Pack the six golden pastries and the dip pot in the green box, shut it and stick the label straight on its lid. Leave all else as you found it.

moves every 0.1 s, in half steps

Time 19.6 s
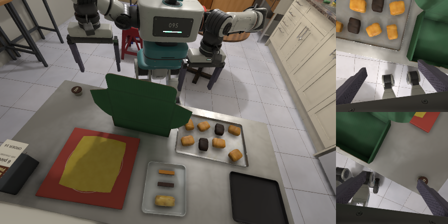C552 R449610382500600500402500481128e400548438 L548615372500600500402500481128e602558424

hold
R500496500 L500496500
R500484500e500484500 L500484500e500484500
R500468500e500468500 L500470500e500468500
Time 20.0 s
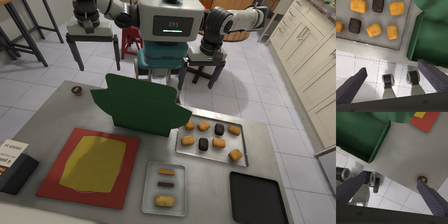C552 R449607382500600500402500481128e400547439 L548612372500600500402500481128e601557424

R500456500e500458500 L500458500e500458500
R500450500e502454501 L500450500e497456501
R500450500e502454501 L500448500e497456501
R500456500e500458500 L500456500e500458500
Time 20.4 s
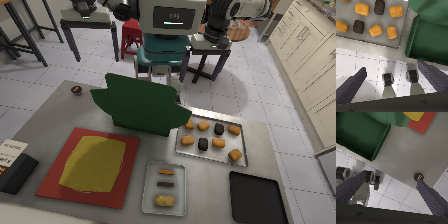C552 R449597382500600500402500481128e400537439 L548601372500600500402500481128e601547424

R500458500e500458500 L500458500e500458500
R500462500e500460500 L500462500e500458500
R500460500e500460500 L500460500e500460500
R500462500e500460500 L500462500e500460500
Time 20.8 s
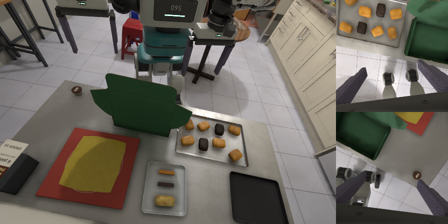C552 R449588382500600500402500481128e400528439 L548592372500600500402500481128e601538424

R500462500e500460500 L500462500e500460500
R500464500e498462499 L500464500e503462499
R500474500e496466498 L500472500e503466497
R500488500 Le503482499
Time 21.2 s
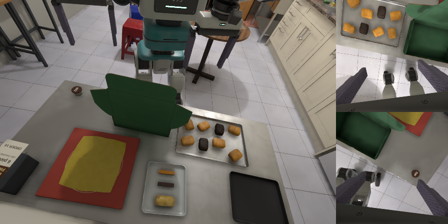C552 R449581382500600500402500481128e400520438 L548586372500600500402500481128e601530424

hold
hold
hold
hold
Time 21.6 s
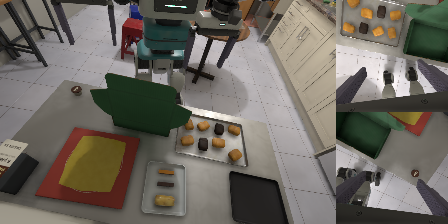C552 R449581382500600500402500481128e400520438 L548586372500600500402500481128e602530423

L500498500
B501500491
B504500476
L498500499 B507500459
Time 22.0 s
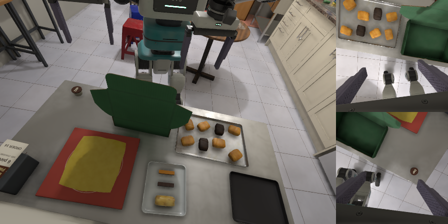C552 R444581384500600500401500486128e398520441 L542586370500600500401500485128e600530420

L496500498 B509500445
R497500501 B510499437
L497500501 B510499436
B509499441
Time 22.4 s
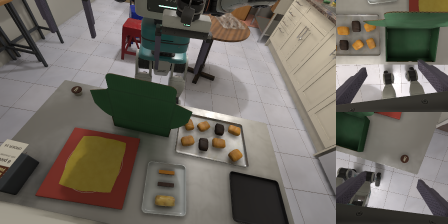C552 R425581395500600500400500504128e391520459 L519586363500600500400500504128e586530402

B507500451
B505500466
L504500500 B503500484
R503500497
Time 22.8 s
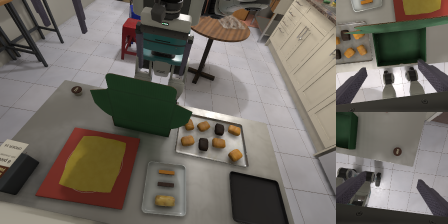C552 R418581401500600500401500513128e389520471 L509586361500600500401500513128e576530392

hold
hold
hold
hold
hold
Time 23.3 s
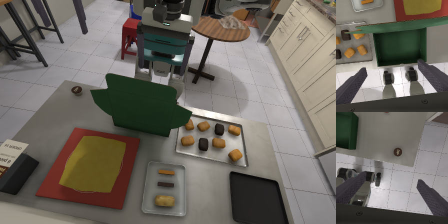C552 R418581401500600500401500513128e390520470 L509586361500600500401500512128e577530393

hold
hold
R495500502500502500500
R488500503497504501500
R479502504497506503500e497502516
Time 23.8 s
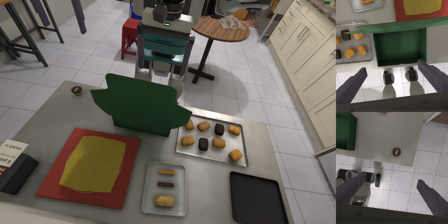C552 R417581401499600499401500515128e389520471 L509586361500600500401500512128e577530393

R474502506497508503500e498500521
R468502508496510505500e496504524
R462504512494512504500e492510529
R460506513494514504500e492512534
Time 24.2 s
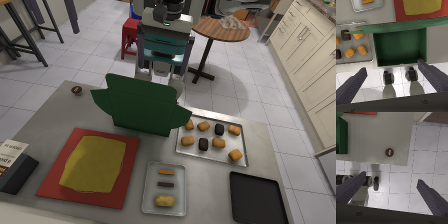C552 R409582403497600495403498523128e388522476 L509586361500600500401500512128e577530393

R457508514494516504500e492514536
R454512516494516504500e491518537
R454514517491516505500e490522539
R455518518492516503500e490528539
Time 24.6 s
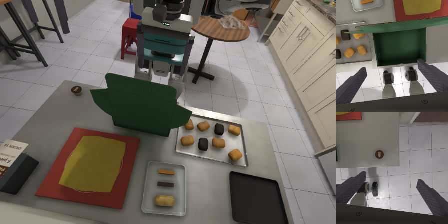C552 R399585407493599490406497535128e386526485 L509586361500600500401500512128e577529393

R460522518492514503500e490532535
R463526515492514503500e490534533
R469528511493514501500
R475532509492512499500e489542526
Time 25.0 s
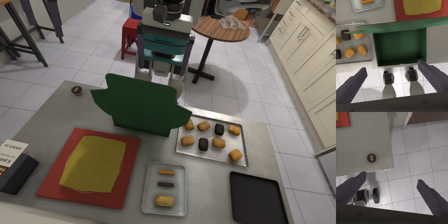C552 R392591409491598485410499544128e383534492 L509586361500600500401500512128e577530393

R483534504491508501500e487548521
R490536498491506501500e488548512
R497536492491506501500e489548506
R504534486491504501500e489548500
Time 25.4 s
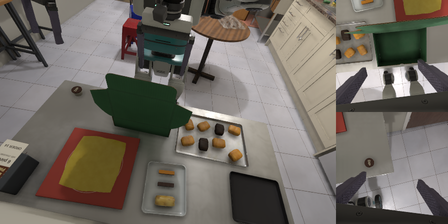C552 R390598409491597479412502548128e380544496 L509586361500600500401500512128e577530393

R510532481491500501500e490546493
R516528477491496501500e490544487
R521524472491496501500e490540483
R526520470490494502500e491534479
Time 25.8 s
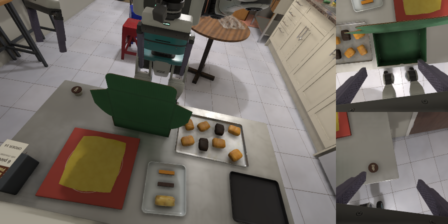C552 R393604404491596472412505547128e378554493 L509586361500600500401500512128e577529393

R527516468491494505500e491530475
R528510469491492505500e492524473
R528506469491492505500e496516474
R528504469491492507500e494512474
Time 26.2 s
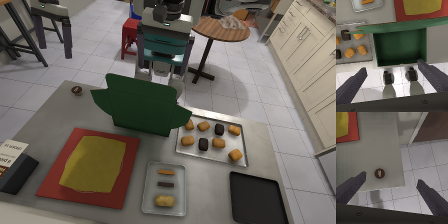C552 R400607396489593464409505541128e377559488 L509586361500600500401500512128e577530393

R528502470491492507500e497510475
R525498471491492505500
R523496475491492505500
R521494476491492505500
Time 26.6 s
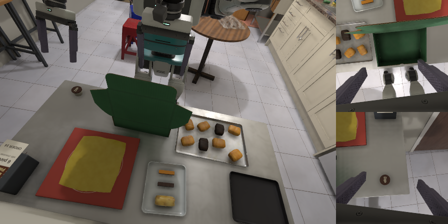C552 R406606390487589457406503535128e376561482 L509586361500600500401500512128e576530393

R519494480493494506500e501502481
R515494485495496507500e500494485 Le500496500
R512496488496496505500e499494491
R508494490497496503500e500498494
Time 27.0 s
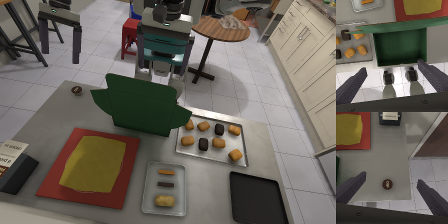C552 R409605387485587453405501532128e376561479 L509586361500600500401500512128e577529393

R507498494497498501500e500498496
R503498497497498501500
hold
hold
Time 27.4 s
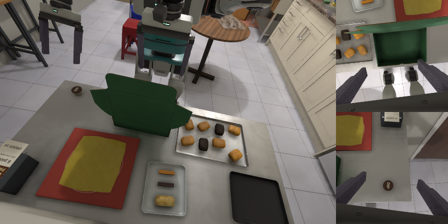C552 R410605386485586452405500530128e376561478 L509586361500600500401500512128e577529392

hold
L497500501
L495504502502498505500
L487508505506494511500
L479512509511490515500
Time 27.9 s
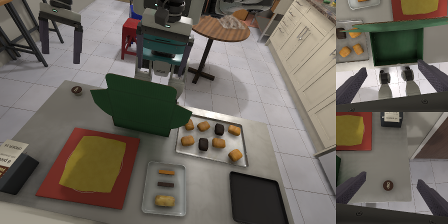C552 R410605386485586452405500530128e376561478 L507587361495600503401494509128e578530392

L469514513515486521500
L459514515518482529500
L454510517523478533500e529530493
L447504517528472538500e532536492
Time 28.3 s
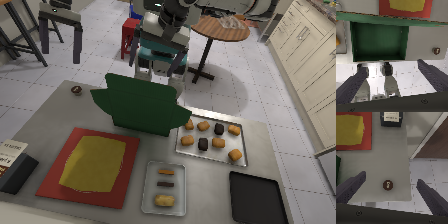C552 R410605386485587452405500530128e376561478 L498590365472595515404472492128e582536390

L442496515532466542500e538544492
L442486508539460547500e544554493
L446474499546454550500e547558496
L452462484553448550500
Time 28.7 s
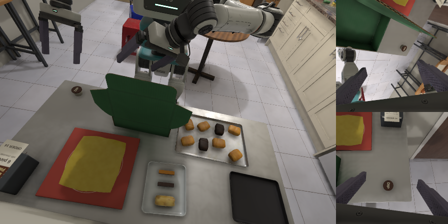C552 R410605386485587452405500530128e376560478 L487587366439575525423452458128e591547389

L463450465559442551500
L481442442565438551500
L502440418571436552500
L526440398577432554500
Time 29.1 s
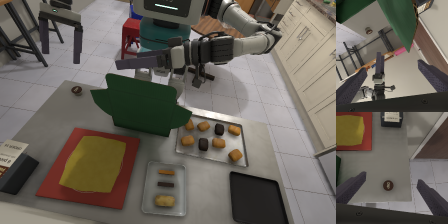C552 R410605386485586452405500530128e376561478 L483573351405529512479470407128e603561391

L551444378583430556500
L577450363584432559500e556562537
L599458357586434564500e547558537
L615464362585438566500e537556535
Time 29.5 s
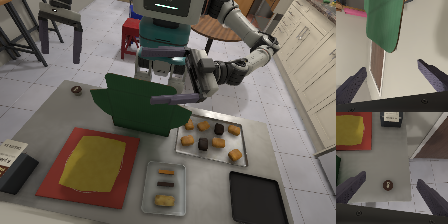C552 R409604386485586452405500530128e376561478 L502563322406490467528536411128e615575398

L618472374580444566500e527554533
L607480395576454567500e511552524
L591490417571464564500
L574500438567472558500
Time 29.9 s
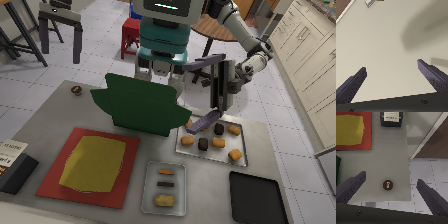C552 R409605386485587452405500530128e376560478 L522560302428480433522584451128e619585404

L555514456564480553500e485544509
L538530471564486549500e479548509
L522552483568494544500e478542506
L509566493571500537500e482528501
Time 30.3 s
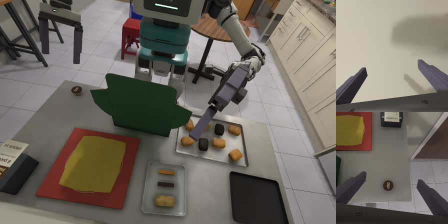C552 R409605386485587452405500530128e376560478 L532568295442497419486599506128e616593406

L493588506575506527500e484514496
L485610515580508516500e488496488
L488624523583506504500e493474482
L506628526580502490500e496454474
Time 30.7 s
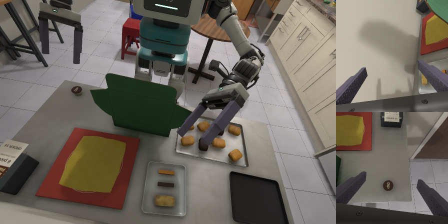C552 R409604386485586452405500530128e376561478 L530592299437537432478576561128e613593404

L536622528576494480500e500442474
L564608529569488475500e503438477
L583586530561484474500e505438483
L595562531554480475500e505442487
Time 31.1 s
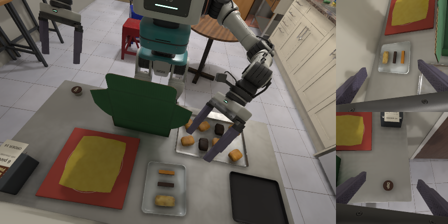C552 R410605386485587452405500530128e376561478 L544614306453576455481541589128e614580399

L598542535549476477500e505444489
L594528535543476479500e503450493
L589516535537478483500e504456495
L584506533532478485500e505458498
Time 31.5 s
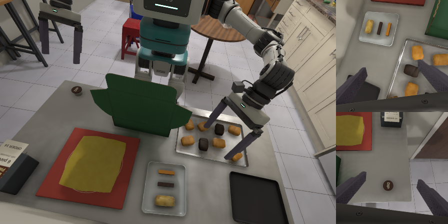C552 R409605386485586452405500530128e376560478 L564619313470592475468516594128e615570398

L574498531530480486500e501462498
L561494530524482489500e501470498
L548492525518486493500e503474499
L540492519514488493500
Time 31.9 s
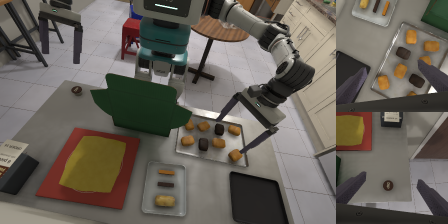C552 R409604386485586452405500530128e376561478 L577618319479597487457503590128e616563398

L529494514510492496500
L516498509506494496500
L505498504503498499500
hold
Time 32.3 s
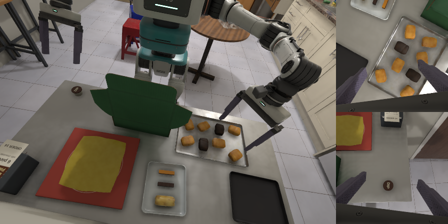C552 R409605386485587452405500530128e376561478 L580617321481598491454500589128e616561398

L500500500
hold
R500500500500500500460 L500502500500500500460
R500504500502506501460 L495508507500500500460
R500512500502512501460 L490516518500500500460
R500522500502522501500 L483530536499500502460
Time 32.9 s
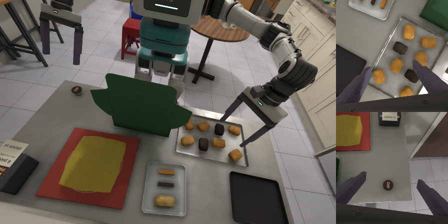C552 R409606386483587454406500535128e376561476 L579619323481598491454500589091e618562399

R500530500500530500500 L473546554498500504465
R500536500503536499460 L466556566498500504500e544522536
R500538500503538499473 L462558569498500504500e539520536
R498538499503538499500 L465556568498500504500e534520534
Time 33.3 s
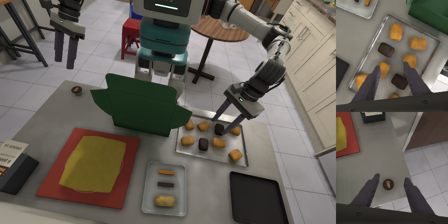C552 R409612386474588460416500554061e377563467 L573628334480597489454501589056e627567407

R500538500503538499500 L468554565e527516529
R500536500501538498500 L474542552500500504500
R500538500501538498500 L482528533
R500538500501538498500 L491514516
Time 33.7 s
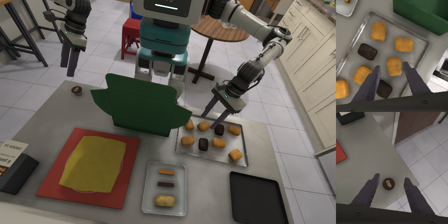C552 R409621386463588471438500578061e379567457 L566639347477597488454500589056e631570412

R500536500501538498500 L498506506
R500538500502538496500
R500538500502538496500 L500500500
R500538500501538498500
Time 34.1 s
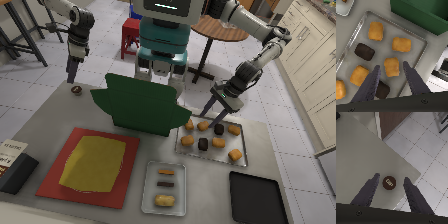C552 R409630386459590484463500593061e383571449 L566640348477597488454500589056e631570412

R500536500501538498500
R500536500501536498500
R500536500501536498500
R500528500499528497500
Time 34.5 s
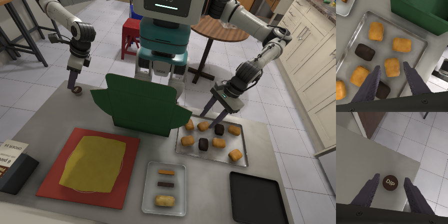C552 R409637386457590495487499599061e386576443 L566640348477597488454500589056e631570412

R502518501499518497500
R500508500501510498500
R500504500500504500500
hold
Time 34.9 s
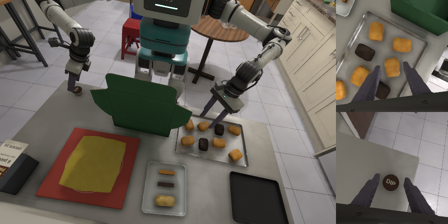C552 R409640386458591501500500600061e387577441 L566640347477597488454500589056e631570412

hold
L500514500500504500500
L503528499500506500500
L503542499500506500500
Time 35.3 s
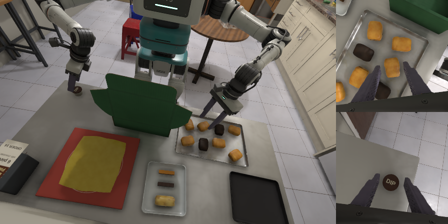C552 R409640386458591500500500600061e387577442 L566642348477597489456500590056e631571411

L500546500500504500497
L500542500
L500532500498500499496
L500518500
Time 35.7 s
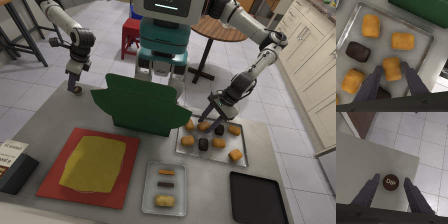C552 R409640386458591500500500600061e387577442 L566652347477597489458500591052e630575411

L500506500500500500497
hold
L500500500500500500497
hold
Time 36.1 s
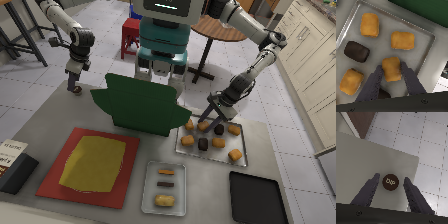C552 R409640386458591500500500600061e387577442 L566652347477597489458500591046e630575411

L500500500500500500497
hold
L500500500500500500497
hold
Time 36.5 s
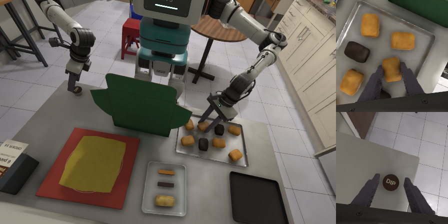C552 R409640386458591500500500600061e387577442 L566652347477597489458500591042e630575411

hold
L500484500
L500464500
L495434502500494500500
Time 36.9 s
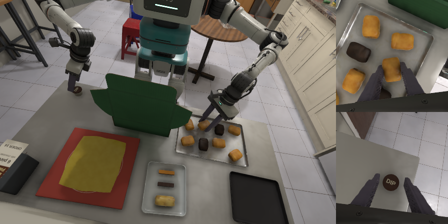C552 R409640386458591500500500600061e387577442 L566649347477597489458500591041e630574411

L484414506500488500500
L466416514500478500500e499468493
L448430521500468500500e489474485
L431444525500464500500e475480472
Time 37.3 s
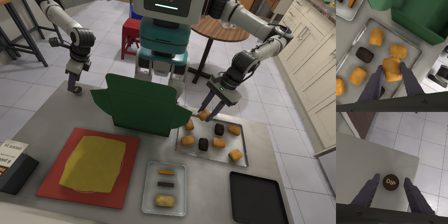C552 R409640386458591500500500600061e387577442 L559632350479597485444501583041e630568410

L420452525502464501500e464484463
L413464522502462501500e451488456
L408476518500462500500e439492450
L403488509500464500500e423494446
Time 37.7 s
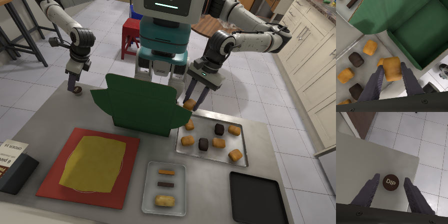C552 R409640386457591500500500600061e387577442 L543624354483597480425501566041e619565400

L399498499502466501500e412494446
Re498500499 L401512487501466503500
L410524477500466500500
L432538467499464502500
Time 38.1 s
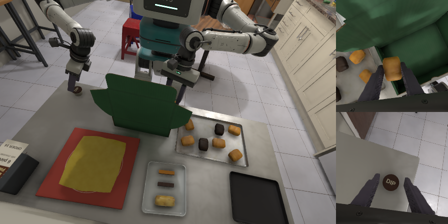C552 R409640386457591500500500600061e387576441 L520625352490597477409500542041e598565389

L454558459499464502500
L475574457499468502500
L487584464499474502500
L494576478497486501500
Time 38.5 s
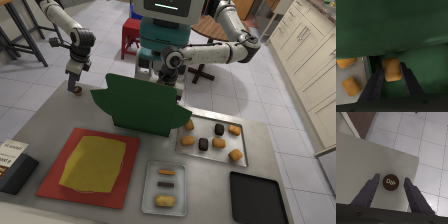C552 R409640386457591500500500600061e387576441 L512640344495597475402500519041e586572387

L499564491
L503550499
L502538501500498500506
L502522501
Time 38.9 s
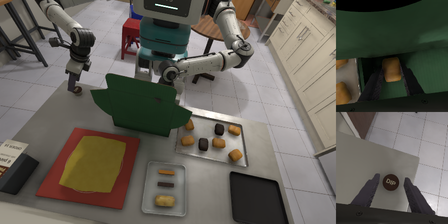C552 R409640386458591500500500600061e387576441 L512652343496597475401500517041e584578388

L500508500
hold
hold
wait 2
L500484500
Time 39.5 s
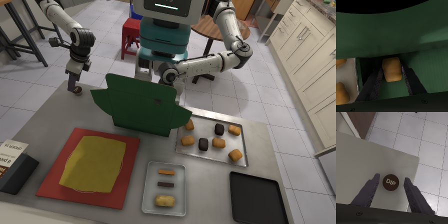C552 R409640386458591500500500600061e387576441 L512653343496597474401500517047e584579388

L500464500500500500506
L500436500e505464493
L500412504e509450493
L505398509500498500500
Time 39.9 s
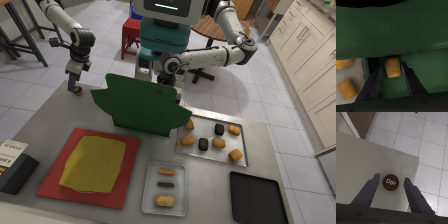C552 R409640386458591500500500600061e387577441 L512640343496597474401500517047e586572387

L511402520500494500500
L529422540501488498500
L551448554503482499500
L575480549502478501500
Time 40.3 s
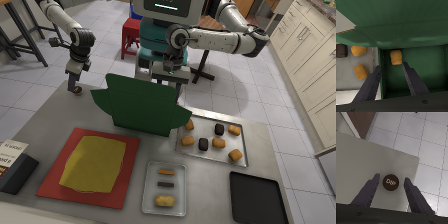C552 R409640386458591500500500600061e387577441 L517624350498596474401500510053e592564388

L593508533500478500500e582498526
L597532511501478498500e574512529
L590548492503478499500e567520531
L577564476502478501500
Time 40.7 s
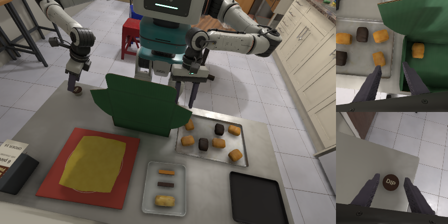C552 R409640386458591500500500600061e387577441 L538628354502596474400500492053e609566394

L565568469501480498500
L544552473501486498500
L525536482500492500500
L511518489
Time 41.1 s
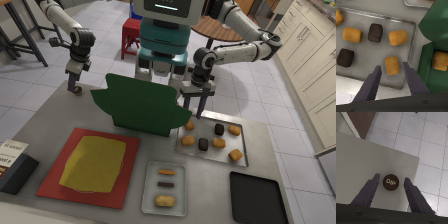C552 R409640386458591500500500600061e387577441 L549639349505597475402500481053e614571397

hold
hold
hold
hold
L500512500
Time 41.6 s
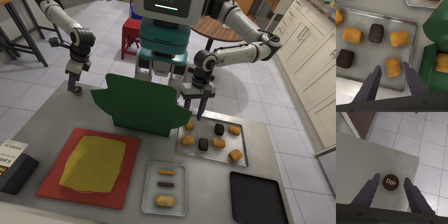C552 R409640386458591500500500600061e387577441 L549640348505597475402500480053e614572397

L500528500
L499542502
L499548502500500500497
L500542500
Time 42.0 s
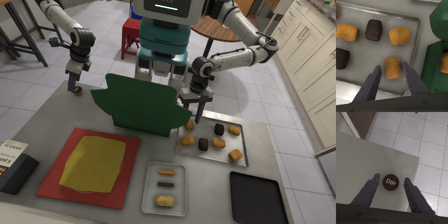C552 R409640386458591500500500600061e387577441 L549648349505597475402500480053e613575398

L500532500
L500518500
L500506500500500500497
hold
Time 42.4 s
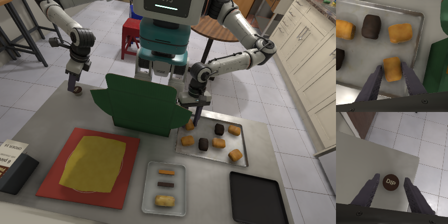C552 R409640386458591500500500600061e387577441 L549653349505597475402500480048e613577398

L500498500500500500497
L500500500
L500500500500500500497
hold
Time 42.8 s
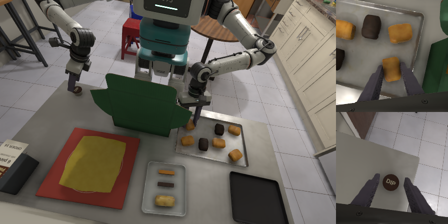C552 R409640386458591500500500600061e387577441 L549652349505597475402500480042e613577398

L500500500500500500497
hold
hold
L500486500
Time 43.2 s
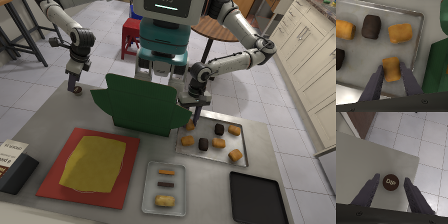C552 R409640386458591500500500600061e387577441 L549652349505597475402500480040e613577398

L500468500e504482500
L495440502500502500500e503470497
L487422505500504500500e499464493
L465420511500510500500e485464485
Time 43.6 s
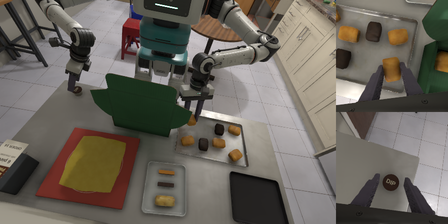C552 R409640386457591500500500600061e387576441 L548643349505597474402500481039e613572397

L440430518500514500500
L422444519500516500500
L412460519500518500500
L406478512500518500500
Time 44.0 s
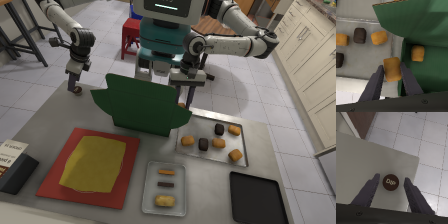C552 R409640386457591500500500600061e387577441 L532628353502597474400500494039e603567391

L403494505500518500500
L402508496500518500500e416496478
L406522486498516499500
L412538476497516501500
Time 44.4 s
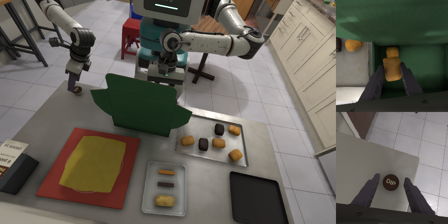C552 R409640386457590500500500600061e387576441 L511629352499597474400501507039e585567386

L421550471499516502500
L435560473502512501500
L451566477499510502500
L475564487
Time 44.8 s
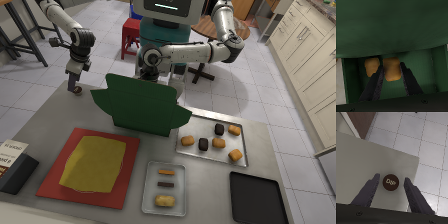C552 R409640386458591500500500600061e387577441 L496642347497597475401501516039e570573386

L493556495
L501544498
L501534498500500500507
L500522500
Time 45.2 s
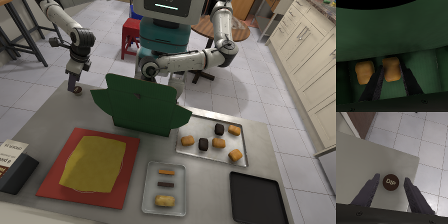C552 R409640386458591500500500600061e387577441 L496652346496597475401500517039e569579387

hold
hold
hold
L501500498
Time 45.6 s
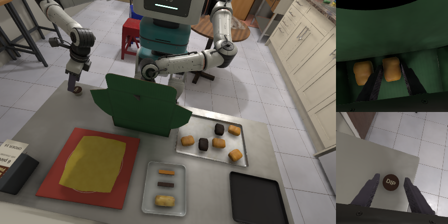C552 R409640386458591500500500600061e387577441 L495653346496597474401500517046e569579388

hold
hold
hold
L500484500e502484496
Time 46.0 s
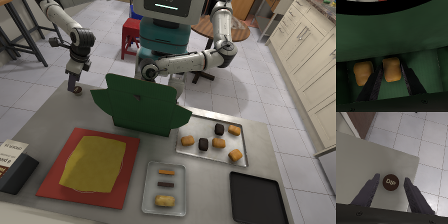C552 R409640386458591500500500600061e387577441 L495653346496597474401500517046e569579388

L502466501500502500510
L510438502500506500500
L521420502499512502500
L540422502497522501500
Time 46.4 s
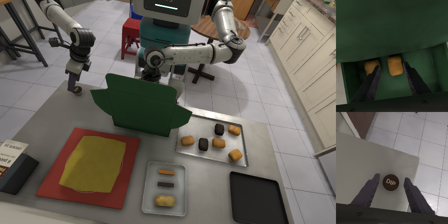C552 R409640386458591500500500600061e387577441 L499638346493596474403500524056e573573386

L556436502496530500500
L566448502496534500500
L569456501497536501500e590476514
L575466497497536501500e591480521
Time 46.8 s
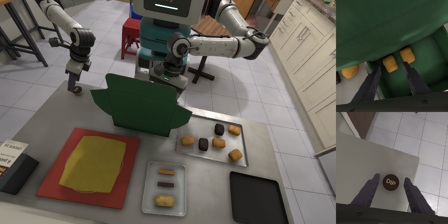C552 R409640386458591500500500600061e387577441 L511628347487595473411500545056e592567388

L578474494497536503500e592492530
Re500500500 L583480489497536503500e589496535
L586488486497536503500e585496540
L585494484497538501500
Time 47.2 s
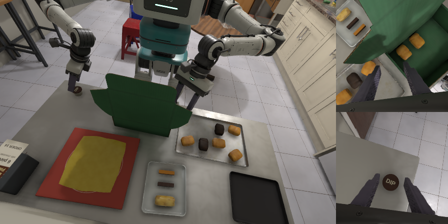C552 R409640386458591500500500600061e387577441 L532624344476594475429500570056e612566395

L581498478497538503500
L574514468498536504500
L563526459498536504500
L544538451497536503500
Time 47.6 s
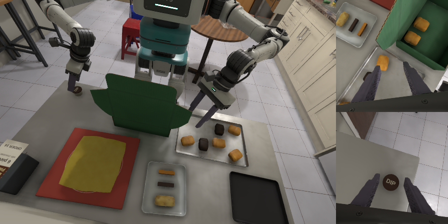C552 R409640386458591500500500600061e387576441 L545626338468593481448499585056e621568402

L525546450496536505500
L499552456496536505500
L482550466496534505500
L476536479497526503500
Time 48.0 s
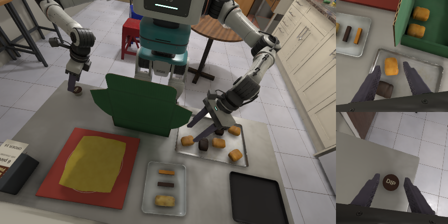C552 R409640386458591500500500600061e387576441 L547637329460591489472499596056e615574399

L483520489497516501500
L493508497
L498502499500502500500
hold
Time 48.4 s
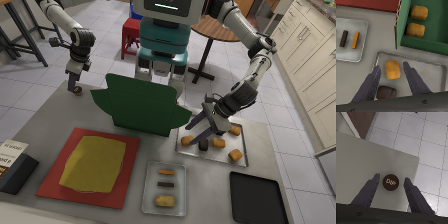C552 R409640386458591500500500600061e387577441 L544639327459591492479500598056e612576397

hold
L500506500500500494500
L503514499503498488500
L503522499504498480500
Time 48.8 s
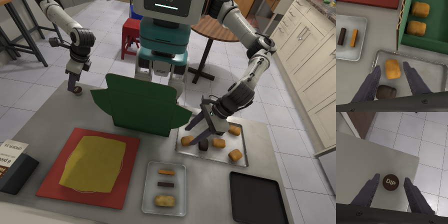C552 R409640386458591500500500600061e387577441 L544641327463592492479500598056e610575396

L504528500504498476500
L502536501503498482500
L500542500501498492497e482506492
L500540500501500498496
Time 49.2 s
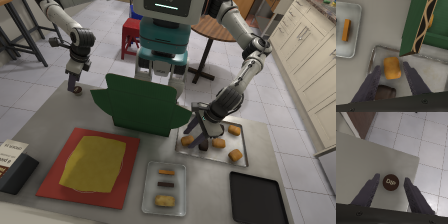C552 R409640386458591500500500600061e387576441 L545650327475597494478500597056e604576393

L500528500500500500500
L501516498
L500506500500500500497
L500500500
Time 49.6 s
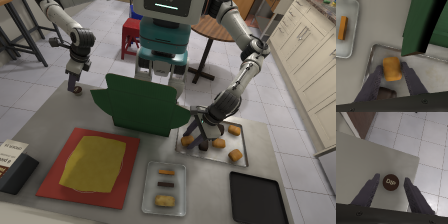C552 R409640386458591500500500600061e387576441 L545652327475597494478500598049e603577393

L500500500500500500497
hold
L500500500500500500497
hold
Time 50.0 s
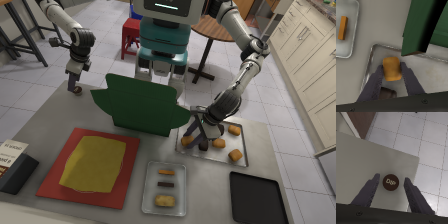C552 R409640386458591500500500600061e387576441 L545652327475597494478500598043e603577393

L500500500500500500497
hold
L500500500500500500497
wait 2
L500484500
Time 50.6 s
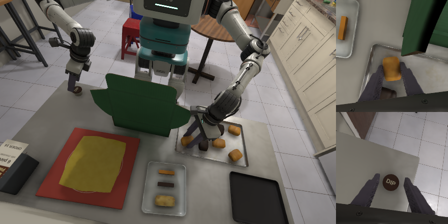C552 R409640386458591500500500600061e387576441 L545652327475597494478500598040e603577393

L500464500
L503436503499496502500
L508416508499490502500
L517416516498478504500
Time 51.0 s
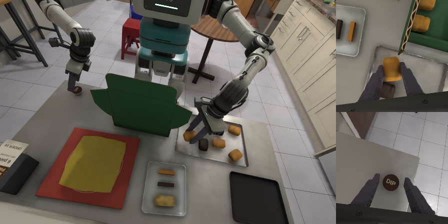C552 R409640386458591500500500600061e387576441 L546640328475596493474500597040e607572394

L521426526498470506500e558466527
L505434545501466503500
L480438559503466499500
L451454560503466497500
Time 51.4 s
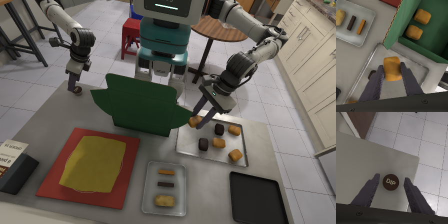C552 R409640386458591500500500600061e387577441 L546625337476596486452501588040e617565399

L430474553503464499500
L412492543502464501500
L405504534502466501500e437490465
L401510528502468501500
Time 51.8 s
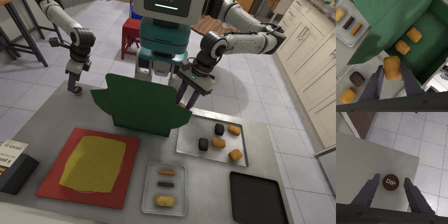C552 R409640386457591500500500600061e387577441 L531622346480596481433500574040e608563394

L402512522500468500500
L403518520500466500500
L402524517500466500500
L404528512501466503500
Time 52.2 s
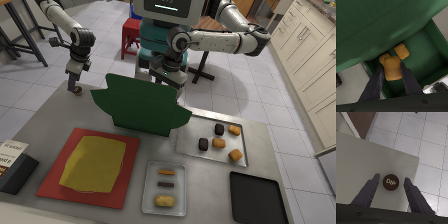C552 R409640386457591500500500600061e387577441 L507626351487596477415501552040e589564387

L406532506501466503500
L409540499500466500500
L412548491500468500500e391516506
L425558488500470500500
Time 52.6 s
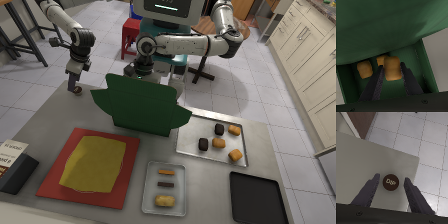C552 R409640386457591500500500600061e387577441 L487635351493597475404501529040e565568386

L441564486499474502500
L464564492499486502500
L487556495499496502500
L499546497
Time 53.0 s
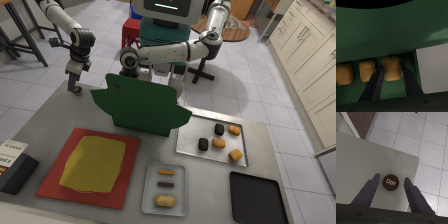C552 R409640386458591500500500600061e387576441 L479648349496597475401501517040e552574389

L501536498500500500507
L500522500500500500500
L500508500
hold
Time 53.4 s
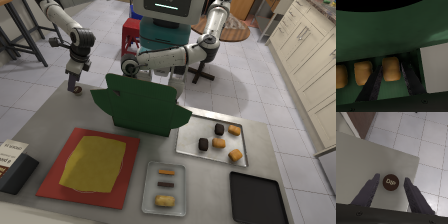C552 R409640386458591500500500600061e387576441 L479653349496597475401500517047e552577390

hold
hold
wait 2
L500484500
L502462501500500500507
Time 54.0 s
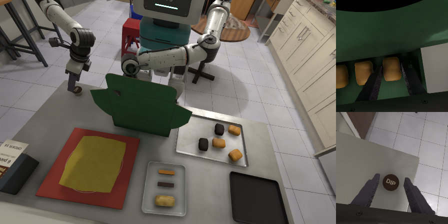C552 R409640386458591500500500600061e387576441 L479652349496597475401500517047e552577390

L513434501500494500500e520462489
L528416501500488500500e532452485
L556420500500478500500e548456483
L584436503500470500500e572468485
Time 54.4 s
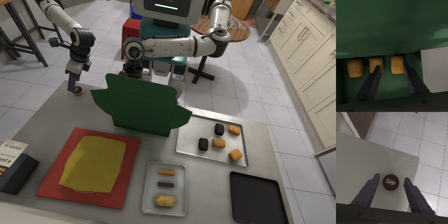C552 R409640386458591500500500600061e387576441 L485636349498596474400500508054e559568387

L602458504500466500500e583478487
L610474503503464499500
L612486502503464499500
L613496500501466498500
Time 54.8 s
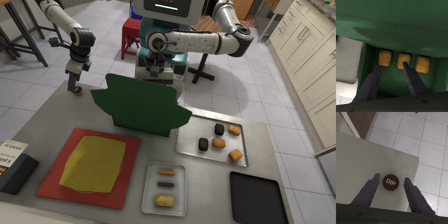C552 R409640386458591500500500600061e387577441 L508629350504596474402499482054e578565386

L615502501501466498500
L614504498503464499500e584498516
L612506497503464499500e578498520
L610508496501466498500e579498524
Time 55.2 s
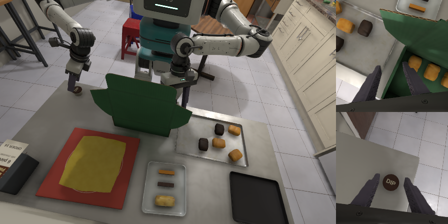C552 R409640386458591500500500600061e387576441 L533629349511597477410500457054e597565389

L612510497501466498500
L613508495500466500500
L611506495500466500500
L611510495501464498500
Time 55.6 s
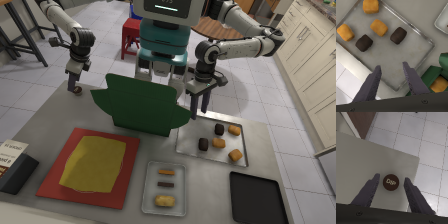C552 R409640386458591500500500600061e387577441 L557631349516597480424499435054e613566396

L610512492501464498500e557500539
L610514492501466498500e555494540
L610518492500466500500
L609520488500464500500
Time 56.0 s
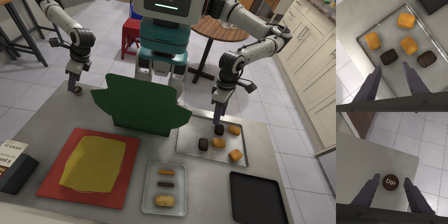C552 R409641386458591500500500600061e387577441 L581634347521597485443500418054e625566405

L606520486500466500500
L598522485501468498500
L575520488499476497500
L548514490498486499500
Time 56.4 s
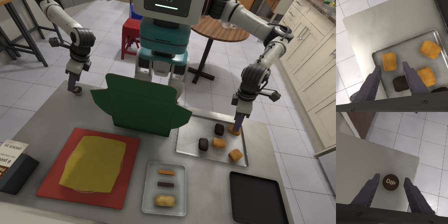C552 R409640386458591500500500600061e387577441 L602639344524597491464500407054e630568411

L524508495
hold
hold
hold
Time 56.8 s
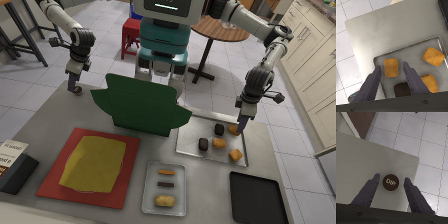C552 R409640386458591500500500600061e387577441 L605640344524597491466500406054e631568411

L497512501
L497528503
L498542504
L499548502500500500497
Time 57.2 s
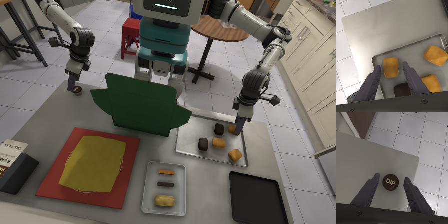C552 R409640386458591500500500600061e387577441 L604645344524597491466500406054e631570411

L498542499e495506496
L498532499
L500516500500502500497
hold
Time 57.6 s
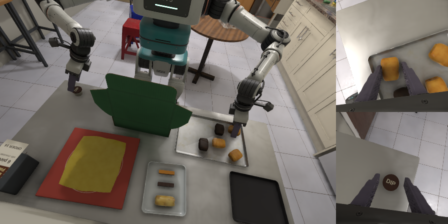C552 R409640386458591500500500600061e387577441 L604652344525597491465500406048e630572411

L500500500500500500497
hold
L500500500500500500497
hold
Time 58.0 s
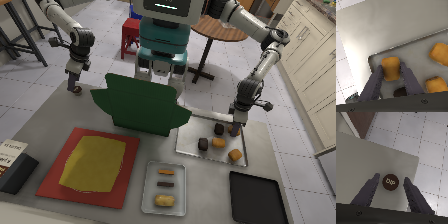C552 R409640386458591500500500600061e387577441 L604652344525597491465500406042e630572411

L500500500500500500497
hold
L500500500
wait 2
L500484500
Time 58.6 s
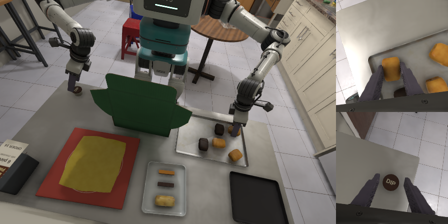C552 R409640386458591500500500600061e387577441 L604652344525597491465500406040e630572411

L499466502
L491438501500504500500
L481418503500510500500
L460416507500520500500
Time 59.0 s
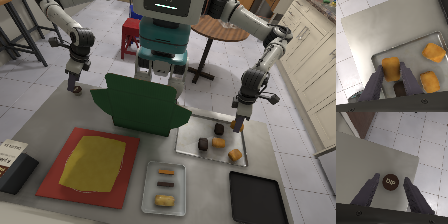C552 R409640386458591500500500600061e387577441 L602640344524597490462500408040e631568411

L441426512500530500500
L427436513500536500500
L419444516503536499500e483476480
L412456519503536499500
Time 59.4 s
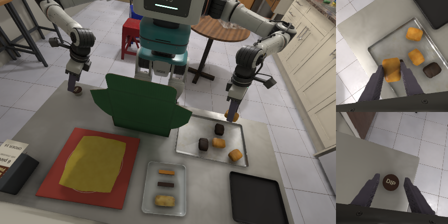C552 R409640386457591500500500600061e387577441 L587625347521596484440500420040e629563409

L405464519500536500500
L403472518500536500500
L403476518502536501500
L403478520502536501500
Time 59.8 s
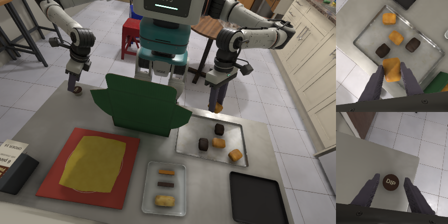C552 R409640386457591500500500600061e387577441 L567619351516596480421501439040e621561402

L403478518500536500500e453488467
L405482519500536500500e450486468
L405488519499536502500e445486470
L403496520501536503500
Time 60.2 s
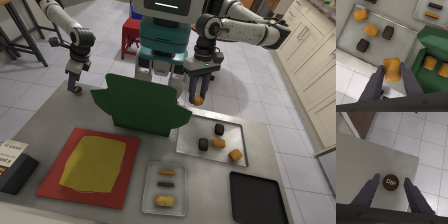C552 R409640386457591500500500600061e387576441 L546615355510596476407500463040e610558394

L403502520502536501500
L408512518500536500500
L417526517500536500500
L434534513499536502500
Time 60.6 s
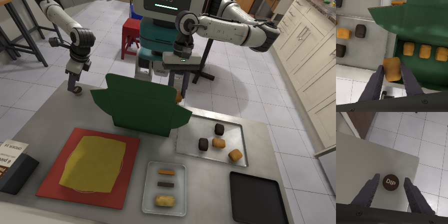C552 R409640386458591500500500600061e387577441 L526618359504597474401501490040e597560389

L450542509499534502500
L467560506499532502500
L480580502500526500500e497536501
L490592502502516501500e503536503
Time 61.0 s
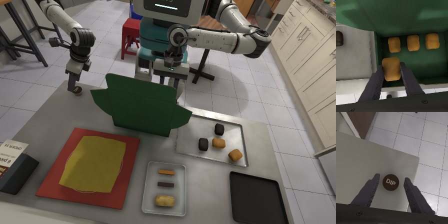C552 R409640386458591500500500600061e387577441 L518631361497597474401501513040e594566388

L495592502499508502500
L499578502499504502500
L500560500
L500546500500500500500
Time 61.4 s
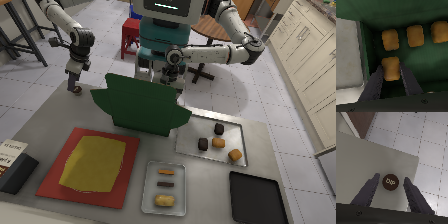C552 R409640386458591500500500600061e387577441 L517646361496597475401500517040e594575389

L500534500500500500507
L500520500
L500508500
hold
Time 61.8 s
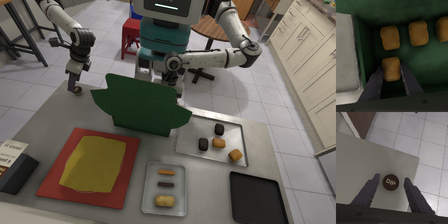C552 R409640386458591500500500600061e387576441 L517653361496597475401500517047e593577390

hold
L500500500
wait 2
L500484500
L500462500500500500510
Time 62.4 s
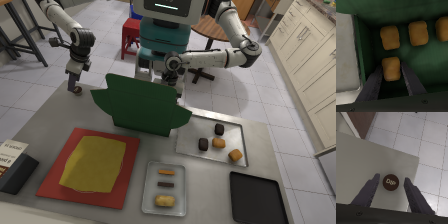C552 R409640386458591500500500600061e387577441 L517652361496597475401500517047e594577390

L501432498
L503408499500496500500e505450493
L510396496500490500500
L519396491501484498500
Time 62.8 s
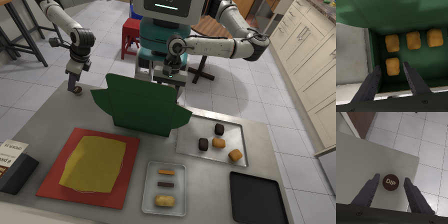C552 R409640386458591500500500600061e387577441 L518633361496596474401500514057e595568389

L530412486501476498500
L538430481500468500500
L543452479500464500500
L547470476500462500500
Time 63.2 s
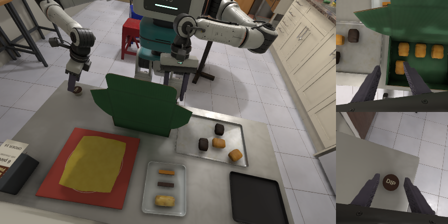C552 R409640386458591500500500600061e387577441 L526617357502597474400500492057e597560389

L549482475500462500500e515484506
Re500500500 L553486472500462500500
L560490471500462500500
L565494469500462500500
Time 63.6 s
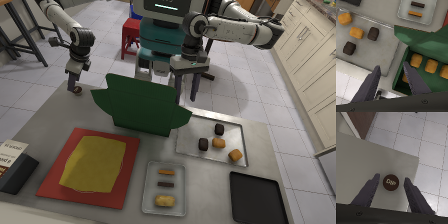C552 R409640386458591500500500600061e387576441 L537614351509597476407500464057e602557391

L572504468501462498500
L576506465501462498500
L574512464500462500500
L572516463498462499500
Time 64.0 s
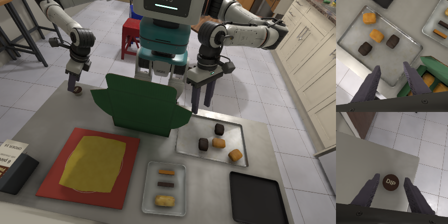C552 R409640386458591500500500600061e387577441 L553615344516597480421500438057e608559393

L568520463498464499500
L564524462500464500500
L564528462500462500500
L564534462498462499500
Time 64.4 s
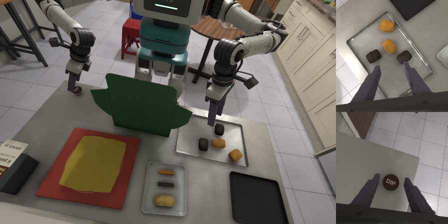C552 R409640386458591500500500600061e387577441 L568620336521597486442500419057e610561395

L559544462498462499500
L552554465500462500500
L538560472498464499500e482518490
L524560480498466499500
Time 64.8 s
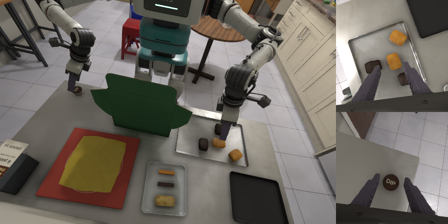C552 R409640386458591500500500600061e387577441 L578630329524597491464501407057e608566394

R500500500 L514548487498474499500
L508536492498484499500
L502518496498492499500
L500506500500498500500
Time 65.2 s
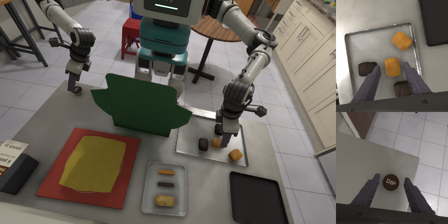C552 R409640386458591500500500600061e387577441 L581640326526596495481500402057e605569392

hold
hold
L500512500
L500526500
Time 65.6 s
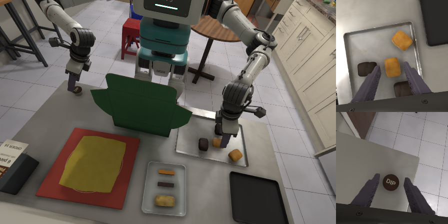C552 R409640386458591500500500600061e387577441 L581642327526597495481500402057e605570393

L500540500
L499548497500500500497
L500544500500500500496
L500532500
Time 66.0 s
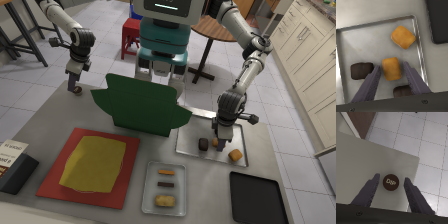C552 R409640386458591500500500600061e387577441 L581651326526597495481500402054e603574392

L500516500
L500506500500500500497
hold
L500500500500500500497
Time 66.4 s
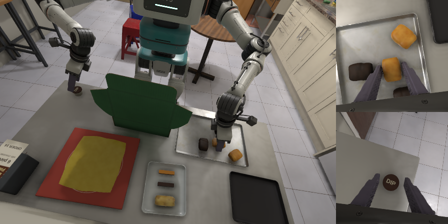C552 R409640386458591500500500600061e387577441 L581652326526597495481500402047e603575393

hold
L500500500500500500497
hold
L500500500500500500497
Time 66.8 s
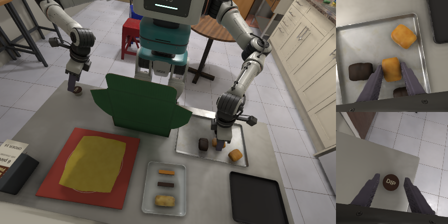C552 R409640386458591500500500600061e387577441 L581652326526597495481500402042e603575393

hold
L500500500500500500497
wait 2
L500484500
L498464499500502500500
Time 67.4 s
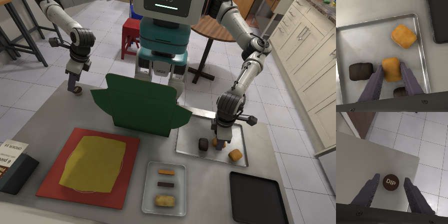C552 R409640386458591500500500600061e387577441 L581651327526597495481500402041e603575393

L495436502500506500500e513466501
L490418509500510500500e518460503
L480420517500522500500e520464504
L468434524500532500500e521468507
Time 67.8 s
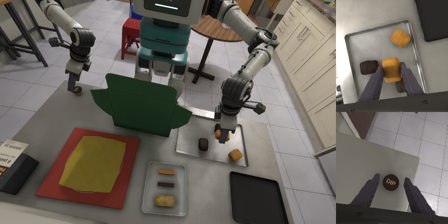C552 R409640386458591500500500600061e387576441 L579636328525597492472500404040e607568393

L458446528502536501500
L449454533502536501500
L440464535500536500500
L434472537501536498500
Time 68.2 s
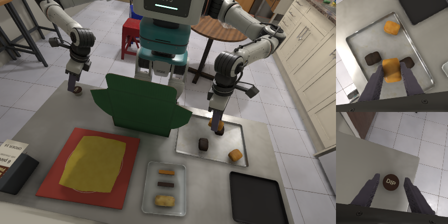C552 R409640386458591500500500600061e387577441 L568625335522596486447500415040e610563394

L430478538503536499500
L427486539502536501500
L427494539500536500500
L424500537500536500500e475494487
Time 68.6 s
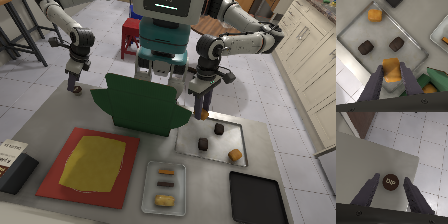C552 R409640386458591500500500600061e387577441 L552622343518596480426500433040e606562392

L422506536502536501500
L421508534502536501500
L421512532502536501500
L421514532500536500500
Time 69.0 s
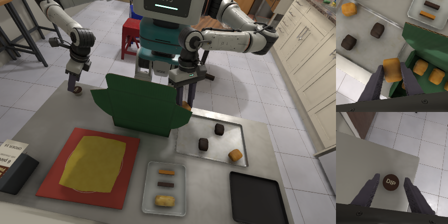C552 R409640386457591500500500600061e387577441 L535624351512597477410501456040e598563389

L423518533499536502500
L426520532501536503500
L429524529502536501500e458508491
L435528527500536500500e462504493
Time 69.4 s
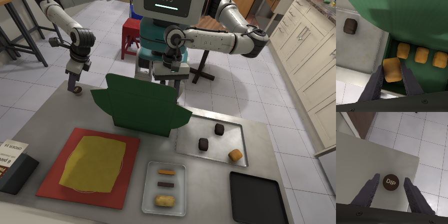C552 R409640386457591500500500600061e387576441 L519628358505597475402500482040e589565387

L438536524500536500500
L445544522500536500500
L451552518499534502500
L459562515501530503500
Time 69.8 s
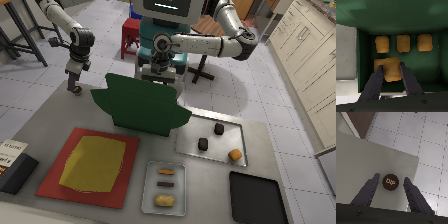C552 R409640386458591500500500600061e387576441 L506638362498597474400501509040e582569386

L475562509502518501500
L490558502500506500500
L497546501
L500536500499500502506
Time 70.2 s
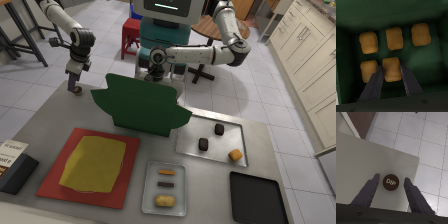C552 R409640386458591500500500600061e387576441 L503650364496597475401500517040e580576387

L500520500
L500508500
hold
hold
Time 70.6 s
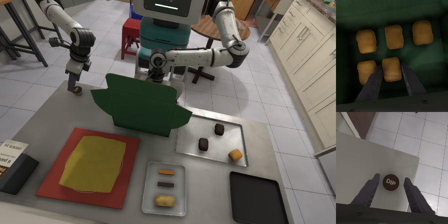C552 R409640386458591500500500600061e387576441 L503653364495597475401500517046e580578387

hold
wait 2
L500482500
L503462499500500500507e502472494
L511436494500504500500
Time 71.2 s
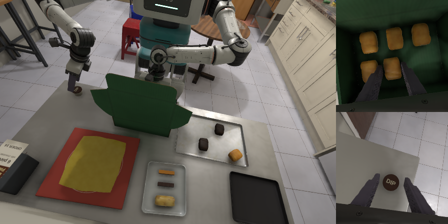C552 R409640386458591500500500600061e387577441 L503649364495597475401500517046e581575387

L525418487498508499500
L545420476500514500500
L565434464500518500500
L581450456500522500500
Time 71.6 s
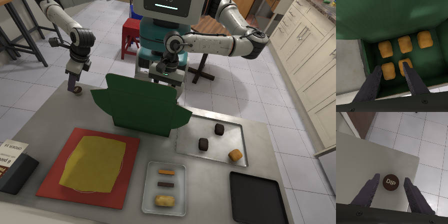C552 R409640386458591500500500600061e387577441 L515631357492596475404500529053e592567388

L587464452500524500500
L591476449498522499500
L591488449498522499500e572486530
Re500500500 L592496447500522500500
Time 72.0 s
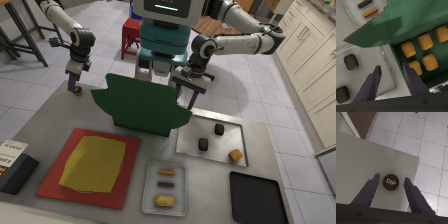C552 R409641386458591500500500600061e387577441 L534627346488596476411500545053e609564394

L592500446500522500500
L592504447498524499500
L593510450498524499500
L592510447498524499500
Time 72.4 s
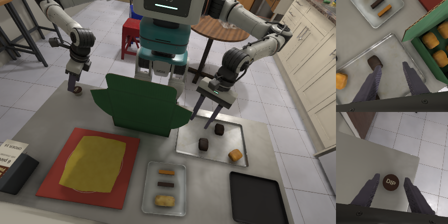C552 R409640386458591500500500600061e387577441 L555628335483596478420500560053e620564401

L592512447500524500500
L593514450501524498500
L593516450499524497500
L591522454498524499500
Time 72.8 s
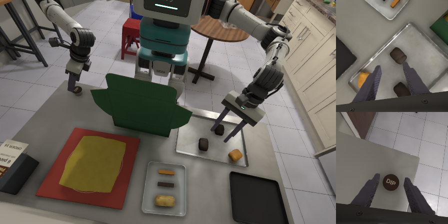C552 R409640386458591500500500600061e387577441 L575631324480596482432500573053e623566403

L592528456499524497500
L592530461499524497500
L586534467501522498500
L567528476499518497500
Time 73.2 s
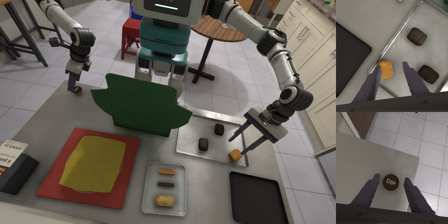C552 R409640386458591500500500600061e387577441 L594638317477596486445499584053e620569401

L544520484500512496500
L521508491
hold
L503500499498500499500
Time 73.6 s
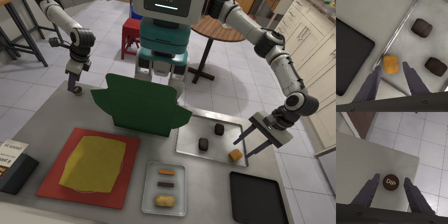C552 R409640386458591500500500600061e387577441 L598640315478597487448500586053e617570399

hold
L500500500
L498502499
L503512499500502500500
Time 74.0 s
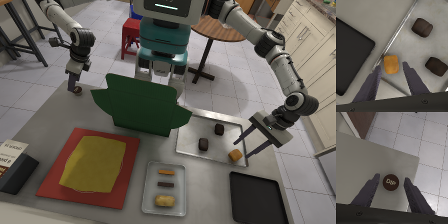C552 R409640386458591500500500600061e387577441 L598640315478597486449500586053e617570399

L504526500
L504540500500502500500
L503548499500502500497e489512495
L503544499e489510495
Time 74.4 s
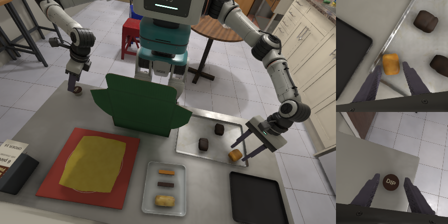C552 R409640386458591500500500600061e387577441 L599648315478597487450500587053e615573398

L500532500e493510497
L500518500500500500496e494512500
Le496504498
L500500500500500500497
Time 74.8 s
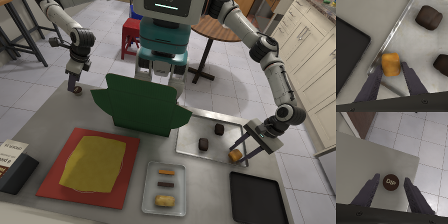C552 R409640386458591500500500600061e387576441 L599652315477597487450500587046e614575398

hold
L500500500500500500497
L500500500
L500500500500500500497
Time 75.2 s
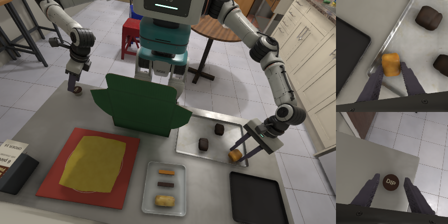C552 R409640386458591500500500600061e387577441 L599652315477597487450500587042e614575398

hold
hold
L500484500
L499464502
L491436505500498500500
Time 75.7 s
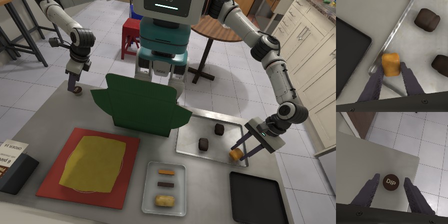C552 R409640386458591500500500600061e387577441 L599650315477597487450500587042e615573398

L478418510500494500500
L453422524500488500500
L432440537500482500500
L417458543500480500500
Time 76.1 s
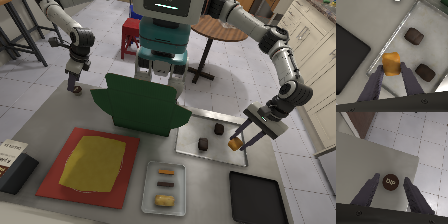C552 R409640386458591500500500600061e387577441 L590633320479597485443501582042e623567403

L411470547502480501500e515482511
L406482547502480501500
L406490547502478501500
L404496547501478503500
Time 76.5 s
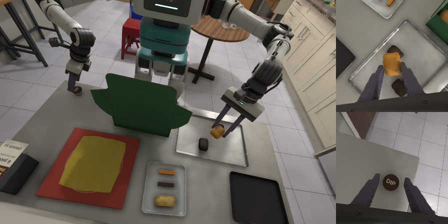C552 R409640386458591500500500600061e387577441 L572629328482597482432501573042e624565404

L405496545501480503500
L403498544502480501500e471494477
L404498542502480501500e460492470
L404498542502480501500e453494467
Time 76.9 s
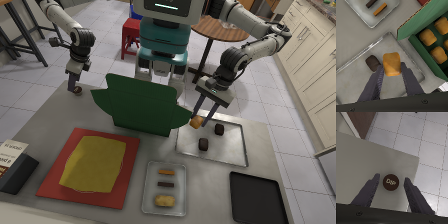C552 R409640386458591500500500600061e387576441 L549628339485597479420501560042e618564400

L404500542502480501500
L404500542502480501500
L404502542502480501500
L404504542500482500500
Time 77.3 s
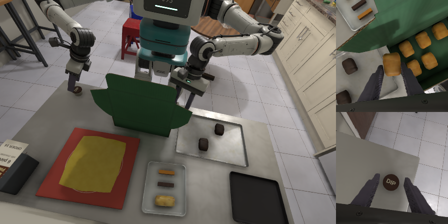C552 R409640386458591500500500600061e387577441 L528628348488597478412500548042e605564392

L406508543500482500500
L407514545502480501500
L409520546501478503500e415506481
L412528545499478502500e412510487
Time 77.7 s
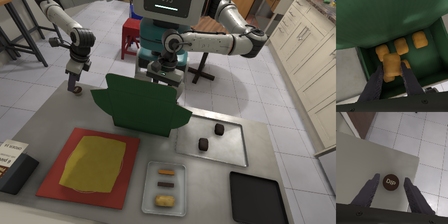C552 R409640386457590500500500600061e387577441 L507631358492597477406500534042e587565387

L416538545497478501500e410516492
L428552543499480502500
L437556536499482502500
L462560523
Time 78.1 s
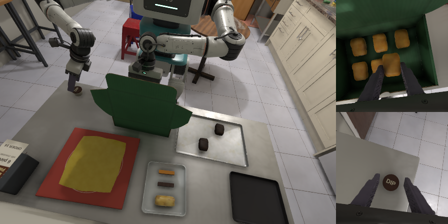C552 R409640386457591500500500600061e387577441 L491641367496597475402500519042e569570386

L485556509499496502500
L500548500
L500538500500500500506
L500522500
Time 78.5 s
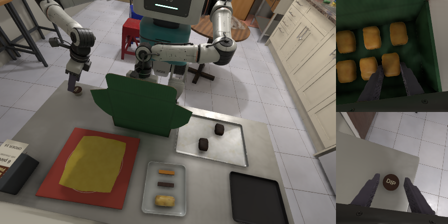C552 R410640386458591500500500600061e387577441 L489652368496597475401500517042e566576387

L500508500
hold
hold
hold
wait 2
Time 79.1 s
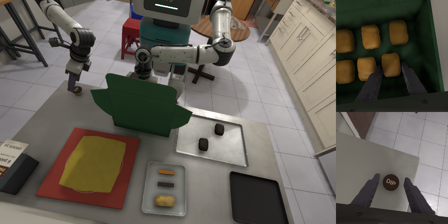C552 R409640386458591500500500600061e387577441 L489653368496597475401500517048e566577387

R503514499 L500484500
R503528499 L500464500500502500497
R504540500 L503438499500506500500e509464493
R504546502500500500497 L507418499503510499500e516450492
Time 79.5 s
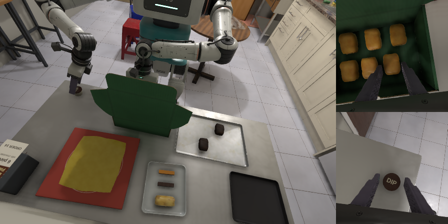C552 R410646386458591500500500600061e388578441 L489645368495597475402500519048e568573387

R502544501 L512418497505522498500
R500534500 L517432496508532497497
R500518500500500500497 L522440494510534498500
L527442492510534496497
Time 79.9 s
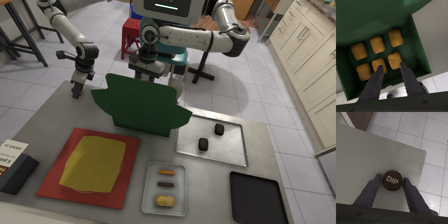C552 R410653386457590501500500600056e389581441 L493629367492598481408500539042e573565385

R500500500500500500497 L533440490509536495500
L538438488509536495497
R500500500500498500497 L543442486509536493500
L546446484508536492497
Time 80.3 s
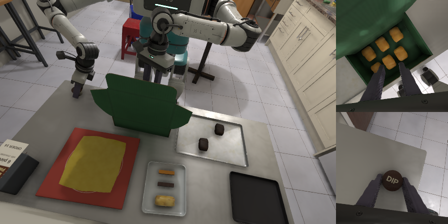C552 R410653386457590500500500600050e389581441 L500618365491599489419500559036e580559386

R500500500500500500497 L546450484508534492500
L548454483508534492497e522470505
R500500500500500500497 L549454482506536492500
L549456482506536492497
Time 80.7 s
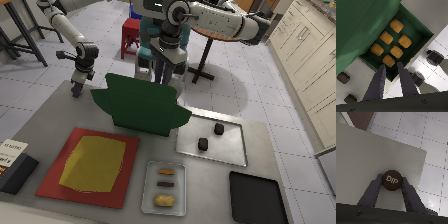C552 R410653386457590500500500600046e389581441 L510607361495600496438500578030e585553387

L547458481504534491500
L549460477505534489497e506466507
L547462470505536489500e503460508
L546466463504536491500e501456509
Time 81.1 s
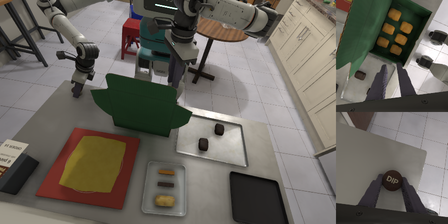C552 R410653386457590500500500600045e389581441 L522597356502600501464500593024e586546388

L547472455502536490500e494460508
R500500500 L544478447500536489500e485476505
L534488440500536489500e472490499
L525498437499536491500e465496496
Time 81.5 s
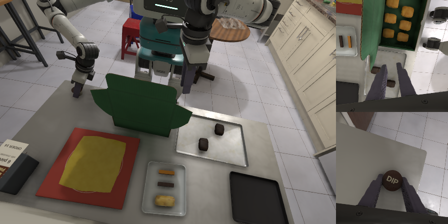C552 R410653386457590500500500600045e389581441 L531592345510600501490500600024e583541389

L512508436499536491500
L504518439499532493500
L495520455498524495500
L493516471498518495500
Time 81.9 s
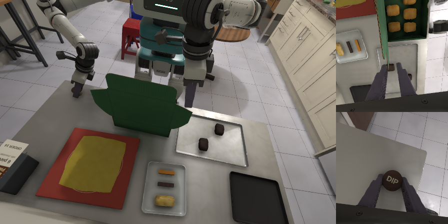C552 R410653386457590500500500600045e389581441 L533595333514599499513499599024e573542388

L495508485497510497500
L498502495
hold
L500500500
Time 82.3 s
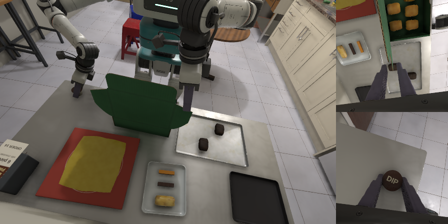C552 R410653386457590500500500600045e389581441 L532596331516599497517500598024e571542388

R500498500
R500482500
R501462498
R510436498
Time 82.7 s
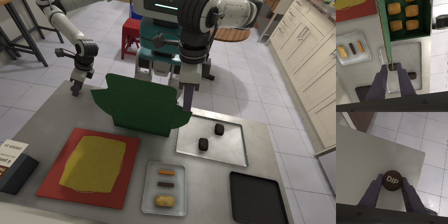C552 R410649386457590500499500600045e388580441 L532596331516599497517500599024e571542388

R524416495500502500500e502462479
R548416490500504500500e517448455
R572426485500506500500e533444436
R587442478500506500500e549444425
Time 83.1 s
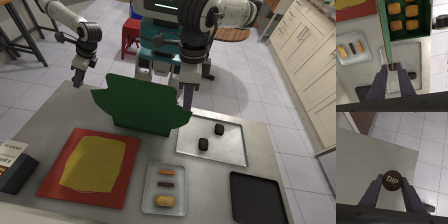C552 R420632384458591501502500600045e392570432 L532596331516599497517500599024e571542388

R593454474502506501500e558440425
R598464474502506501500e570436426 Le502500501
R600472473500508500500e582436430
R603480472500508500500e588434440
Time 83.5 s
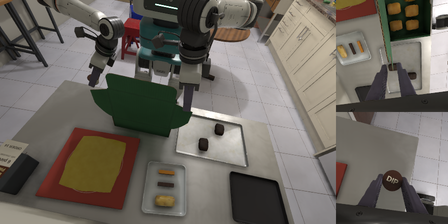C552 R441623378457590504507499600045e407556416 L532596331516599497517500599024e571542388

R604486470500508500500e599436446
R602496469499510502500e612446452
R600508468498510504500e613472459
R591534473498508499500e595512466
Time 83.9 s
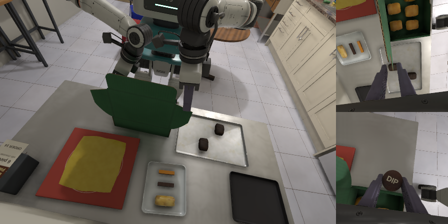C552 R463622372455589507515500599045e431546405 L532596331516599497517500599024e571542388

R578560479500504496500e571536476
R551584487498502495500
R526596494498500495500
R510588498
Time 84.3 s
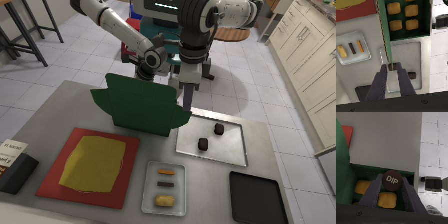C552 R476639369458590508517500599045e443555401 L532596331516599497517500599024e571542388

R503570499
R500552500
R500538500500500500510
R499522502
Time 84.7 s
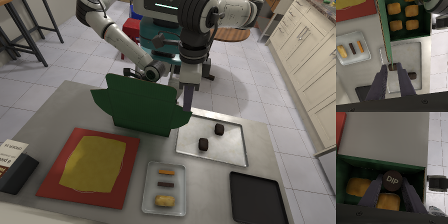C552 R476651369458590508517499599045e445563401 L532596331516599497517500599024e571542388

R500510500
hold
hold
hold
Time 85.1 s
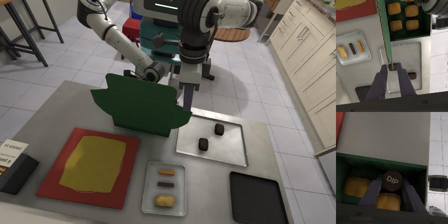C552 R476652369458590508517499599045e445564401 L532596331516599497517500599024e571542388

hold
hold
hold
hold
R500482500
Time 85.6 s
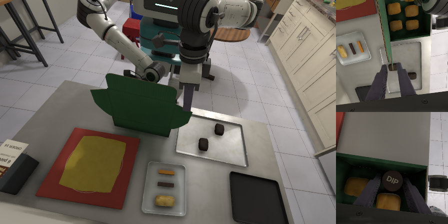C552 R476652369458590508517499599055e445563401 L532596331516599497517500599024e571542388

R500462500500500500467
R500434500499500497500
R497410501500500496500
R489398500499500493500
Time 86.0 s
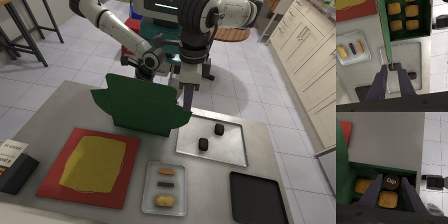C552 R475636369461592507517500599036e441556402 L532596331516599497517500599024e571542388

R483398499500500489500
R474400495499500487500
R468402489499502487500
R462406482499502487500
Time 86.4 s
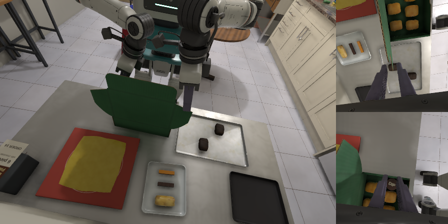C552 R470617367469595506517500599022e430544406 L532596331516599497517500599024e571542388

R459412474497502486500
R454418461497502486500
R453428446497502486500
R459452428498500488500
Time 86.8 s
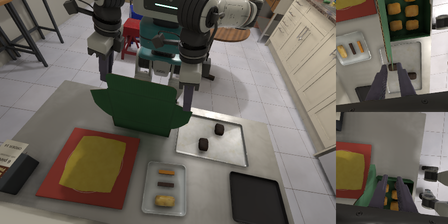C552 R460597357481598504518500598022e423538411 L532596331516599497517500599024e571542388

R467474419498498490500
R480494433
R490504452498498499500
R496504474
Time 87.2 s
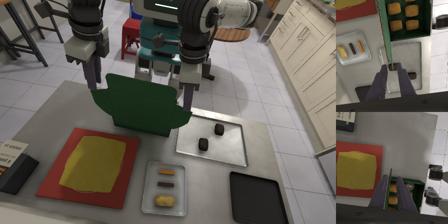C552 R456596344485599504517499599022e429539408 L532596331516599497517500599024e571542388

hold
hold
hold
R500514500 L501512498
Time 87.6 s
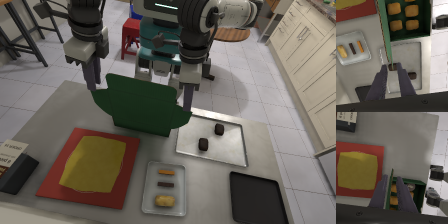C552 R456596344485599503517500599022e430539407 L532596331516599497517500599024e571542388

R497528501 L503526499
R493540501 L507540499
R491544501 L507546499
R494540500 L507542499
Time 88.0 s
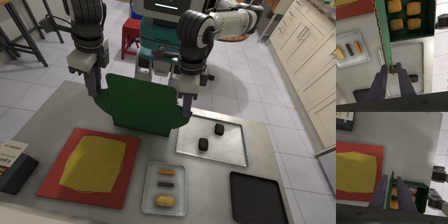C552 R454604344484599503517500599022e428543407 L533604330516599497517500599024e574546387

R496532500 L505532498
R497518501 L502516501
hold
L500500500
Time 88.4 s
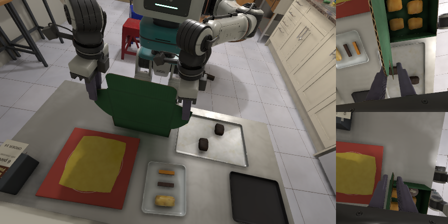C552 R454608344484599503517500599022e426545407 L534608330516599497517500599024e575549386

R500500500500500500478 L501500498500500500476
hold
hold
hold
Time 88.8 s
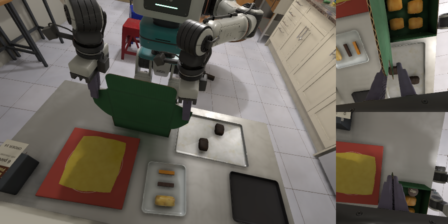C552 R454608344484599503517500599001e426545407 L534608330516599497517500599017e575549386

hold
hold
R500500500500502500500 L499500502500498500500
R501500503500506500500 L501500503500494500500
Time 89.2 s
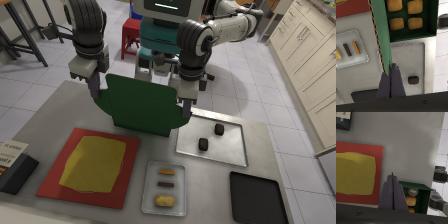C552 R454608344485599503518500598001e426545407 L534608330516599498516500599001e575549386

R502500505500512500500 L500500504500488500500
R502500510500524500500 L501500509500478500500
R505500513500532500500 L501500513500468500500
R507500514500536500500e502492501 L500500515500464500500e503494503
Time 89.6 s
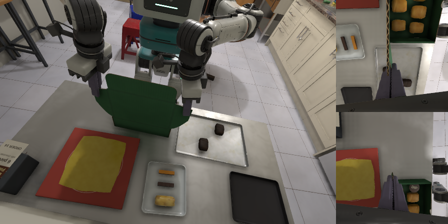C552 R454608347485599506536500593001e426545407 L534608333516599501497500600001e575549386

R508500512500538500500 L497500516500462500500
R508500512500538500500 L496500516500462500500
R508500512500538500500 L496500516500462500500
R510500513500538500500 L494500515500462500500
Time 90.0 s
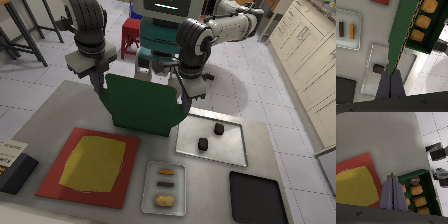C552 R456608349487599510561500579001e426544408 L534608336515599505469500595001e575548386

R511498511500538500500 L494500515500462500500
R511498511500538500500 L492500514500462500500
R513498510500538500500 L492500514500464500500
R513498510500538500500 L490500513500464500500
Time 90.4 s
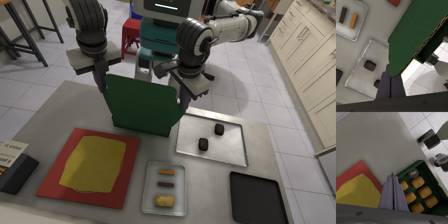C552 R459608352491599513581500559001e426544408 L532608339513599509444500583001e575549386

R514500508500538500500 L490500513500462500500
R514500508500536500500 L490500513500462500500e502496501
R515498506500536500500 L489500511500462500500e501492503
R515498506500538500500 L487500510500462500500e499496502
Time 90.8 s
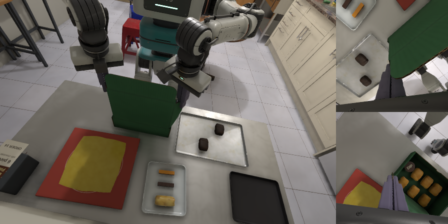C552 R462608353494599515594500534001e426544408 L530608341510599512422500563001e575548386

R516498504500538500500 L488500508500464500500e498504499
R514498502500538500500 L488500508500464500500e502502501
R514500502500538500500 L486500507500462500500
R514500502500538500500 L486500507500462500500
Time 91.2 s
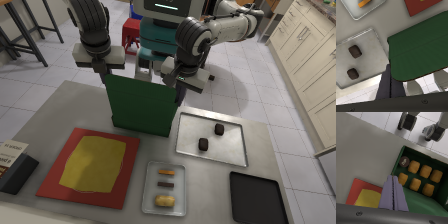C552 R465608354499599516600500506001e426544408 L527608343506599515408500539001e575549386

R514500502500536500500 L486502507497462501500
R516502504496536500500 L489504511493464501500
R514504513488532502500 L490506513488468503500
R513510521480524502500 L495512522478476506500
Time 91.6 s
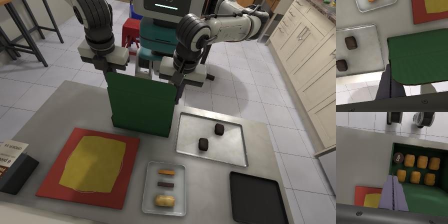C552 R468609356501600508598500481001e423543409 L524608346501600509401500515001e580549387

R511516526471516503500 L501518529469484506500
R508520532465508505500 L506522533465492507500
R506522533465502507500 L508526532465498507500
R504524532466500508500e463484530 L508528532465500507500e561500519
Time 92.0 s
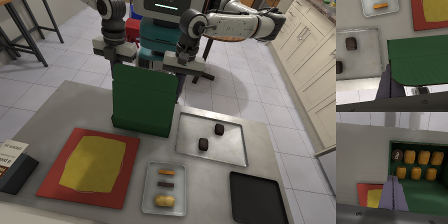C552 R470613362498598481597498477001e411541417 L525613353496598482401498511001e597550390

R503528529466500508500 L507530529465500507500
R503530529465502507500 L506532526463500506500
R502532527465502507500 L507534525464498504500
R501534522467502506500 L506536522465498505500
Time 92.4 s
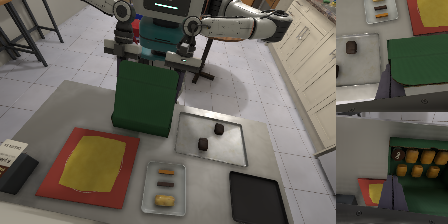C552 R471620368493589455597496478001e406539420 L526620359492589455401496512001e606552393

R501532518469500506500 L506534518467498506500
R503526514476500505500 L503526512474498504500
R502516510486502503500 L503518508484500502500
R500508504494502500500 L501510503493500501500
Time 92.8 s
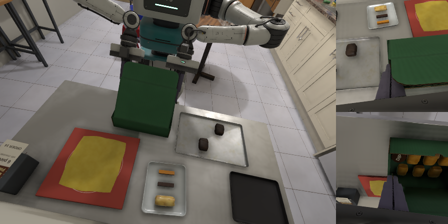C552 R471625371491580440597495478001e408543418 L526625361489580441401495513001e607557393

hold
hold
R500498500502500501517
hold
R500500500
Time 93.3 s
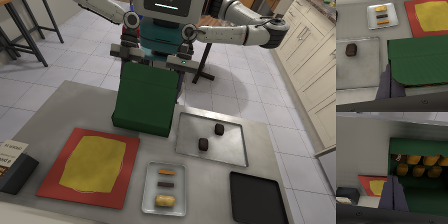C552 R471625371491580440598495478001e408544418 L526625361489580441401495513001e607557393

hold
hold
hold
R499498502
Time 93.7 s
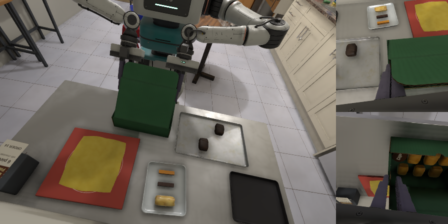C552 R471625371491580441597495478018e408544418 L526625361489580441401495512001e607557393

R501488509
R503476519499498502500e500480506
R504466526501498503500e501470509
R501462529501498503504e496468514
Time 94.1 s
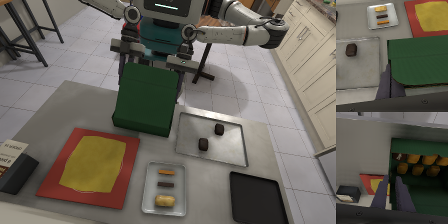C552 R472620374491580441598496479018e408540419 L526625361489580441401495512001e607557393

R485468526504498495500
R469480522507496488500
R458486513514496478500
R456490507517498470500
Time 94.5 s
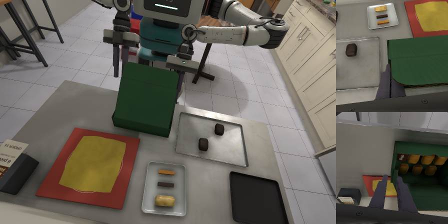C552 R466615379499584445598489481022e395539432 L526625361489580441401495513001e607557393

R472492504517498466500
R490494502517496466500
R502496501517496466500
R502496501517496466500
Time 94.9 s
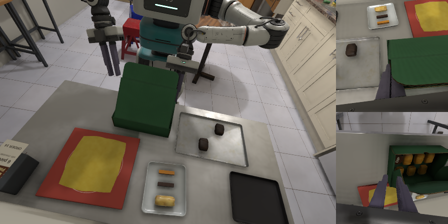C552 R462613380523587456592466480022e384547448 L526625361489580441401495512001e607557393

R502494501517496466500
R502492501517498466500
R502492501518498467500
R503490499518496467500
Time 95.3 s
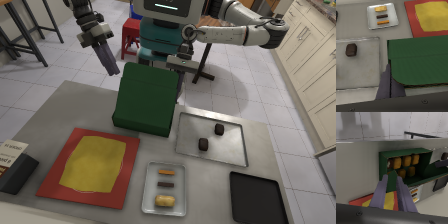C552 R463612380545583469581447476022e380552455 L526625361489580441401495512001e607557393

R503488499517496466500
R503488499517498466500
R503488499517498466500
R504490500517496464500
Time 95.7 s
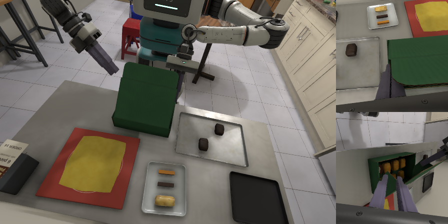C552 R463609379566572480566431470022e379556457 L526625361489580441401495512001e607557393

R504490500517496464500
R506490500517496466500e503514488
R507490499517496466500e504514484
R507490499517498466500e505516483
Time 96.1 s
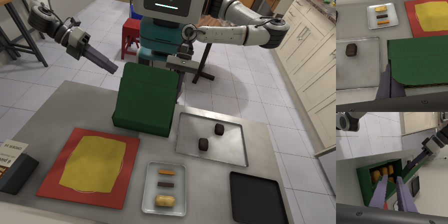C552 R464607379584554490547420462022e380560455 L526625361489580441401495512001e607557393

R507490499517498466500
R507490499517496466500
R507492499517496466500
R507492499517498466500
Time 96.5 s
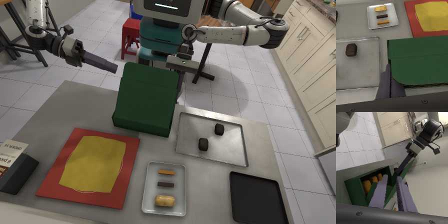C552 R466605379595532498527416452022e381565450 L526625361489580441401495512001e607557393

R507492499517498466500
R507492499518496467500
R507492499518496467500
R507494499517498466500
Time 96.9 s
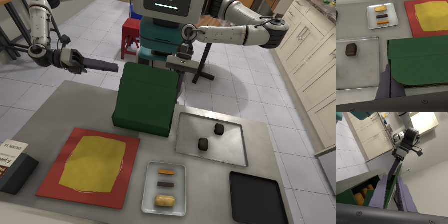C552 R467603379600506503507419441022e384572445 L526625361489580441401495512001e607557393

R507494499517498466500
R508494497516498468500
R506496496512498477500
R504498500507498483500
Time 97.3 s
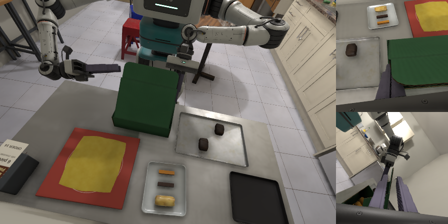C552 R469602378599483504490427433022e388579441 L526625361489580441401495512001e607557393

hold
R500500500
hold
hold
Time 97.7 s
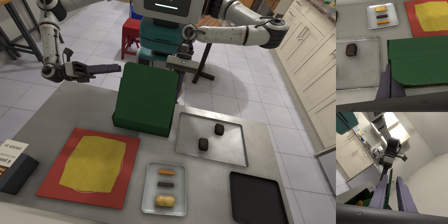C552 R469601378598480504488428432022e389581441 L526625361489580441401495512001e607557393

R509500499
R520496500
R530494500
R537492500
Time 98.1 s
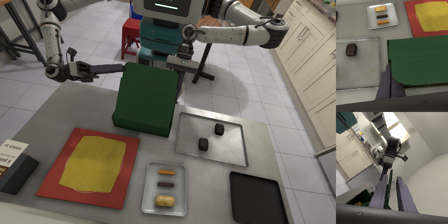C552 R473601378598480504488428432022e389581440 L526625361489580441401495512001e607557393

R532492501
R524494499e501492492
Re501492492
hold
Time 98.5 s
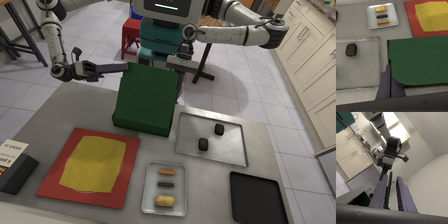C552 R478600378598480504488428432022e389580439 L526625361489580441401495512001e607557393

R500502500502500501500
R500502500502500501478
R500500500
hold
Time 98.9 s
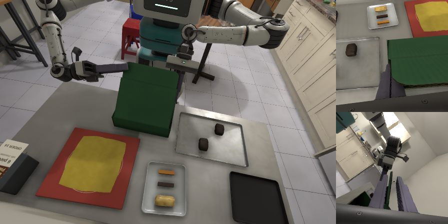C552 R478600378598480504488428431022e389580439 L526625361489580441401495512001e607557393

hold
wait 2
L500502500500500500517
hold
hold
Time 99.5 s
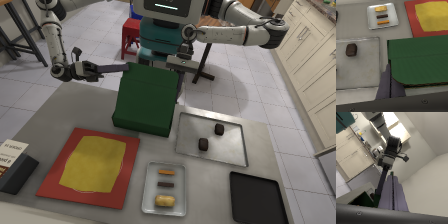C552 R478600378598480504488428431001e389580439 L526625361489580441401495512001e607557393

hold
hold
hold
L500492504
L503480512e501482503
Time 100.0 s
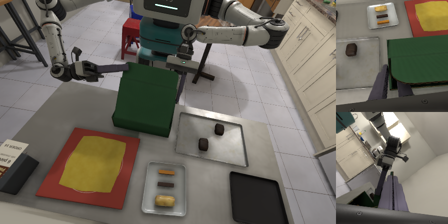C552 R478600378598480504488428431001e389580439 L526625362489580441401495512018e607557393

L507470520499502497500
L506464526
L514464523502506496500
L531472513504512495500
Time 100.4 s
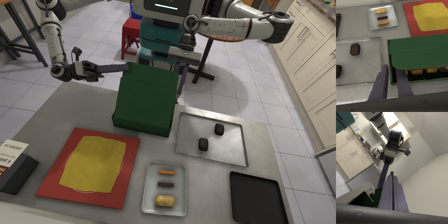C552 R478600378598480504488428431001e389580439 L528617366489580441401497515018e609552395

R500502500497500501500 L542480503507520494500
R501504503491500501500 L547482492512528492500
R502506505484500502500 L536482487513532490500
R501510507474500504500 L520486489513534490500
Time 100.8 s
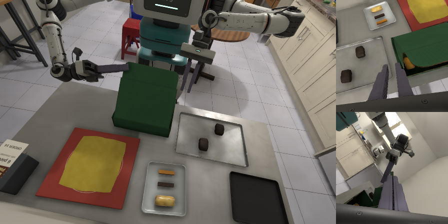C552 R478600379598481505489424436001e389580439 L537613366483585450406501533018e624550405

R501512507467498506500 L508486490513534490500
R501514507465498507500 L505482489515534491500e508482512
R501514507465500507500 L503482488515534491500e500484504
R501514507463500506500 L502482490513534490500
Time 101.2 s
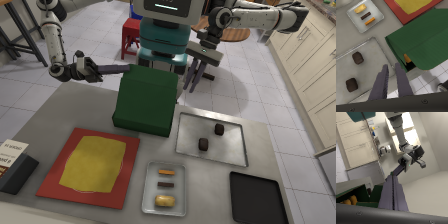C552 R478603381599487510493410457001e390580439 L539609363478591464417502556018e626547408

R500514506463500506500 L501482492513536490500
R500516504465500507500 L499482491513536490500
R500516504465500507500 L497484492513534490500
R501516503462500508500 L494486493513534490500
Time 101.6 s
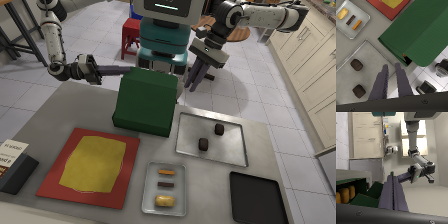C552 R478606382599495512497401483001e389581439 L538605361477595480435500576018e623546405

R501516503462500508500 L492488494513534490540
R500516500465500507500 L489488495513534490540
R500516500465500507500 L477488497513534490540
R500516500465500507500 L464490498512534492540
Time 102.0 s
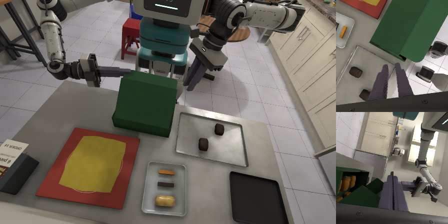C552 R479610382599503513502401511001e389581440 L535603360480598496457495590018e614545399

R499516497465500507500 L450492501512534492540e430484466
R500516496462500508500e496492505 L438496504513534490540
R500514496462500508500e496492505 L430500505513534490540
R498514495465500507500e495494507 L430506507513532490540
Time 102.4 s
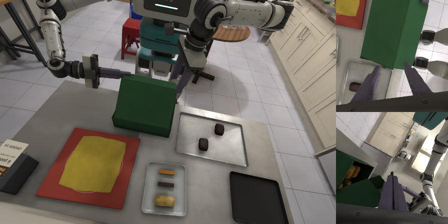C552 R478613381599510511506406534001e388580441 L524602361487599508478489597058e596542391

R498514495465500507500 L430504507512532492540
R498514495465500507500 L430502507512534492540
R498512495471500507500 L434506507512534492534
R498508495481500505500 L440512507510532491500
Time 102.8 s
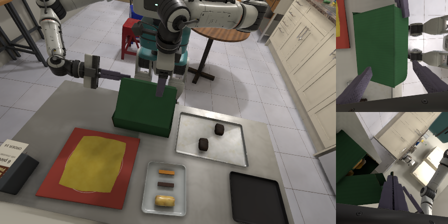C552 R478616380598517507510420559001e388580442 L508603363498598522505478597112e572544387

R499504497488500503500 L453522504508524492500
L467536501503514497500
L482548501
L494554500500500500500
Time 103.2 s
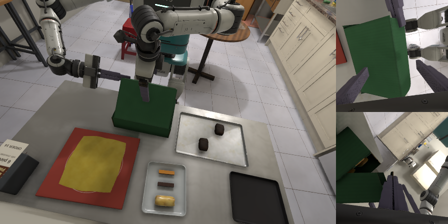C552 R478616380598518506510423563001e387581443 L500610364505596526516474595119e559549388

L498552499500500500500e497518497
L499544497e499514497
L500530500
hold
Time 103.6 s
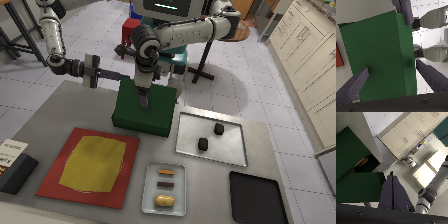C552 R478616380598518506510423563001e387581443 L499619364505596526516473595119e559553387

hold
hold
L500500500500500500484
hold
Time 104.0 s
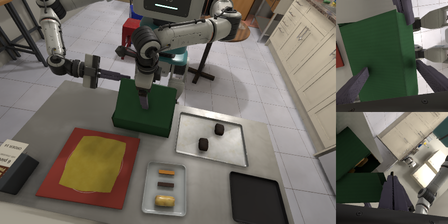C552 R478616380598518506510423563001e387581443 L500620364505596526516474595119e559553387

hold
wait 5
R500500500499500502515
hold
hold
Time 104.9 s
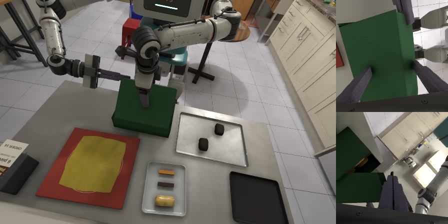C552 R478616380598518506511423563001e387580443 L500620364505596526516474595104e559553387

hold
R500502500
hold
R492500499
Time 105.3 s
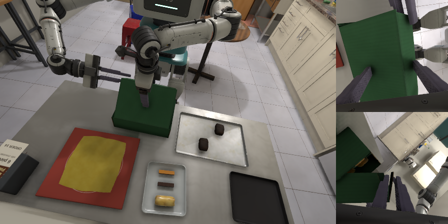C552 R478616380598519506511423563016e387580443 L500620364505596526516474595104e559553387

R479496498
R461492494
R447490493
R447496477505504504500
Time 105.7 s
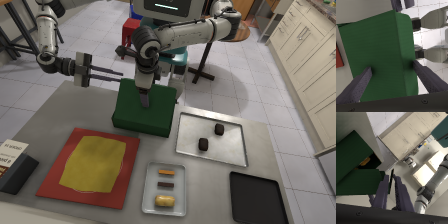C552 R469615378598519506512423563016e386579444 L499620364505596526516474595104e559553387

R459506452513512510500
R470516433520516515500
R474520422523518518500
R478522417524518521484
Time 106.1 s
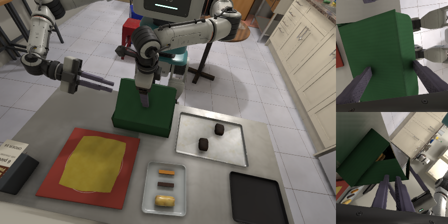C552 R462618364595530498527417549016e389578438 L499620364505596526516474595104e559553387

R487522417524520521500e531480448
R498524417522520520500e537478444
R512524416522520520500
R525526419524520521500
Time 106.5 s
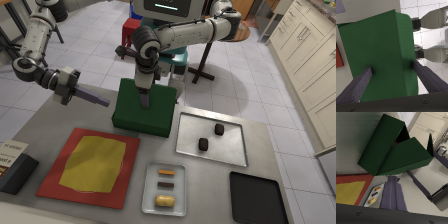C552 R463623346589545492545416529000e398574426 L499620364505596526516474595104e559553387

R536526424524520521500
R549528436521520522500
R560532451521520522500
R569536466522520520500
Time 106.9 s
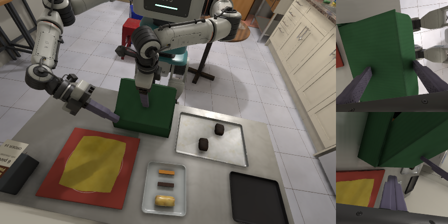C552 R474630333579560489561421507000e411571414 L499620364505596526516474595104e559553387

R577536478522520520500
R573534487519518517500
R557530494514514513500
R543528501510508508500
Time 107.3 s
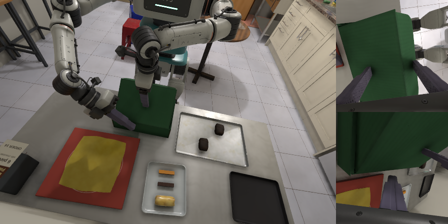C552 R488637331570570489569429489000e420569408 L499620364505596526516474595104e559553387

R534524508
R526522511
R519522510
R516516509 L501504498497500501496
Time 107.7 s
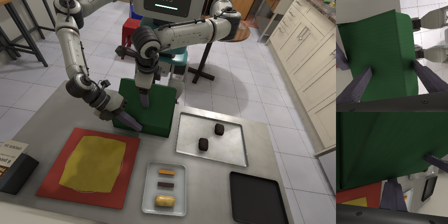C552 R494642333570571489570429488000e422570408 L500620364505596526516474595104e559553387

L500506496493498501500
L500508496488498502490
L500510496484500502500
L499512497484500502483
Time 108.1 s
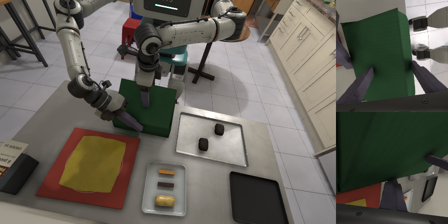C552 R494642333570571489570429489000e422571408 L500621363503599517516483597088e563552387

L499514497483500504500
L499516497483500504494
L500514496484500502500
L499510497488500502500
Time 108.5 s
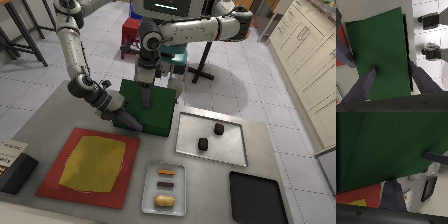C552 R494642333570571489570429489000e422571408 L499624363501600505516495599081e568551386

hold
L501502498497500501500
hold
hold
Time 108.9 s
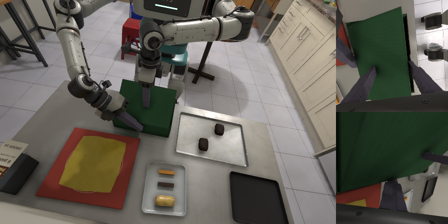C552 R494642333570571489570429489000e422571408 L499624363501600504516496599081e569551386

L500506500494500500500
L501512503487500501500
L501518507481500503500
L501522507479500504500e522490500
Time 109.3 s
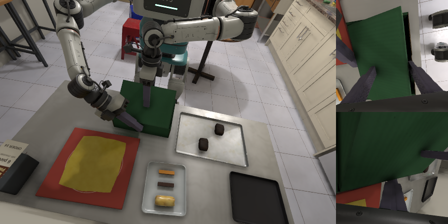C552 R494642333570571489570429489000e422571408 L499627363500600495516505599081e572551386

L501522507481500505500e517490501
L501522507481500503500
L502520505484500502500
L501516503488500502500
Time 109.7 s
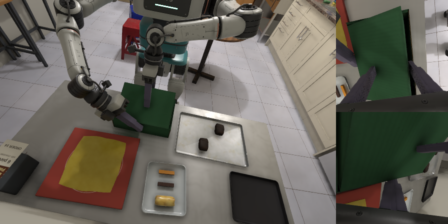C552 R494642333570571489570429489000e422571408 L500631365497598478515522596081e575549386

hold
L500504500498500499500
hold
hold
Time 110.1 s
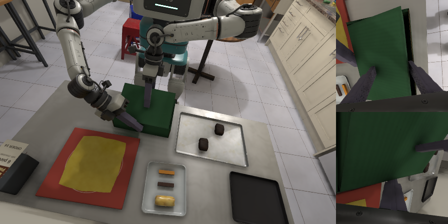C552 R494642333570571489570429489000e422571408 L500632365497597476515524596081e575549386

L500500504513500499504
L501500509523500497509
L502504512526500496500
R498498499 L503508512526502496514
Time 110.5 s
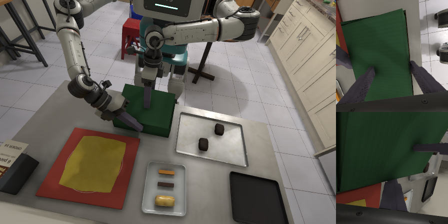C552 R494642333570571489570429489000e422571408 L500632366499600491516510598095e574551386

R488490497 L502510512523500497500
R474478495 L502510510521500496500
R453458493 L501510507519500495500
R436444493500502500500 L500508504519500497500
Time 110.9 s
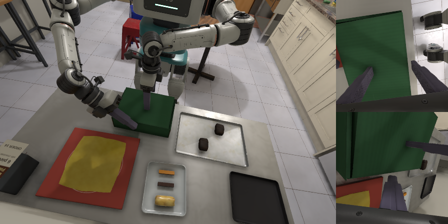C552 R487635332570571489570429488000e419568409 L500633368501600506516494599096e571555386

R420446494498510495500 L500508504514500497500
R414456498496520490500 L499508502510500498500
R409464501495528487500 L499508502507500499500
R406468502495532487500e421484564 L499506502506500500500
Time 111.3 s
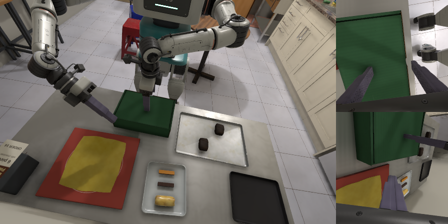C552 R468626332572565475562424480000e405564418 L500635368502599512516487598096e569557386

R404474501495532487500 Le496496500
R403476498494532484524
R404478496494532484500
R405484493493532486500
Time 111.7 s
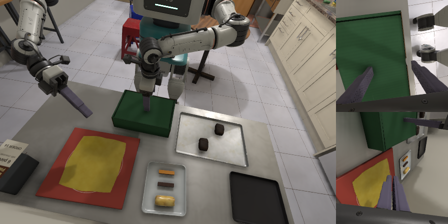C552 R447621331569556454547417470015e391563432 L500635368502599513516487598096e568556386

R406486486493534486500
R403490483494534484500
R404492481494532484500
R403494479495532487500
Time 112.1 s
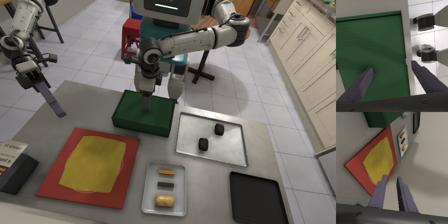C552 R428618328562546437531411465024e385567443 L500635368502599513516487598096e568556386

R403494479495534487500
R403494479493534486500
R403494479493532486500
R403494479493532486500
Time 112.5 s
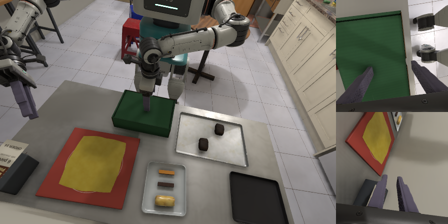C552 R404617323547536420510407464024e383570448 L500635368502599513516487598096e568556386

R405494479493532486500
R410496482495532487500
R431498488496524490500
R456498492496516494500
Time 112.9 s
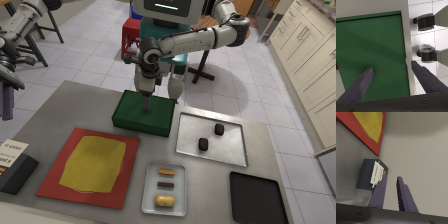C552 R387616320533529410495406467024e383574450 L500635368502599513516487598096e568556386

R478498495
R493500497
hold
hold
hold
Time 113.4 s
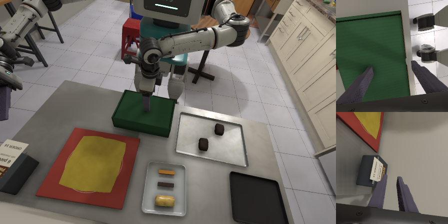C552 R386616319532529410494405468024e383575450 L500635368502599513516487598096e568556386

hold
R503514497495502502500 L499488502
R507534494488506503500 L499470497501500498460
R512558492478508506500 L494444478497500501460
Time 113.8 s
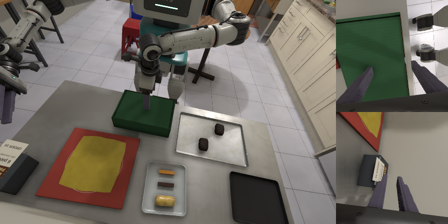C552 R387619318530525408495404472024e384579450 L500632368503599513516487598096e568555386

R510570491471510507500 L490430457493500501460
R508572486474512506500 L486440431487500501500
R509562480478512506500 L481460416482500501460
R510538467487508505500 L485476428486500503461
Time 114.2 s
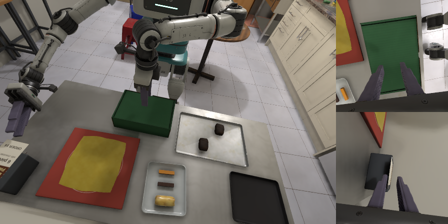C552 R389635314521507402498400492024e393599448 L497619352501600504516496599030e562550387

R511516459 L490484452490500502500
R508502460499502502500 L495492476493500501500
R507502468
R503500482
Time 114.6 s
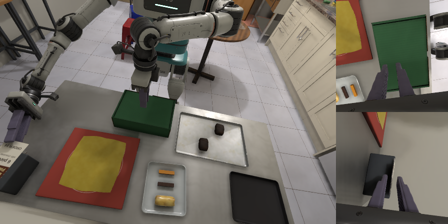C552 R391636307520506402499400493024e400601438 L496617348500600500516500599020e560550388

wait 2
R499500502500500500476
hold
R500500500
hold
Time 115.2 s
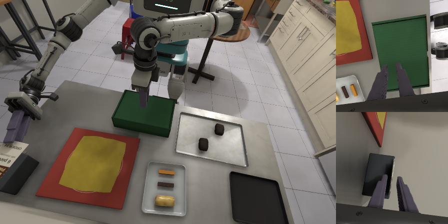C552 R391636307520507402499400493022e401601437 L496617348500600500516500599020e560550387

hold
hold
hold
hold
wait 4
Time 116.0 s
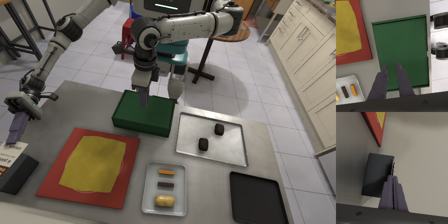C552 R391635307520506402499400494000e401601437 L496617348500600500516500599020e560550387

Re505510504
hold
Re509516504
hold
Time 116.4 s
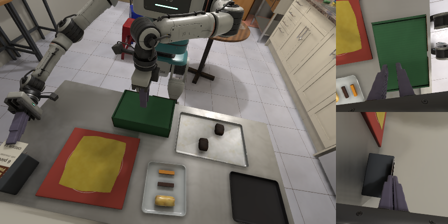C552 R391635307520506402499400494000e402603438 L496617348500600500516500599020e560550387

R502488501e497508512
R503470503503500499500 Le497492501
R511440515
R522424529
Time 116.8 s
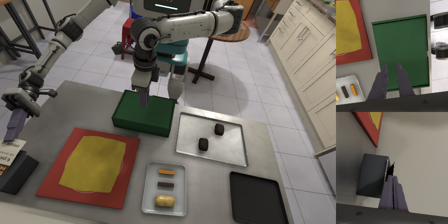C552 R392629308519507402499400492000e398603443 L496617348500600500516500599020e560549388

R550446547502500501500
R574476562503498499500
R583492570
R583494570500498500500
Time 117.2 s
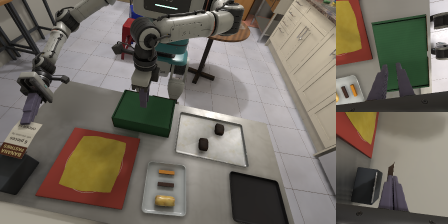C552 R405622320519509402498400490000e390602460 L496617348500600500516500599020e560549388

R586498569500498500500
R586498569500498500500
R583498570501498498500
R583496570501498498500
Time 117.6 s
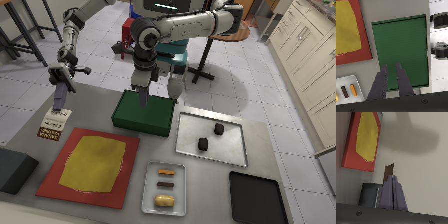C552 R423621336520510403498401489000e392608474 L496617348500600500516500599020e560549388

R584498568
R584498568502498501500
R585500566
R587500563501498498500
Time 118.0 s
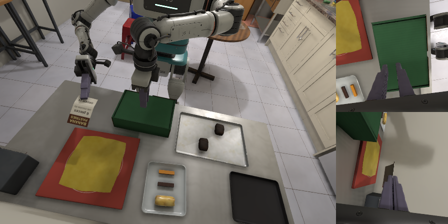C552 R441621351520512403499401488000e397613485 L496617348500600500516500599020e560549388

R591502556501498498500
R596504551503498499500
R600506542
R603508535
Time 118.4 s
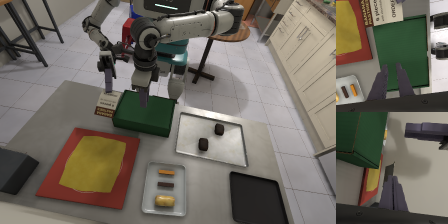C552 R462622362521513403498401486000e407622491 L496617348500600500516500599020e560549388

R606510527502498501500
R606512521503498499500
R604512511503498499500
R599514507
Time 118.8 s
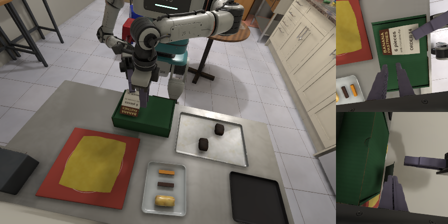C552 R482624367521514403497401485000e425633490 L496617348500600500516500599020e560549388

R578510505
R553508503
R526504500
R509502499
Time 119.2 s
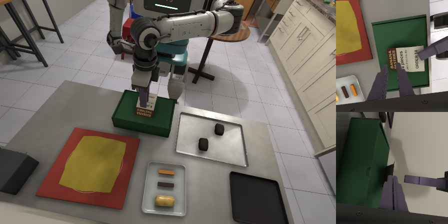C552 R497626368522514403498401485000e437636490 L496617348500600500516500599020e560549388

hold
hold
R499508502e488496497 L500516500
R499516502 L498534499
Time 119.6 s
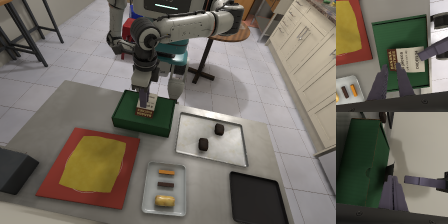C552 R497626368522514403498401485000e436636489 L496619348500600500516500599020e560549388

R498524499 L498550499
R498528499e489498500 L500558500
R500524500e488498497 L499558502
R500520500e497498503 L499550502
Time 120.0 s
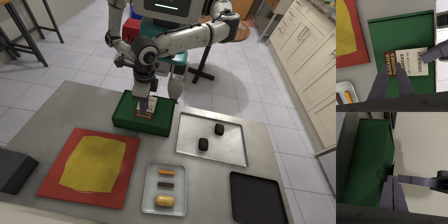C552 R497632368522514403498401485000e434636490 L496630348500600500516500599020e559555387

Re502500505 L500534500
R500504500 L500522500
L500514500
L500512500
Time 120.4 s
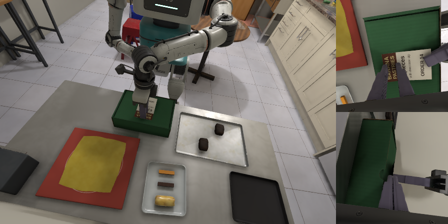C552 R497633368522514403498401485000e435635490 L496636348500600500516500599020e559558387

hold
hold
R500500500502500501510 L500508500
R500498500502500501509
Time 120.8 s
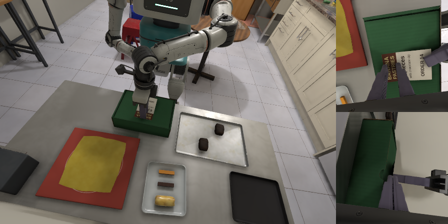C552 R497633368522515404498401484000e435635490 L496636348500600500516500599020e559559387

R500498500500500500500
hold
hold
hold
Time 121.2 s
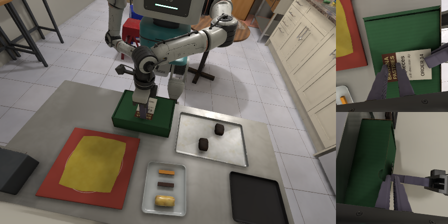C552 R497633368522515404498401484008e435635490 L496636348500600500516500599020e559559387

hold
R500500500
hold
R500498500
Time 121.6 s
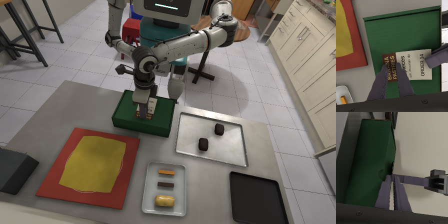C552 R497633368522515404498401484008e434635490 L496636348500600499516501599020e559559387

R497498501
R492498508
R486498518
R479496530
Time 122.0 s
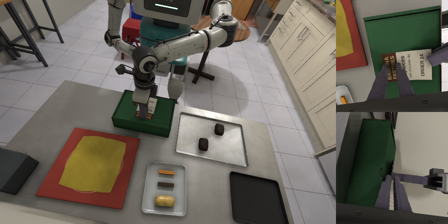C552 R496632369522515404498401484008e433635492 L496636348500600499516501599020e559559387

R473494534500500500540 L500504500502500501510
R463490530500500500540 L499492502
R453486524500500500540 L501480507
R437476515500500500540 L505478528
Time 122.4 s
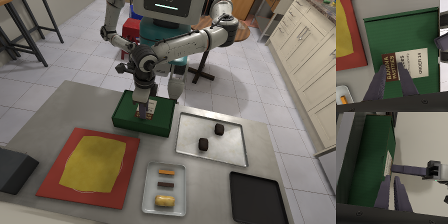C552 R487630377522515404498401484021e425630499 L496634349500600500516500599030e560558387

R421468508498500499539 L509486551
R413466505 L511496561e536482496
R412464504 L510502559e531484498
R416466504 L508512538501500498500
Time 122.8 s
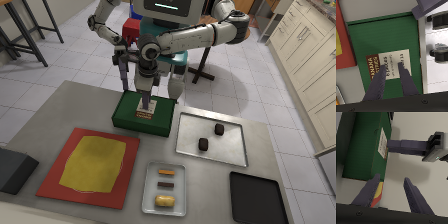C552 R469623378523515404498401484060e407618502 L498633361500600500516500599030e568554386

R425468503 L504522517
R443476502 L500522504
R464484502 L499516502
R482494501 L500508500
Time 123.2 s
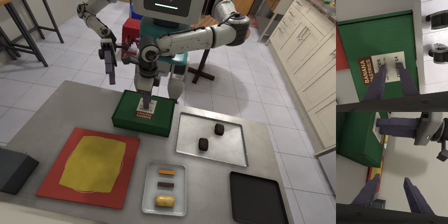C552 R457617379523515404498401484060e397607504 L498636363500600500516500599030e568556386

hold
hold
hold
hold
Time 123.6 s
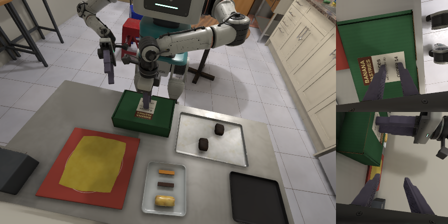C552 R456617379522514404497401485060e397607505 L498636363500600500516500599030e568556386

L500490500
L502472501500500500540
L515446500500496500500
L533428499500492500500e535458504
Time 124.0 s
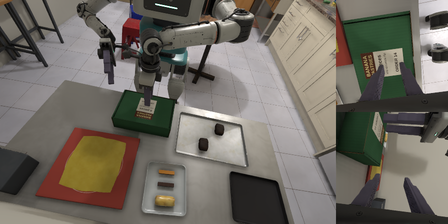C552 R456617379522514404497401485060e397607505 L500628363500600500514500599049e570553386

L560436497500486500500e560460506
L581452497502478501500e579468509
L593464496502474501500
L596468495501474498500
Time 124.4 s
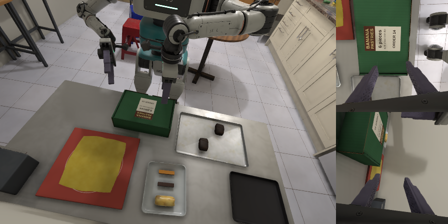C552 R456617379522514404497401485060e397607505 L518618362500600499497501600070e586545388

L593470496501476498500
L586472497501478498500
L566480498501482498500e552490520
L542488498503488499500e531488515
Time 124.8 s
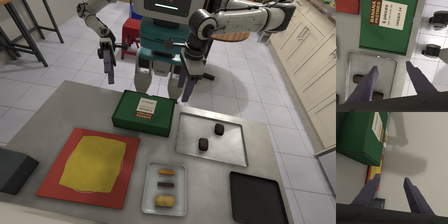C552 R456617379522514404498401485060e397607505 L533613361500600499484501599070e602543393

L518494499e514494508
L504498500
hold
hold
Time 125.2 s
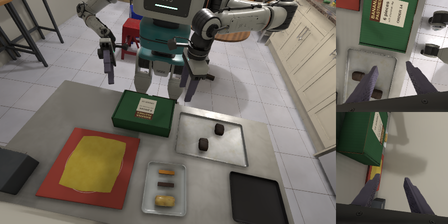C552 R456617379522514404497401485060e397607505 L536612361500600500481500598070e603542394

hold
hold
hold
hold
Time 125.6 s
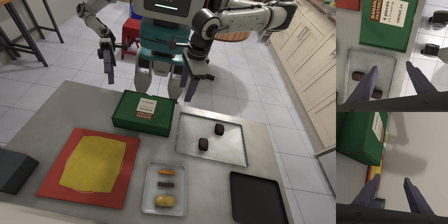C552 R456617379522514404498401485060e397607505 L536612361500600500481500598070e603542394

done
